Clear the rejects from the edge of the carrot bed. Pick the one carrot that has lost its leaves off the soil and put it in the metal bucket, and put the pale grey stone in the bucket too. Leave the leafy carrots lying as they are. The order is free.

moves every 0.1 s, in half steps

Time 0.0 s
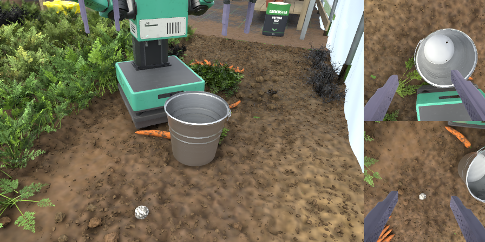C534 R440553450500600500592500539080e397525498 L548558471500600500408500461080e551512544

R499498502 L499498502
R501502503 L501502503
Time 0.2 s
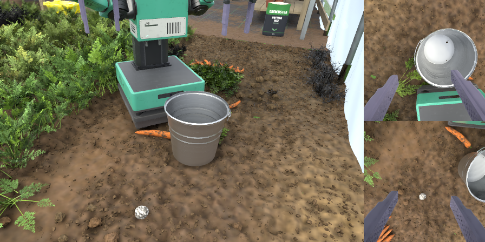C534 R440553450500600500592500539080e397525498 L547558471500600500408500461080e551512544

R501514503e503514499 L501514503e501516498
R500528500e503530499 L502530501e499534497
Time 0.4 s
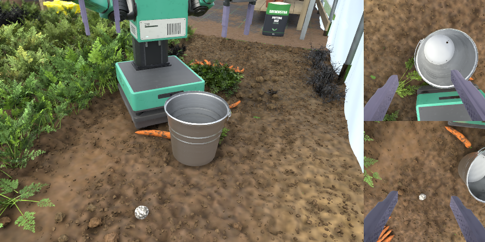C534 R440555450500600500592500539080e396526498 L548560471500600500408500461080e551514544

R500540500e501542498 L500542500e499542497
R501548503e498546499 L499548502e504542500
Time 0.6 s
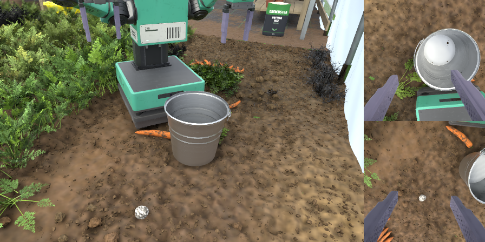C534 R440561450500600500592500539080e396530498 L547566471500600500408500461080e551518544

R501544503e498542499 L501544503e504542502
R499538502e500538500 L501538503e500540500
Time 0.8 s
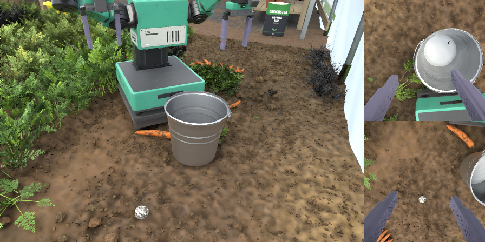C534 R440566450500600500592500539080e396535498 L548571471500600500408500461080e551523545

R499536502e503538499 L499536502e498540499
R500536500e503540499 L499536502e499542497
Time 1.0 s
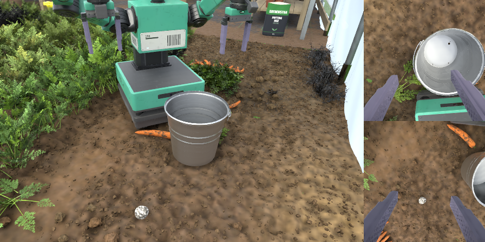C534 R440570450500600500592500539080e396540498 L548575471500600500408500461080e551527545

R502538501e503540499 L500538500e499542497
R501536503e503538499 L500536500e499540497
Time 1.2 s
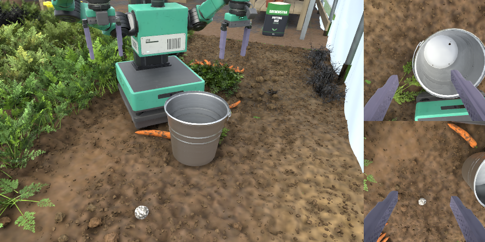C534 R440574450500600500592500539080e396544498 L548579471500600500408500461080e551532545

R499536502e501538498 L499538502e498540499
R499536502e503540499 L501538503e498540499
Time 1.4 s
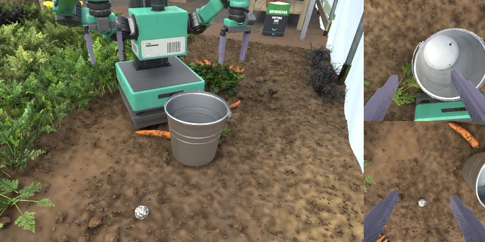C534 R440577450500600500592500539080e396548498 L547583471500600500408500461080e551536544

R500532500e504538500 L502532501e496540498
R502522501e507530499 L499522502e493536495
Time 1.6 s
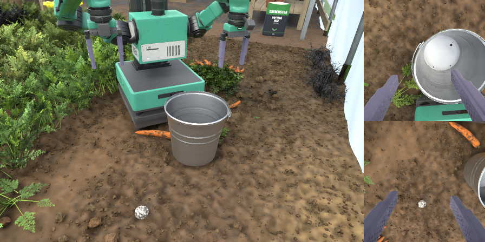C534 R440582450500600500592500539080e396553498 L548587471500600500408500461080e551540544

hold
hold
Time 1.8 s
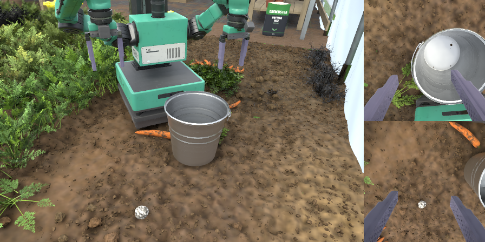C534 R440583450500600500592500539080e397555498 L547588471500600500408500461080e550543544

hold
hold
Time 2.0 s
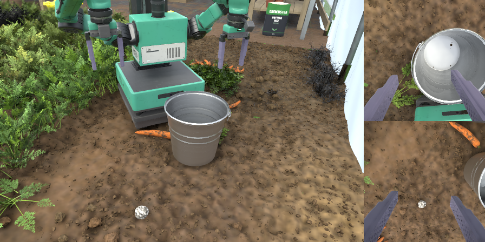C534 R440583450500600500592500539080e397554498 L547588471500600500408500461080e550542544

hold
R507526488492502499500 L524512510
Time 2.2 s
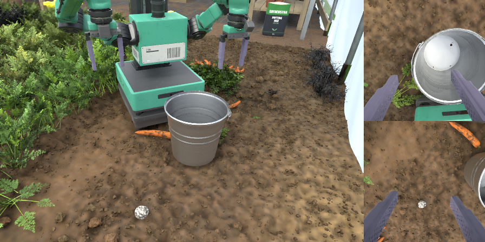C534 R440583449500600499592500539080e397554498 L548588471500600500408500461080e551542544

R515554474486504496500 L548526520
R521574465481506494500 L564538529
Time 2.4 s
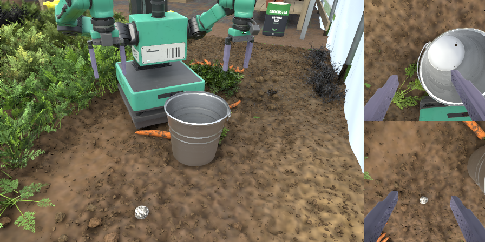C534 R442591446502600493593501537080e395557497 L554592474500600500408500460080e555543547

R524584458477506493500 L573542533
R526588454477506493500 L579544535e542516535
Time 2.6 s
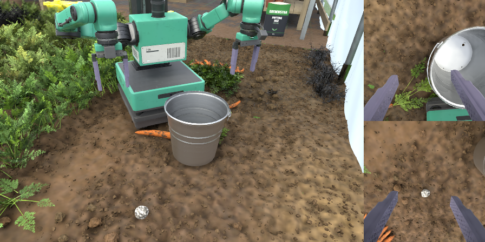C534 R445601441504599485594502535080e393561497 L563597478500600500408500461080e560545551

R526590454474506494500 L579544535e538516533
R525590456474508494500 L579542535e537520531
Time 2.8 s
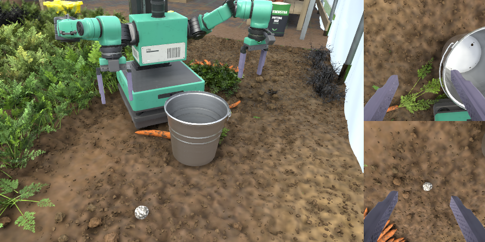C534 R448611436505597475595503532080e391564497 L572602482500600500408500461080e565547555

R527588457475508492500 L579544535e533524529
R526588454475506492500 L579544535e534534527
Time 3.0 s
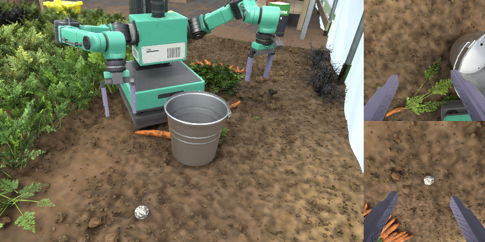C534 R451621431507594467596503529080e391567497 L580607485500600500408500461080e568549558

R526588454475506492500 L577544534e533540525
R526588454475506492500 L577544534e527534522
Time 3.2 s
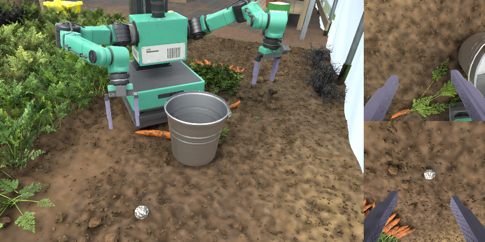C534 R453631426509591458596503527080e392569496 L589612489500600500408500461080e572554561

R526588454474506494500 L576542532
R525588456474506494500 L566536528
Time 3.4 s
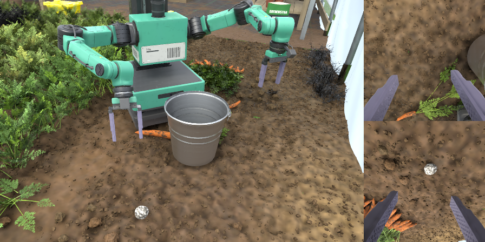C534 R456641421509586450597503524080e394571493 L597617492500600500408500461080e575557563

R525588456475506492500 L551528523e514528508
R524586454473508491500 L527514513
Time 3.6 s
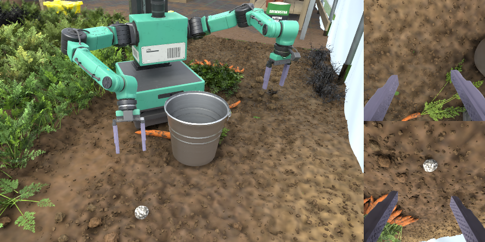C534 R458648417510583444597503522080e397574491 L601619494500600500408500461080e576560565

R524586454473508493500
R523586455474506494500 L500498500
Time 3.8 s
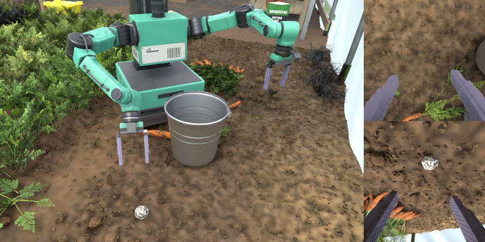C534 R462660411510575435598502518080e403578487 L602620495500600500408500461080e577561565

R524582458476506494500
R522572464479506493500
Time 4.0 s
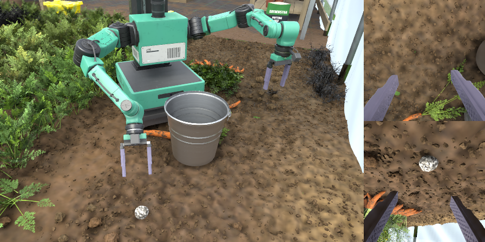C534 R464669407511569429599501516080e410583485 L602620495500600500408500461080e577561565

R516556472483504495500
R509530484488502497500
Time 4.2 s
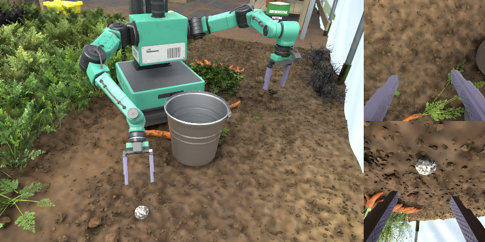C534 R466674404511566426599500515080e415589484 L602620495500600500408500461080e577561565

hold
hold
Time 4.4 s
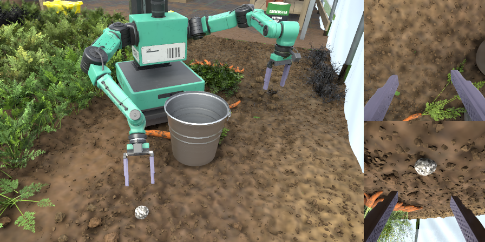C534 R466675404511564424599500515080e416590484 L602620495500600500408500461080e577561565

hold
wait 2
R499496497
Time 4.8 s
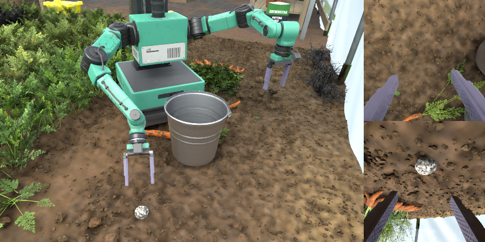C534 R466675404511564424599500515080e416590484 L602620495500600500408500461080e577561565

L499496502
hold
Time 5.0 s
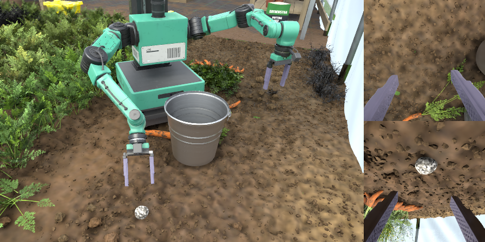C534 R466675403511564424599500515080e416590484 L602620495500600500408500461080e577561565

hold
hold
R500502500 L500504500
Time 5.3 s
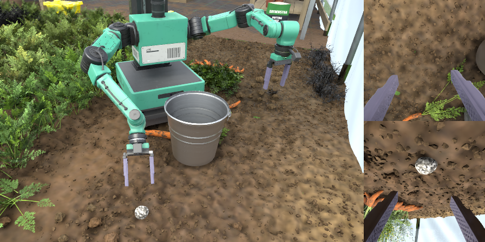C534 R466675403511564424599500515080e416590484 L602619495500600500408500461080e577561565

R500516500e507514499 L500516500e501520498
R500532500e507528499 L499532502e501534498
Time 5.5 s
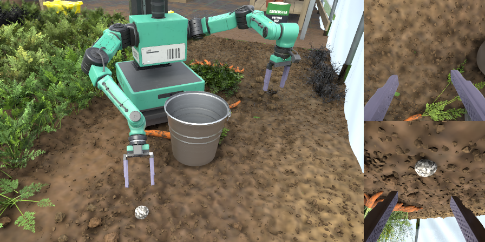C534 R466677403511564424599500515080e417591484 L602621495500600500408500461080e577562565

R499540502e504540500 L499540502e500540500
R500534500e502538501 L500536500e499538497
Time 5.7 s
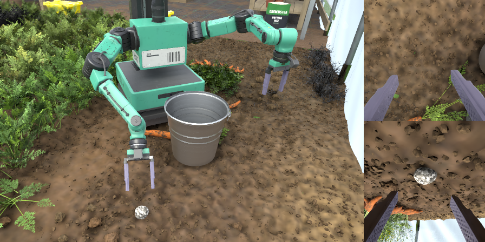C534 R466683403511564424599500514080e417595484 L602627495500600500408500461080e577567565

R500522500e498530499 L500524500e497532497
hold
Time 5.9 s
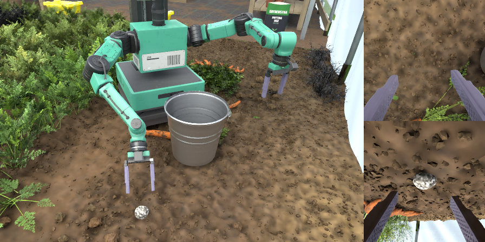C534 R466685403511564424599500515080e417599484 L602630495500600500408500461080e577570565

hold
hold
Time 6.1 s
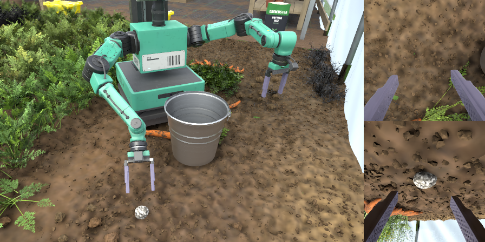C534 R466684403511564424599500515080e416599483 L602629495500600500408500461080e577571565

R499502502
hold
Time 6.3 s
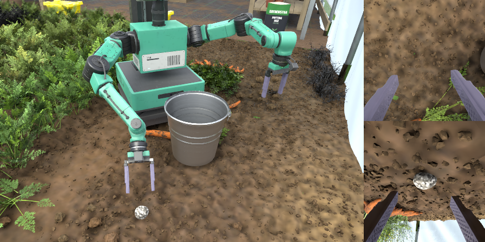C534 R466685403511564424599500515080e416599484 L602629495500600500408500461080e577571565

R500506494503502499500
R503522477504506500500
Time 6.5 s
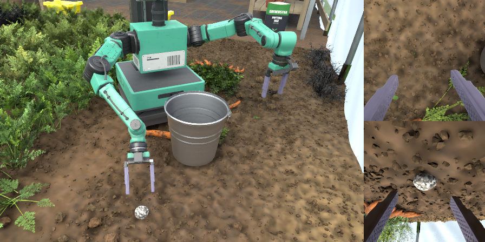C534 R466686402510565425599500513080e417599483 L602629495500600500408500461080e577571565

R505536467506508500500
R506538466508508501500
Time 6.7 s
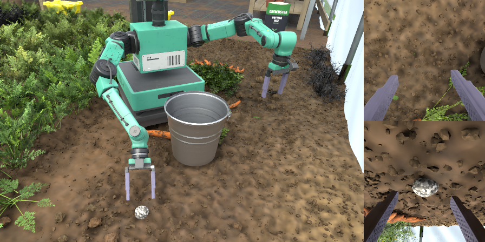C534 R466691398507567426600500510080e423603483 L602629495500600500408500461080e577571565

R506532466508506501500
R505526472504506500500
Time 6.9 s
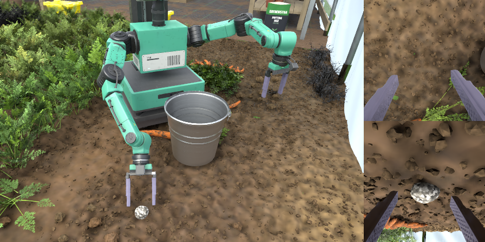C534 R467694394505569428600500507080e430607484 L602629495500600500408500461080e577570565

R505520478503504499500
R502514484503502499500
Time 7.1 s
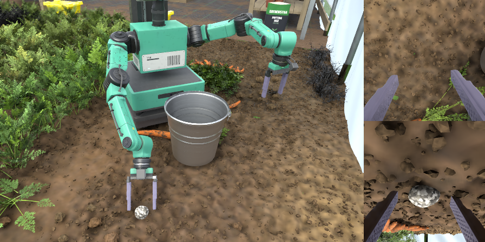C534 R468696392504570429600500506080e435612486 L602629495500600500408500461080e577570565

R499510491503502499500
R499504497
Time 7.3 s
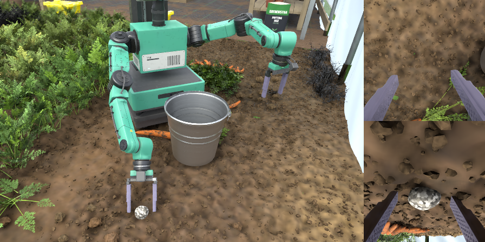C534 R468697391504571430600500505080e438615487 L602629495500600500408500461080e577571565

hold
hold
R499498502500500500460
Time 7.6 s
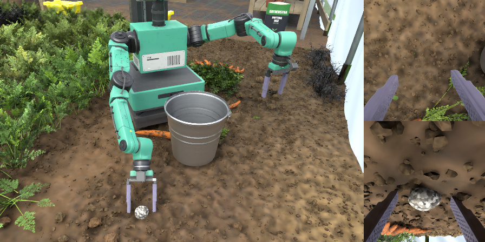C534 R468697391504571430600500505080e438616488 L602629495500600500408500461080e577571565

R499498502500500500460
R500498500500500500460
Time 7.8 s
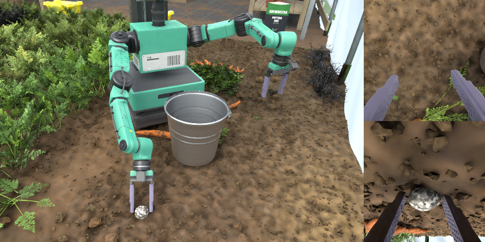C534 R467698391504571430600500505046e438616488 L602629495500600500408500461080e577571565

R500498500498500499490
R499498502498500499490
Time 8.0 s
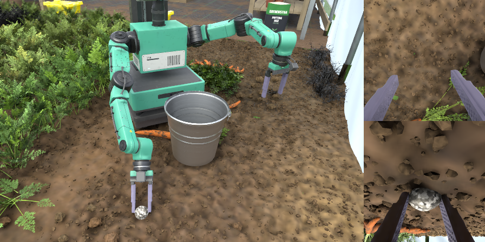C534 R468698391504571429600500505046e438616488 L602629495500600500408500461080e577571565

R499498502500500500490
hold
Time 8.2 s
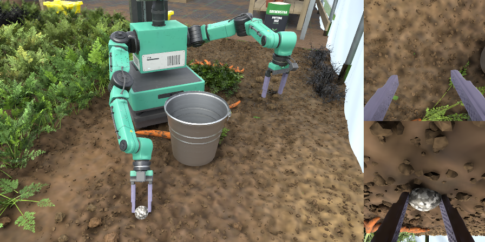C534 R467698391504571429600500505046e438616488 L602629495500600500408500461080e577571565

hold
hold
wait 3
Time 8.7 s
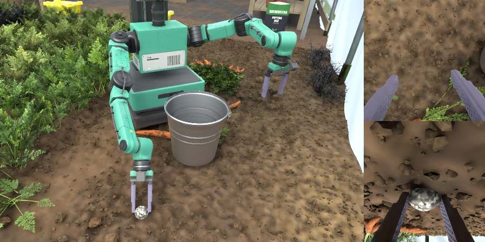C534 R467698391504571429600500505046e438616488 L602629495500600500408500461080e577571565

R500498504
hold
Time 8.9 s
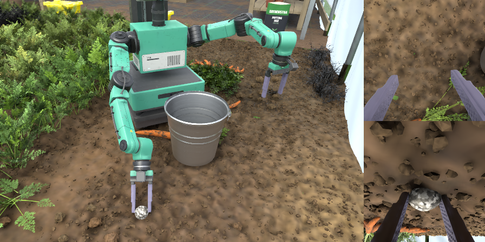C534 R467698391504571429600500505046e438616487 L602629495500600500408500461080e577571565

hold
R502470501
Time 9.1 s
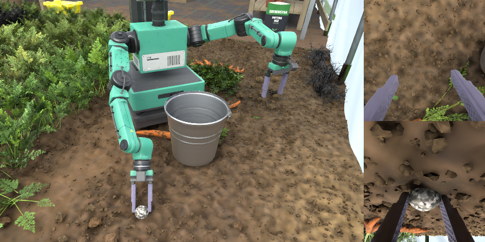C534 R468698391504571429600500505046e438615487 L602629495500600500408500461080e577571565

R503440503
R504414510
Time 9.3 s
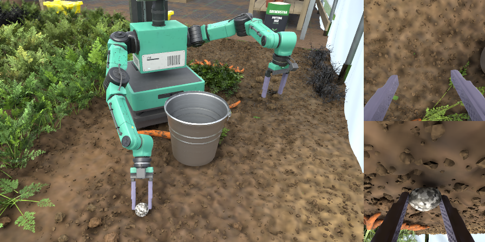C534 R468694391504571429600500505046e433609485 L602629495500600500408500461080e577571565

R510404522504500502500
R518402536508498501500
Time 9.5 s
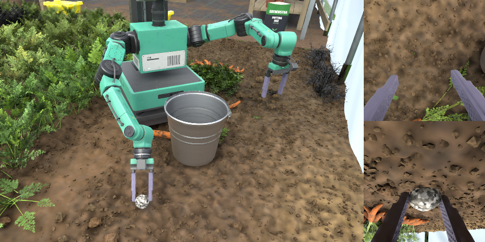C534 R469682394504571430600500505046e427601483 L602629495500600500408500461080e577571565

R525406545512498503500
R530412552514498504500
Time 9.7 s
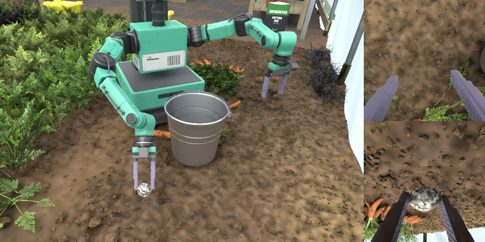C534 R472672399504574433600501506046e422593482 L602629495500600500408500461080e577571565

R534416558516496504500
R535418560516496504500
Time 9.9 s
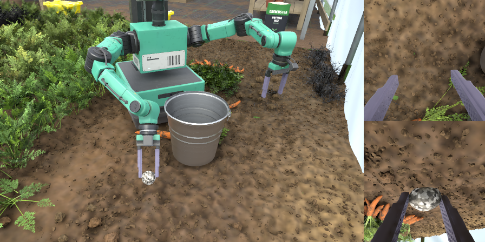C534 R474665403503577436600502507046e420588482 L602629495500600500408500461080e577571565

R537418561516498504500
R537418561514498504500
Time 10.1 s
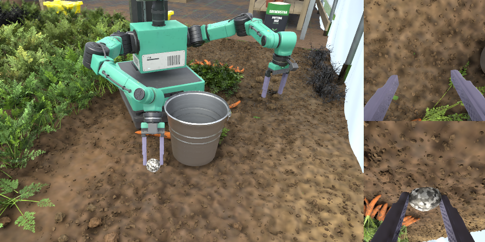C534 R478656410503580441600503509046e419583483 L602629495500600500408500461080e577571565

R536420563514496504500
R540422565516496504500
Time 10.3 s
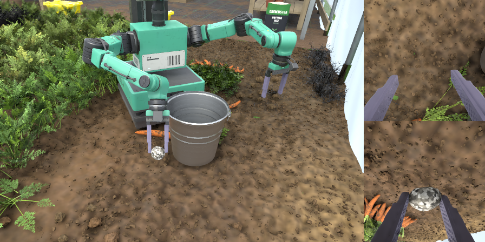C534 R482648417502583445599504510046e419579484 L602629495500600500408500461080e577571565

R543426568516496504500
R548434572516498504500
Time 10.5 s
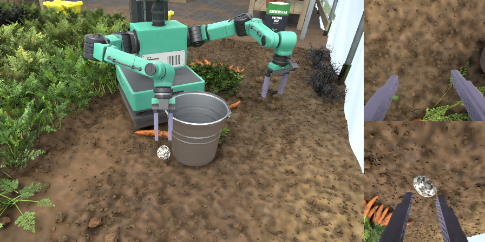C534 R488638426501587451599505512036e421576484 L602629495500600500408500461080e577571565

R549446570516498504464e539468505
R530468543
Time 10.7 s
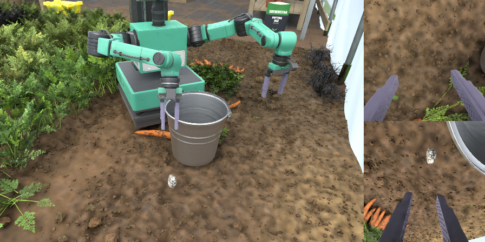C534 R493632433500590456599506513034e425572485 L602629495500600500408500461080e577570565

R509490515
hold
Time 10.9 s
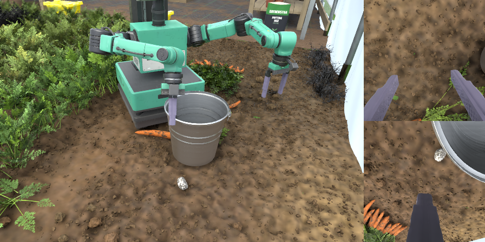C534 R494631435500590457599506513000e426571485 L602629495500600500408500461080e577570565

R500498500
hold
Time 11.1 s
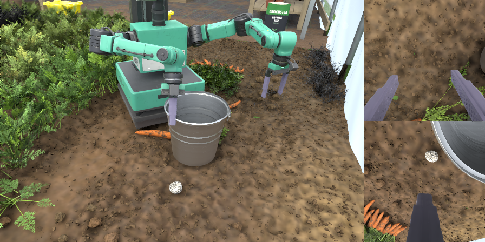C534 R494630435500590457599506513000e426571485 L602629495500600500408500461080e577570565

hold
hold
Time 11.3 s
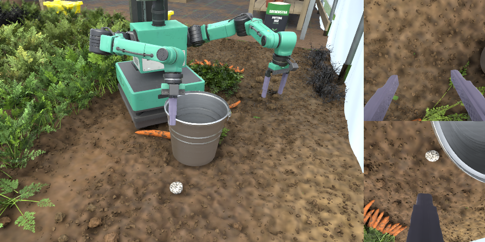C534 R494630435500590457599506513000e426571485 L602629495500600500408500461080e577570565

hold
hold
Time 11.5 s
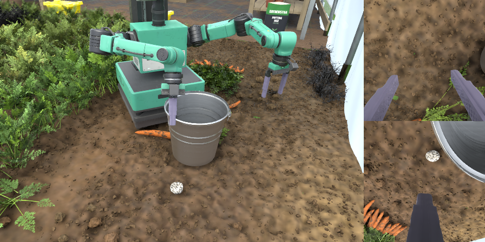C534 R494630435500590457599506513000e426571485 L602629495500600500408500461080e577570565

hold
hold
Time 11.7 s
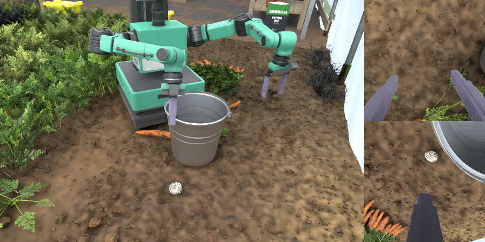C534 R494630435500590457599506513000e426571485 L603629495500600500408500461080e577570565

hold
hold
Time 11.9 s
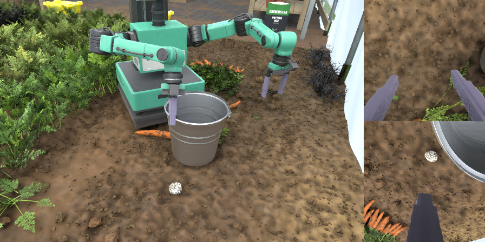C534 R494630435500590457599506513000e426571485 L603629495500600500408500461080e577570565

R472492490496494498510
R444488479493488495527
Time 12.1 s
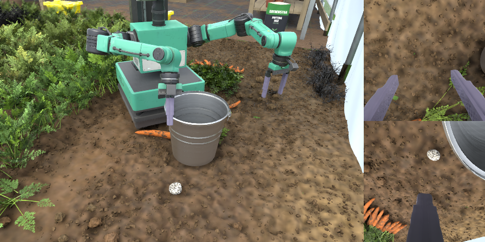C534 R490630433502589455599506516002e423571485 L603629495500600500408500461080e577570565

R429504468492482492500
R430528464488476493525
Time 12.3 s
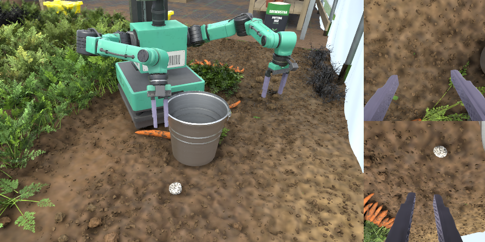C534 R482631430508588453597503524040e414573486 L602629495500600500408500461080e577570565

R458562471488476493500
R491588485488478493510
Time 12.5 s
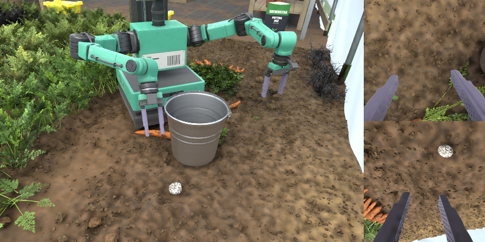C534 R479639427515585450595502532053e406577488 L602629495500600500408500461080e577570565

R515600495490480494500
R528600501492482494511
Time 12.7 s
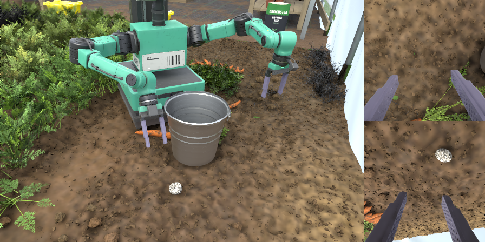C534 R481651427521583448592501539064e405582487 L602629495500600500408500461080e577570565

R533600503493484495500
R535598504492486494510e532534485
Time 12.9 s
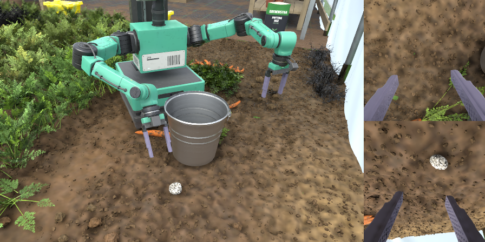C534 R485662427526581447589501545074e407586486 L602629495500600500408500461080e577570565

R536596502492486494500e535534489
R535594504494484493506e537542489
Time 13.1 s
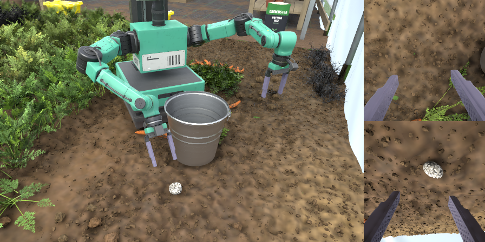C534 R489673427530579447587500550080e411590484 L602629495500600500408500461080e577570565

R529580503493488495500
R523558503495492496500
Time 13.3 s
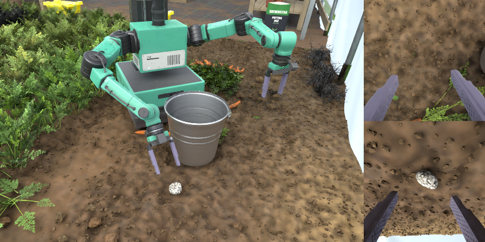C534 R492681427534577446585500553080e415594484 L602629495500600500408500461080e577570565

R513530501497494497500
R504508500
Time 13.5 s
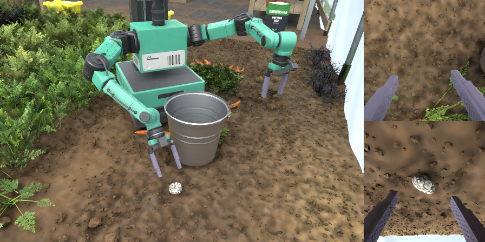C534 R492684427536577446583500555080e417597483 L602629495500600500408500461080e577570565

hold
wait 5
R501498498
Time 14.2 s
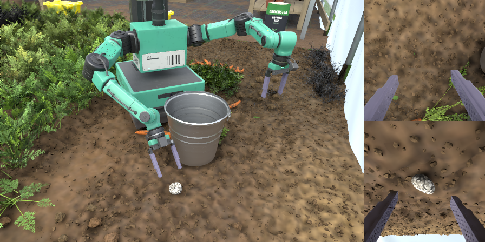C534 R493684427536577446584500555080e417597483 L602629495500600500408500461080e577570565

hold
hold
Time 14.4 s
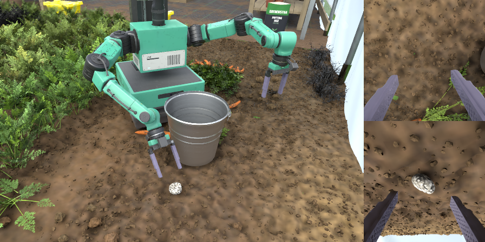C534 R493683427536577446584500555080e417597483 L602629495500600500408500461080e577570565

R499498502
R504508495
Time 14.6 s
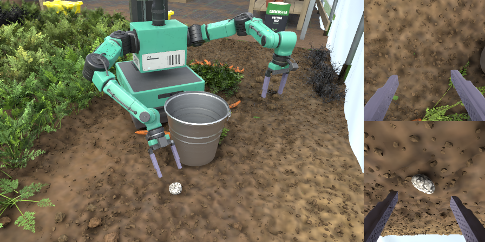C534 R493684427536577446584500555080e417597483 L602629495500600500408500461080e577570565

R510524480
R516538472
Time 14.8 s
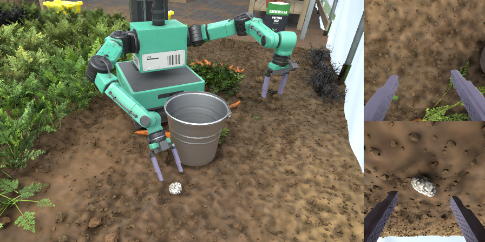C534 R494687424535577446584500555080e419598483 L602629495500600500408500461080e577570565

R518544468
R517542470
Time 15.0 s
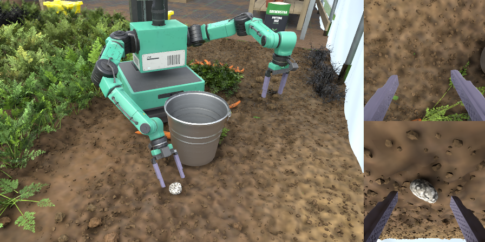C534 R496692421535577447584500555080e425602483 L602629495500600500408500461080e577570565

R515534476499502502500
R512524481
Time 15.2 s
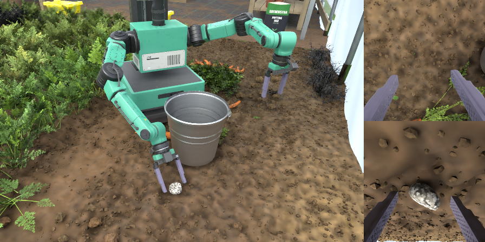C534 R498696418534577446584500554080e429606484 L602629495500600500408500461080e577570565

R507516488498500499500
R503508493
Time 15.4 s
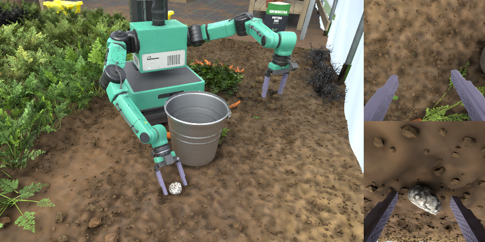C534 R498698417535577446584500554080e431608484 L602629495500600500408500461080e577570565

R502502496
hold
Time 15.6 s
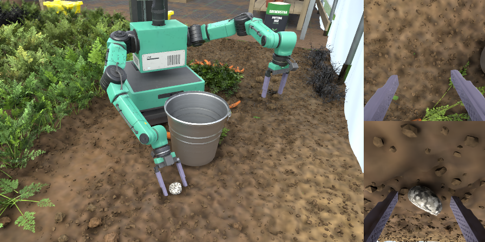C534 R499698417535577446584501554080e432609485 L602629495500600500408500461080e577570565

hold
R499498502500500500460
R499498502500500500460
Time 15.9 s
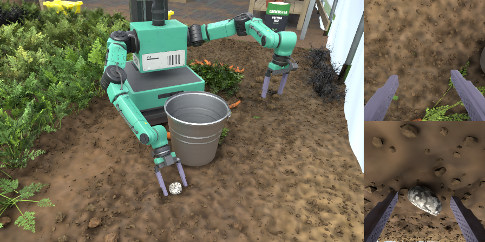C534 R499698417535577446584500554077e432609485 L602629495500600500408500461080e577570565

R500498500500500500460
R500498500500500500460
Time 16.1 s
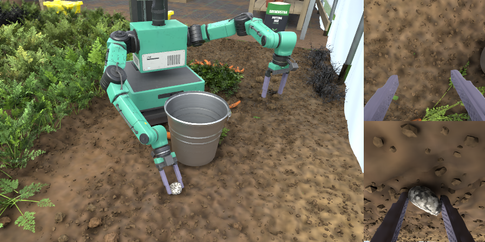C534 R499698417535577446584501554046e432609485 L602629495500600500408500461080e577570565

R499498502500500500490
R499498502500500500490
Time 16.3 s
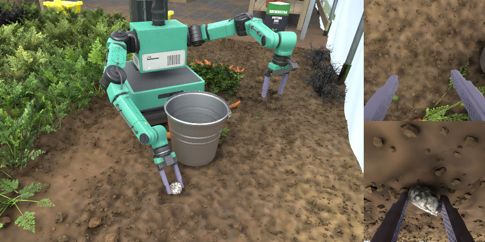C534 R499698417535577446584501554046e432609485 L602629495500600500408500461080e577570565

R500498500500500500490
hold
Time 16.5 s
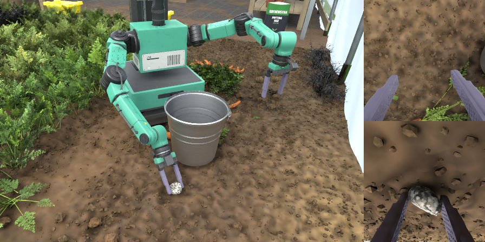C534 R499698417534577446584501554046e432609485 L602629495500600500408500461080e577570565

hold
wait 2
R497476492
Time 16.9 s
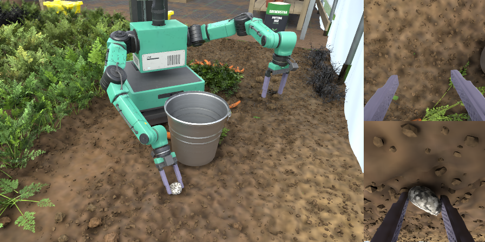C534 R499698417534577446584501554046e432609485 L602629495500600500408500461080e577570565

R494450484
R492422482
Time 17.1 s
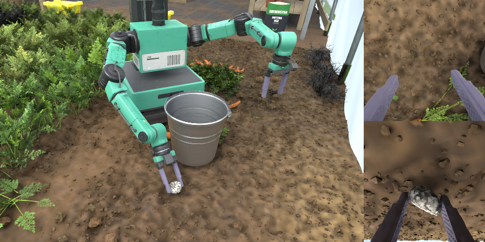C534 R498693415534577446584501554046e430606484 L602629495500600500408500461080e577570565

R494406484
R497398497505500504500
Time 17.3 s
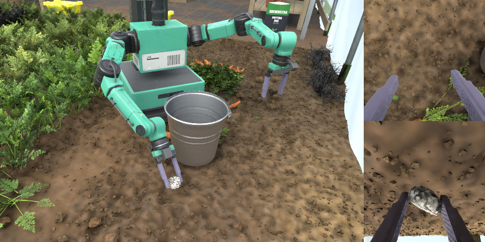C534 R497683413534577446584501554046e426601483 L602629495500600500408500461080e577570565

R500400511510500508500
R505402524511502509500
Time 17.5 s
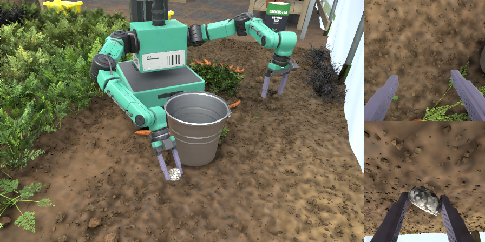C534 R497672414532580448584502554046e423595482 L602629495500600500408500461080e577570565

R510404532511502509500
R511406535511502511500
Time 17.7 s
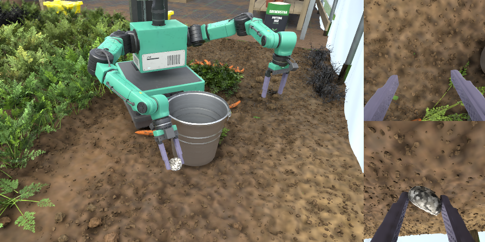C534 R498662418529583452584502554046e422589482 L602629495500600500408500461080e577570565

R511406537511502511500
R515408543511502509500
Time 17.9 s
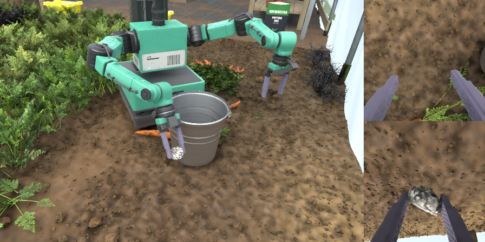C534 R499654421526585454585503553046e422584482 L602629495500600500408500461080e577570565

R517412548512502512500e521450507
R523418555512502512500
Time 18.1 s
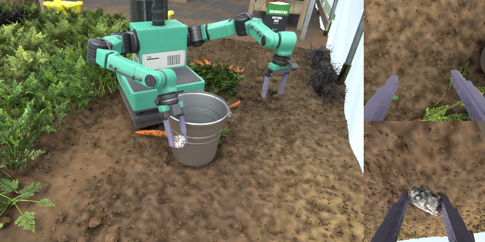C534 R501642427521588458585504553046e424579483 L602629495500600500408500461080e577570565

R528426562512502512500
R535438571514502512500
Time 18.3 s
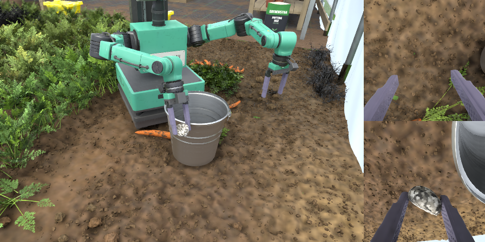C534 R503636432518590461585505553046e427574484 L602629495500600500408500461080e577570565

R541448578514502512500
R545462584512502512500
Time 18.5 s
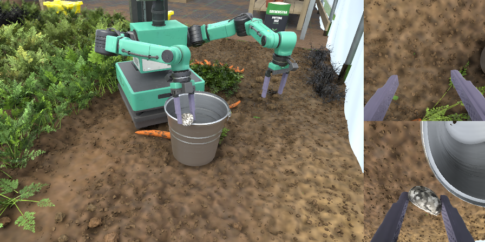C534 R507630440513593466585507552046e433571485 L602629495500600500408500461080e577570565

R549474585512502512500
R551486586511500511500
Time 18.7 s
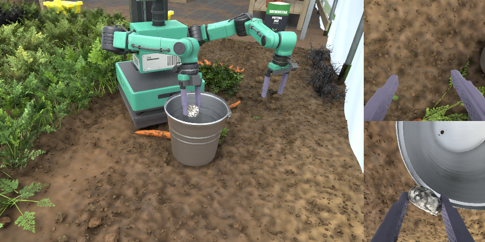C534 R514626451508596472585509552046e440569487 L602629495500600500408500461080e577570565

R548496581510500508500
R540500569508502508500
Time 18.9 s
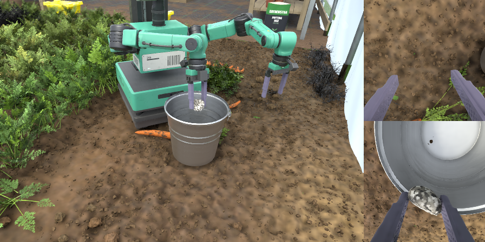C534 R518625458505596474585510552046e446568488 L603629495500600500408500461080e577570565

R530502552507502505500
R516500528506500502500
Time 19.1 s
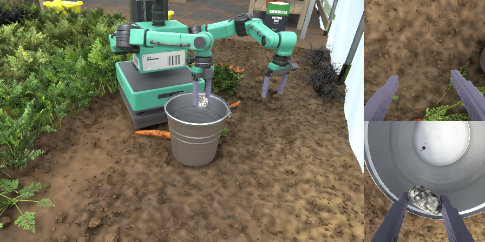C534 R523626466501597477585511552046e451568490 L603629495500600500408500461080e577570565

hold
hold
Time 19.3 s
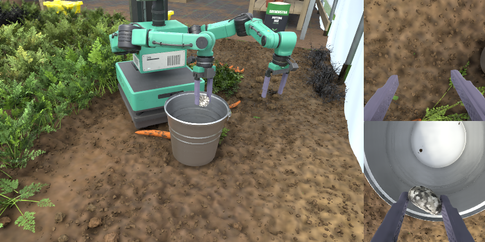C534 R524626468501598479585511552046e452569490 L603629495500600500408500461080e577570565

hold
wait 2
R498500499
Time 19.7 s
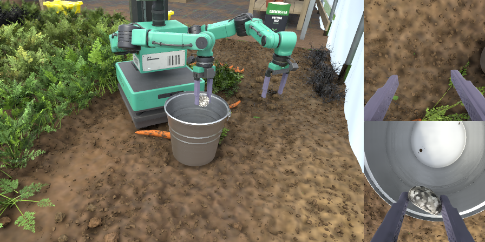C534 R524626467501598479585511552046e452569490 L603629495500600500408500461080e577570565

hold
hold
hold
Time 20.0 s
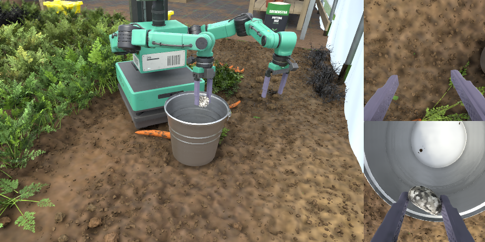C534 R523626467501598479585511552046e452569490 L603629495500600500408500461080e577570565

R499524502
R499554502
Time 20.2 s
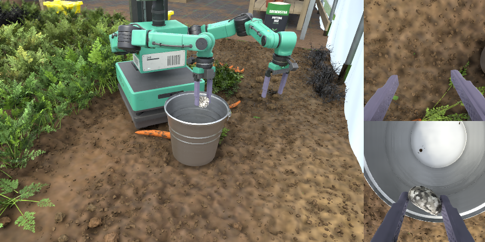C534 R523628467501598479585511552046e452570490 L603629495500600500408500461080e577570565

R500578500
R500590500
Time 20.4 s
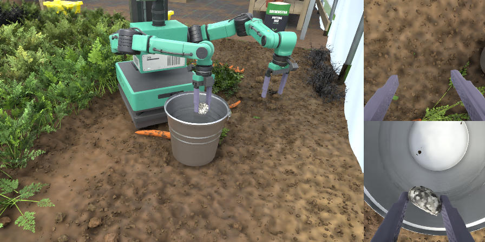C534 R523637467501598479585511552046e452573489 L603629495500600500408500461080e577570565

R500596500
R500594500
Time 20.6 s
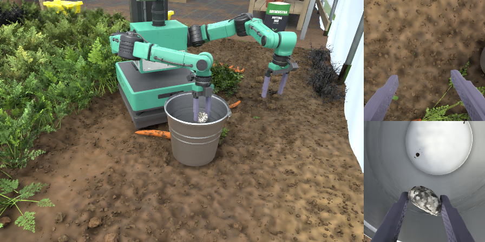C534 R524648467501598479585511552046e452578488 L603629495500600500408500461080e577570565

R500594500
R500594500e513540501
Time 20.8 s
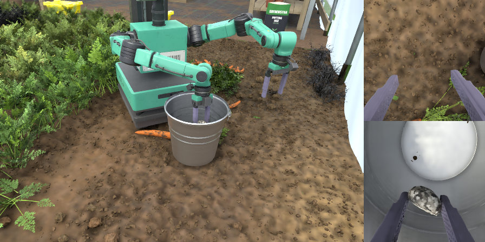C534 R524659467501598479585511552046e454583487 L603629495500600500408500461080e577570565

R500594500
R500594500
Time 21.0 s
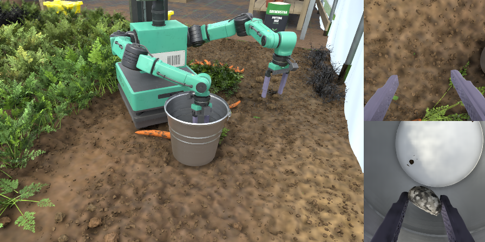C534 R524667467501598479585511552046e456588488 L603629495500600500408500461080e577570565

R500590500
R501584498
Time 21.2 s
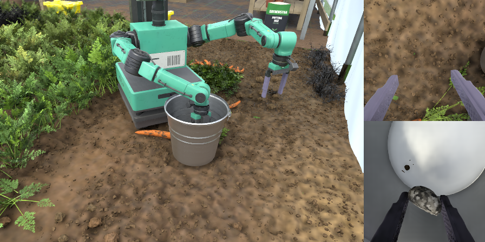C534 R524680467501598479585511552046e458594489 L603629495500600500408500461080e577570565

R501570498
R500554500
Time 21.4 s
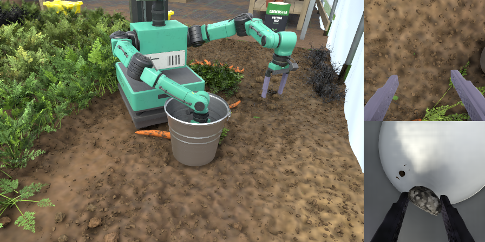C534 R524689467501598479585511552046e459599490 L603629495500600500408500461080e577570565

R500538500
R500524500498500499516
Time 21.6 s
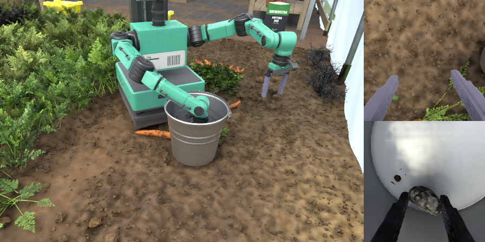C534 R524694467501598479585511552046e460602491 L603629495500600500408500461080e577570565

R500510500
hold
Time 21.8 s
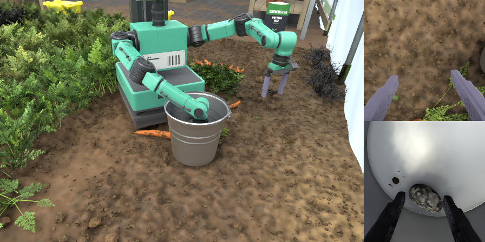C534 R524695467501598478585511552057e461603492 L603629495500600500408500461080e577570565

hold
R499498502
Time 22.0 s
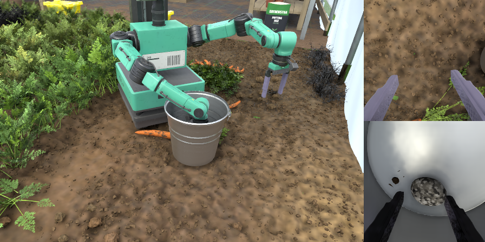C534 R524695467501598478585511552062e461603492 L603629495500600500408500461080e577570565

hold
hold
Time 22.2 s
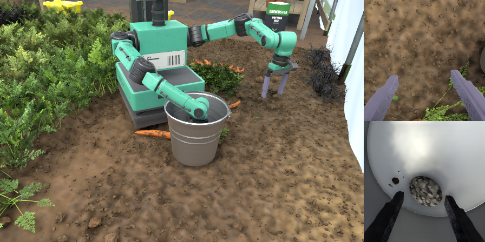C534 R524695467501598478585511552062e461603492 L603629495500600500408500461080e577570565

hold
hold
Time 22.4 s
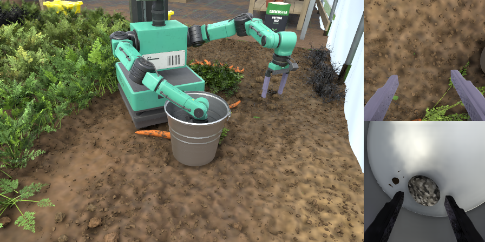C534 R524695467501598478585511552062e461603492 L603629495500600500408500461080e577570565

R500466500
R500432500
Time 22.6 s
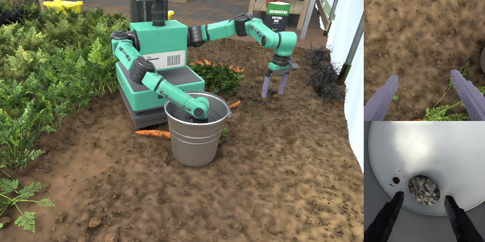C534 R524693467501598478585511552062e460601491 L603629495500600500408500461080e577570565

R498410499
R498398499
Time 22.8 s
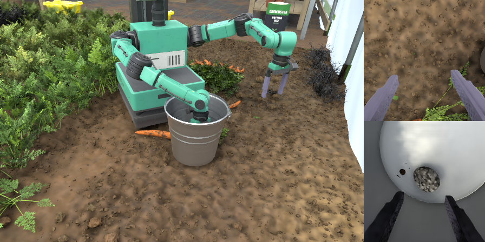C534 R524683467501597478585511552062e458595489 L603629495500600500408500461080e577570565

R500390500
R498390499
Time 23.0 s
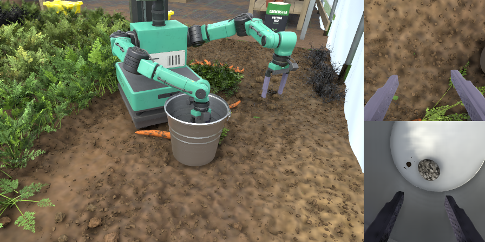C534 R524671467501597478585511552062e455589488 L603629495500600500408500461080e577570565

R497392501
R498392499
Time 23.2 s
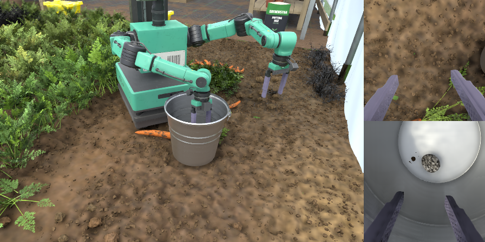C534 R524662467501597478585511552062e453583487 L603629495500600500408500461080e577570565

R497392501
R494392504
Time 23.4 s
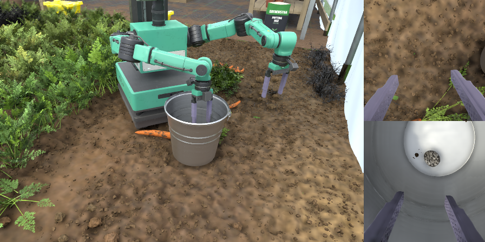C534 R523647467501598478585511552062e452577488 L603629495500600500408500461080e577570565

R478398512500496500500
R458408522501492498500e450448501
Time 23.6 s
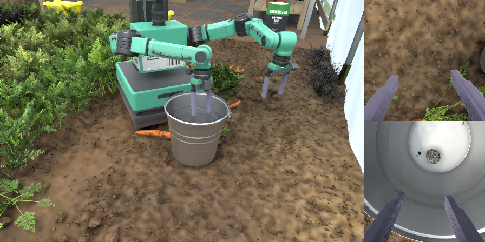C534 R521636468502597478584511553062e449572488 L603629495500600500408500461080e577570565

R440428534503484497500
R423450544505476498500
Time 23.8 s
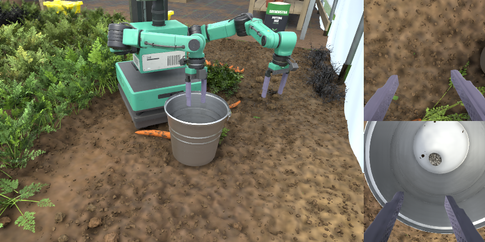C534 R515627472505598479581509558062e441567488 L602629495500600500408500461080e577570565

R412468550505474498500
R409480553506474496500
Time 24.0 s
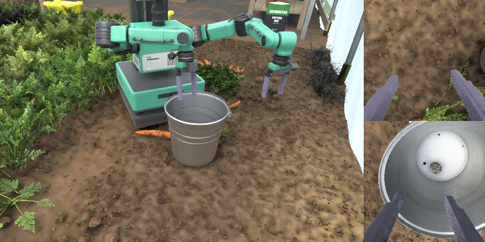C534 R506623477508598481575507566062e429565487 L602629495500600500408500461080e577570565

R408490555506472496500
R409502557506470496500
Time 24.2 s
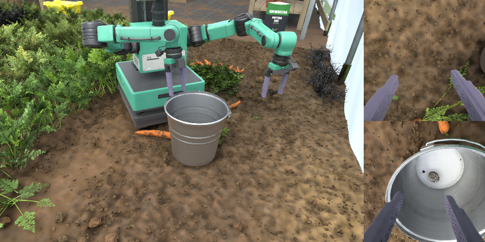C534 R498622481511598483570505572062e417567488 L602629495500600500408500461080e577570565

R416522556506468496500
R425546555506466496497
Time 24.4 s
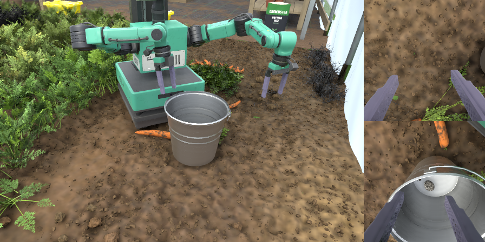C534 R487624489516598486558502581062e405571490 L602629495500600500408500461080e577570565

R442572550506466496500
R463590543506466496500e448544520
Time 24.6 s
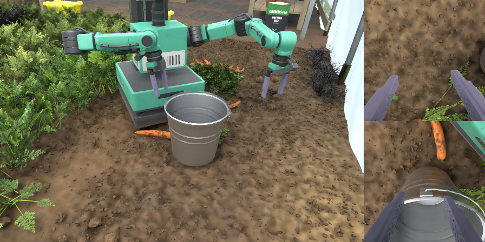C534 R481629493519598489550500587059e397576493 L602629495500600500408500461080e577570565

R479600535506468496500
R490602528506472496500
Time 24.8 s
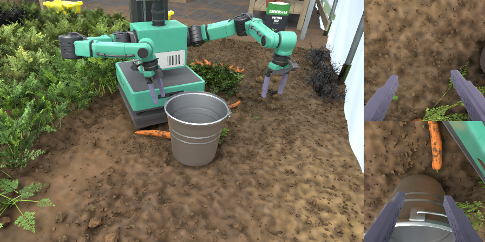C534 R478642498522597495536497593059e393581494 L602629495500600500408500461080e577570565

R496604524503474497500
R499604523503476497500
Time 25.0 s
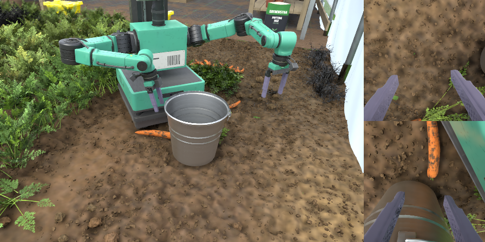C534 R477654501523597499526495596059e392585494 L602629495500600500408500461080e577570565

R501602522504476495500
R501598522504476495500e516526487
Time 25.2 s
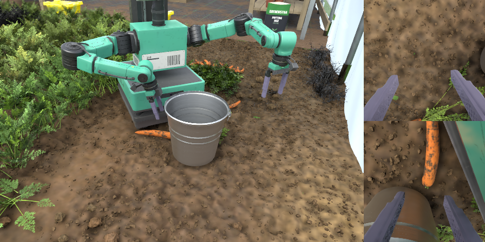C534 R477666503525597503517493598059e393590493 L602629495500600500408500461080e577570565

R500582520502480494500e537480479 Le499500497
R499562513502486496500e553450472
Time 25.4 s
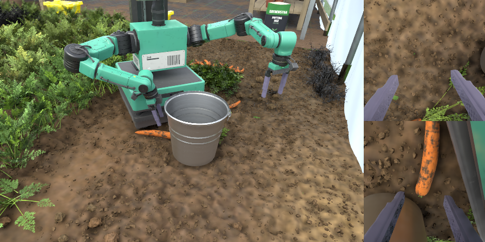C534 R478676506526596506509491599059e397588490 L602629495500600500408500461080e577570565

R497532503501492498500e542460483
R497508501500498500500
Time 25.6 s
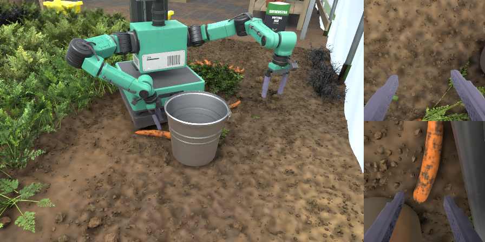C534 R477680506526596507506491599059e402584488 L602629495500600500408500461080e577570565

hold
hold
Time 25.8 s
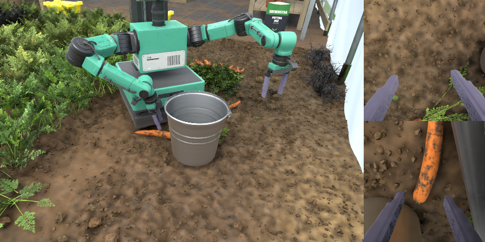C534 R477680506527596507505491599059e403583488 L602629495500600500408500461080e577570565

R504520502501504503500e512518492
R511542505503506503500e526534485
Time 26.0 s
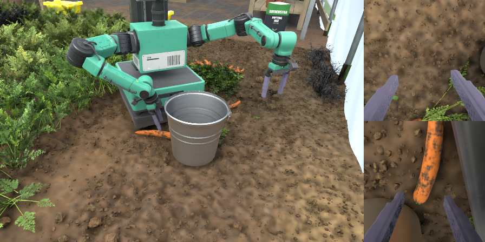C534 R478682506526596507507491599059e404585487 L602629495500600500408500461080e577570565

R515550506503508503500e537538483
R516550504503510503500
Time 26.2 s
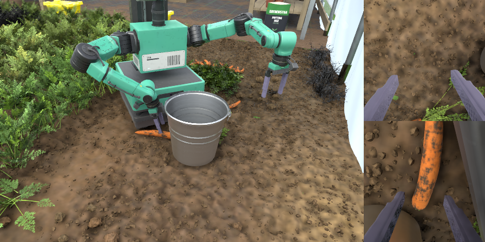C534 R479688507524597508510489599059e408589485 L602629495500600500408500461080e577570565

R512544503503508503500
R509536504501506503500
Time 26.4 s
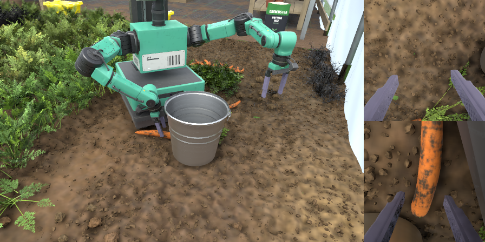C534 R481693507523597509513488598059e412592484 L602629495500600500408500461080e577570565

R507526503502504501500
R506516502502504501500
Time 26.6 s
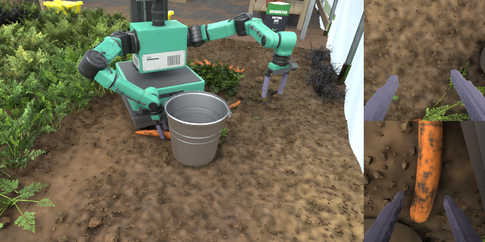C534 R482696508523597509515488598059e414594484 L602629495500600500408500461080e577570565

R502506501
hold
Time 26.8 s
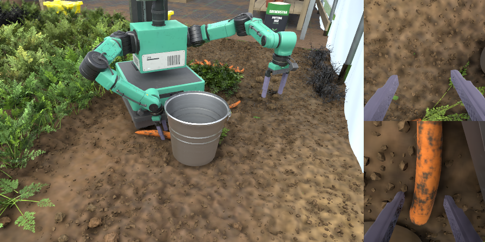C534 R482697508522597509516487598059e415595483 L602629495500600500408500461080e577570565

hold
R500498500498500499460
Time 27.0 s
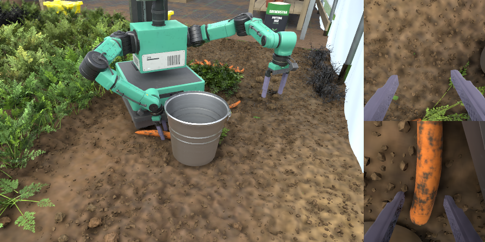C534 R482697508522597509516487598059e415595483 L602629495500600500408500461080e577570565

R500500500498500499460
R500500500500500500460
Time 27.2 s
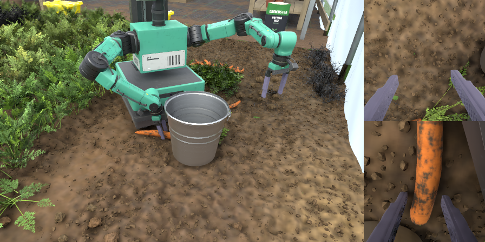C534 R482697508523597508516488598036e415595483 L602629495500600500408500461080e577570565

R500498500500500500464
hold
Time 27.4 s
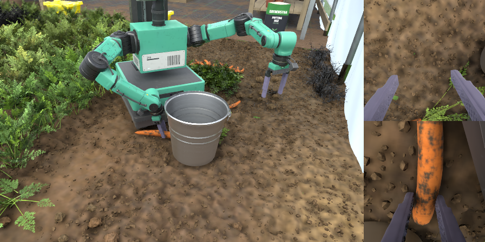C534 R482697508523597508516488598032e415595483 L602629495500600500408500461080e577570565

hold
hold
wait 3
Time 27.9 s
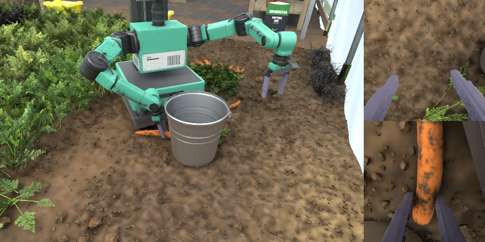C534 R482697508523597508516488598032e415595483 L602629495500600500408500461080e577570565

R486486481500502500500
R474470459498506499500
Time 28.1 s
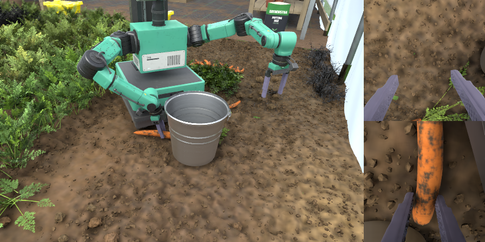C534 R481696506523597508516488598032e413594484 L602629495500600500408500461080e577570565

R467454445495514496500e421484528
R461440438492520494500e405488540
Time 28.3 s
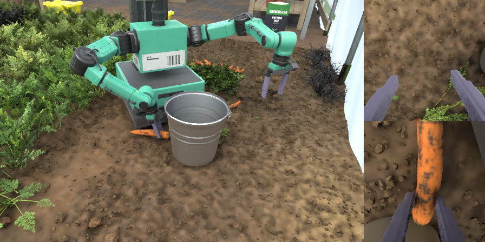C534 R477691500525597505521489597032e404592487 L602629495500600500408500461080e577570565

R460430440490524494500e404492553
R464426446488526493500
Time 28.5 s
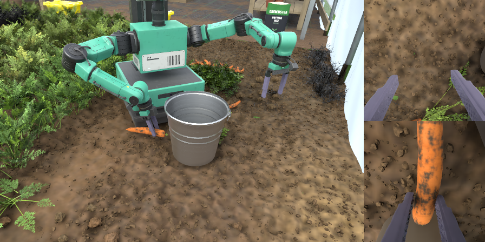C534 R473684494528596499529492595032e393591493 L602629495500600500408500461080e577570565

R471420449488528493500
R481416453490526494500
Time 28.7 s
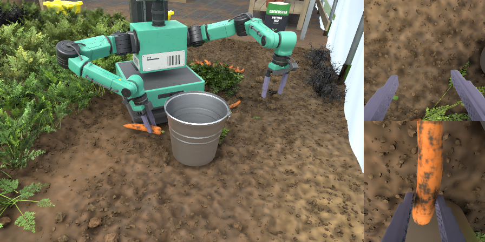C534 R469675488530595492539496592032e385590499 L602629495500600500408500461080e577570565

R489410459492520494500
R495404461493516497500
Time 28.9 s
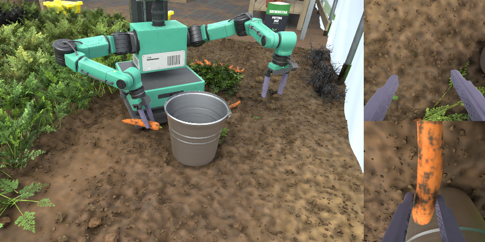C534 R468663482532594485548498588032e381589504 L602629495500600500408500461080e577570565

R499402465494512498500
R505402467495510496500
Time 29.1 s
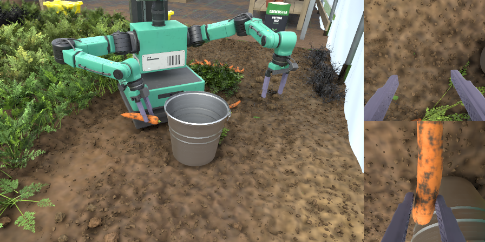C534 R468654479531593483550499586032e380588506 L602629495500600500408500461080e577570565

R511400470495510496500
R512400470494512498500
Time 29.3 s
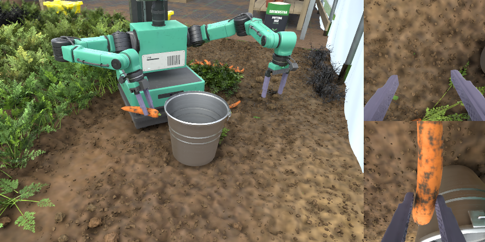C534 R469641475532592479555500584032e380586506 L602629495500600500408500461080e577570565

R519402471494514498500
R527406472493514495500e526458479
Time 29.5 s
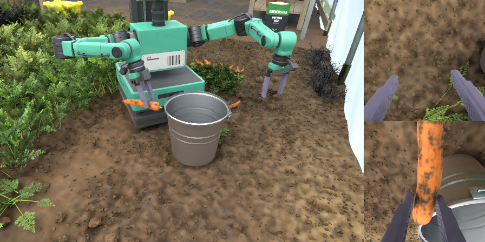C534 R470633473532592477558501581032e382583504 L602629495500600500408500461080e577570565

R543412475493514495500e538448472
R559420479493514495500
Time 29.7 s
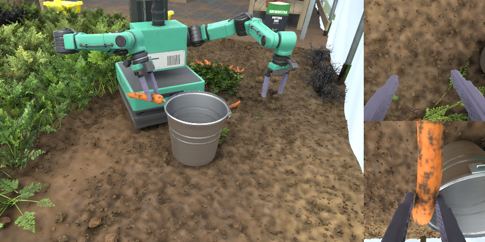C534 R477621469532591472564501577032e386577501 L602629495500600500408500461080e577570565

R575434486493512495500
R586450491495510496500
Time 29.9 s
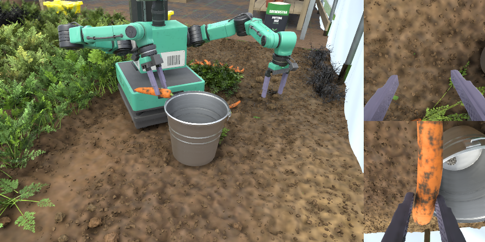C534 R483615468532590469566502575032e394571497 L602629495500600500408500461080e577570565

R594470498495508496500
R599484502495508496500
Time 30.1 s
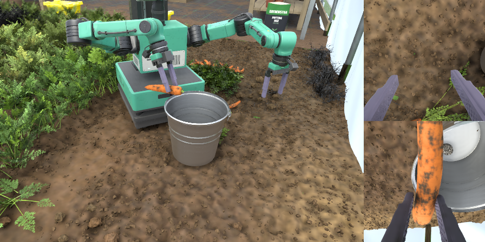C534 R496612468531589466570503572032e403566493 L602629495500600500408500461080e577570565

R602492504495508496500e596464482
R602498506497506497500e600470490
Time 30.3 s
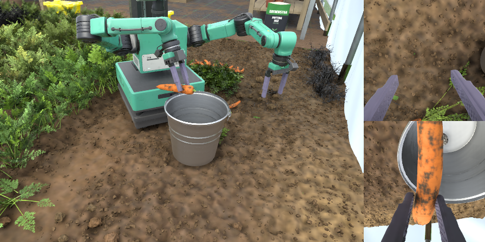C534 R508611468531588464572503570032e414562491 L602629495500600500408500461080e577570565

R599500507497506497500
R595500505495506496500
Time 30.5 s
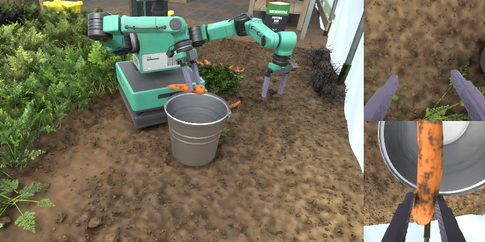C534 R519611469530588463574503568032e426559490 L603629495500600500408500461080e577570565

R581500504495504496500
R559498503497502497500
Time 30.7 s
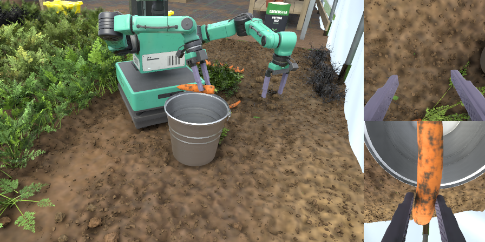C534 R525611469531587462575503567032e435559491 L603629495500600500408500461080e577570565

R532498502
R509500499
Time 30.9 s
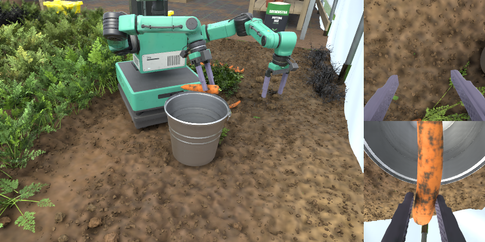C534 R530611470531587461575503566032e439559491 L603629495500600500408500461080e577570565

hold
hold
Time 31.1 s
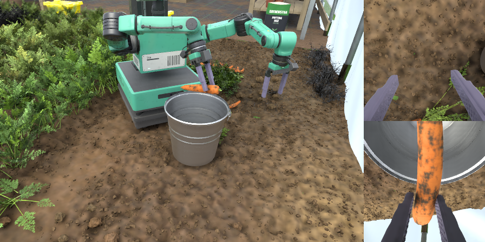C534 R530611470531586461575503566032e439559491 L602629495500600500408500461080e577570565

R497530501502502501500
R497564503
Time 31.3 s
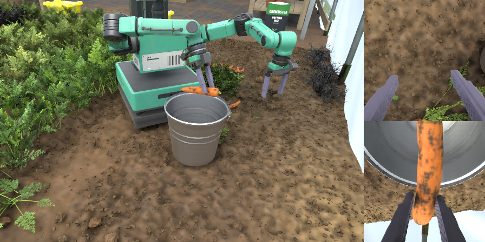C534 R530616470531587461575503566032e439560491 L603629495500600500408500461080e577570565

R497586503502500501500
R497598503504500502500e510530487
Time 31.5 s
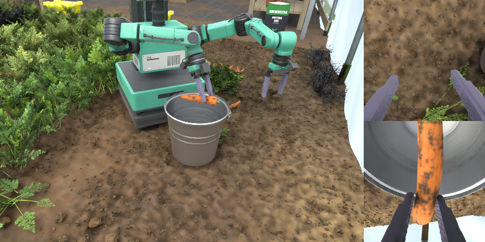C534 R529626470530587462575503566032e440563489 L603629495500600500408500461080e577570565

R496606505
R496604505502500501500
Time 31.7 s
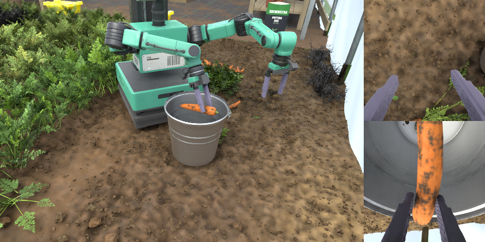C534 R529636470530588462575502566032e441567488 L603629495500600500408500461080e577570565

R498604504502500501500
R499604502
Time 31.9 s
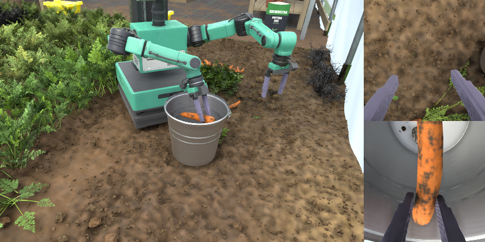C534 R529648470530588463575502566032e443571487 L602629495500600500408500461080e577570565

R497602501
R498602499
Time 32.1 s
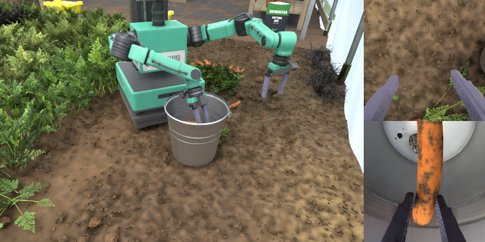C534 R529662470530588463575502566032e446577486 L603629495500600500408500461080e577570565

R500598500
R498590499
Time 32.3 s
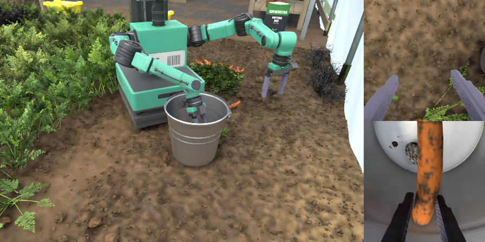C534 R529673471530588463575502566032e449582486 L603629495500600500408500461080e577570565

R497574501
R499558502
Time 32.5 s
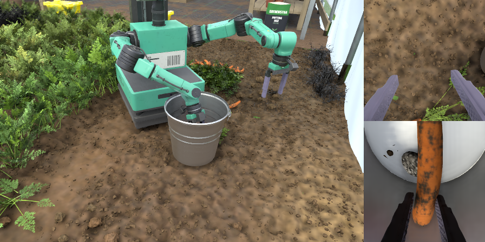C534 R529682471530588463575502566032e451587486 L603629495500600500408500461080e577570565

R500540500e517522505
R500526500500500500522
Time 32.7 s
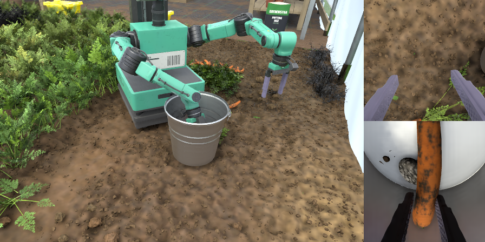C534 R529686471530588463575502566032e453590486 L603629495500600500408500461080e577570565

hold
R499504497
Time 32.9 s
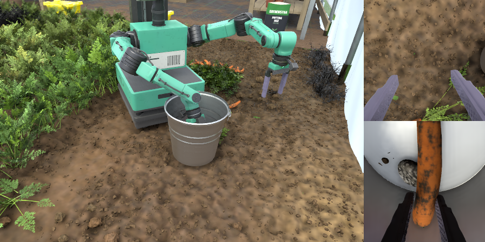C534 R529686471530588463575502566032e453590487 L602629495500600500408500461080e577570565

hold
hold
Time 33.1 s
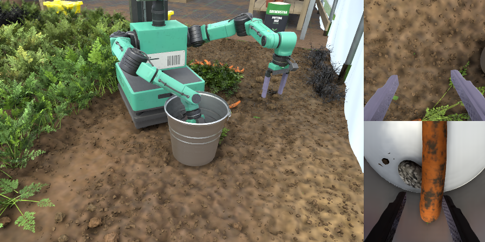C534 R529687470530588463575502566054e454591487 L603629495500600500408500461080e577570565

hold
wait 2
R500470500
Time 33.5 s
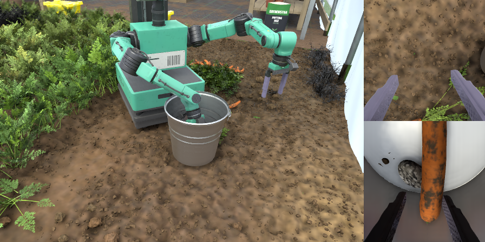C534 R529687470530588463575502566054e453591487 L603629495500600500408500461080e577570565

R500440500
R500418500
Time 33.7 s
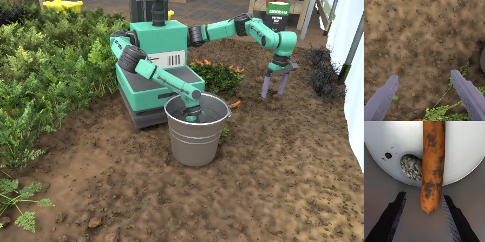C534 R529680470530588463575502566054e452587486 L603629495500600500408500461080e577570565

R500406500
R500400500
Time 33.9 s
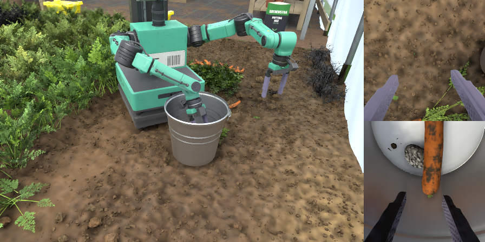C534 R529670470530588463575502566054e449581486 L602629495500600500408500461080e577570565

R498400499
R498400499
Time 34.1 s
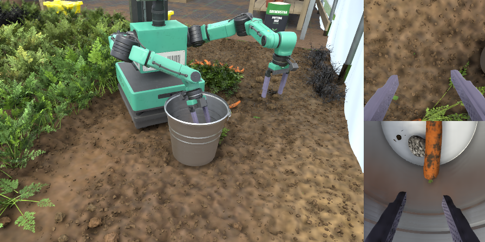C534 R529659470530588463575502566054e446576486 L603629495500600500408500461080e577570565

R500400500
R500400500505502504500
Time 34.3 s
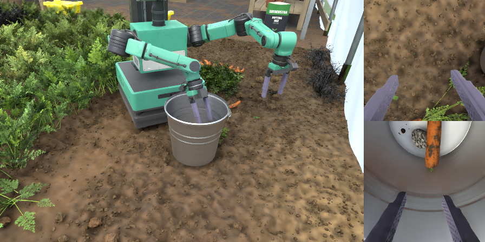C534 R529651470530588463575502566054e443571486 L602629495500600500408500461080e577570565

R497402503510502508508
R486414512516500513500
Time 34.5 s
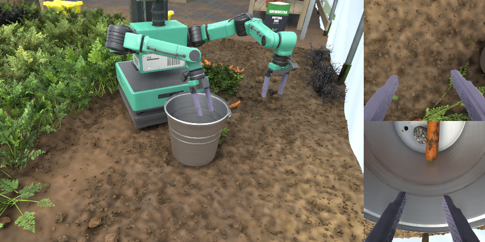C534 R528637471527590466576502565054e442568487 L603629495500600500408500461080e577570565

R477424525521500517519
R466430540521500517500
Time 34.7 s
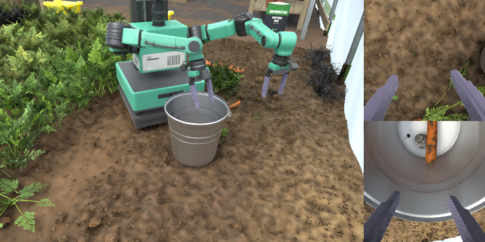C534 R526629473521594473576502565073e442566488 L602629495500600500408500461080e577570565

R458434549517500516507e491470511
R460448544514500512500
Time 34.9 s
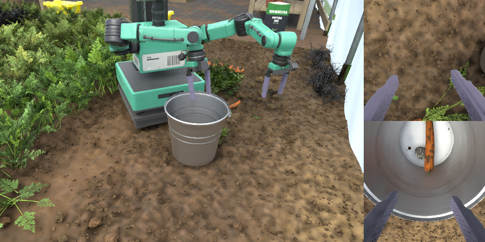C534 R521621479515597480575502566080e440563489 L602629495500600500408500461080e577570565

R469464533512502512500
R482482516508502508500
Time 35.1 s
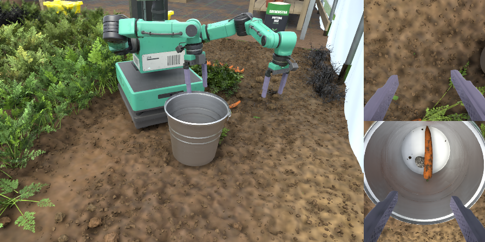C534 R519618482512598483575502566080e439561490 L602629495500600500408500461080e577570565

R495494507
hold
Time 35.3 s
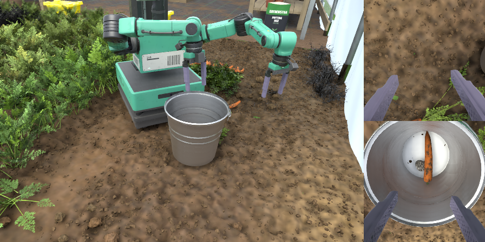C534 R517616483510598486576502565080e439561490 L602629495500600500408500461080e577570565

hold
hold
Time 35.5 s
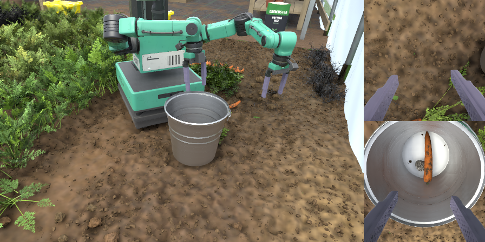C534 R517616483510598486576502565080e439561490 L603629495500600500408500461080e577570565

R498498499
hold
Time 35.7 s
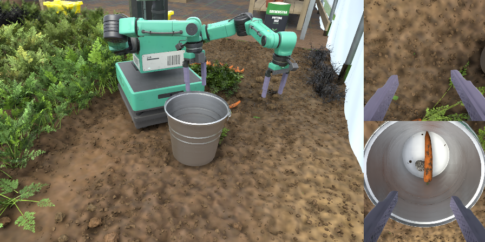C534 R517617483510598485576502565080e439561490 L603629495500600500408500461080e577570565

hold
hold
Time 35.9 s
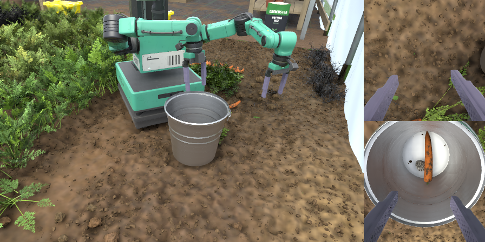C534 R517616483510598485576502565080e439561490 L603629495500600500408500461080e577570565

done
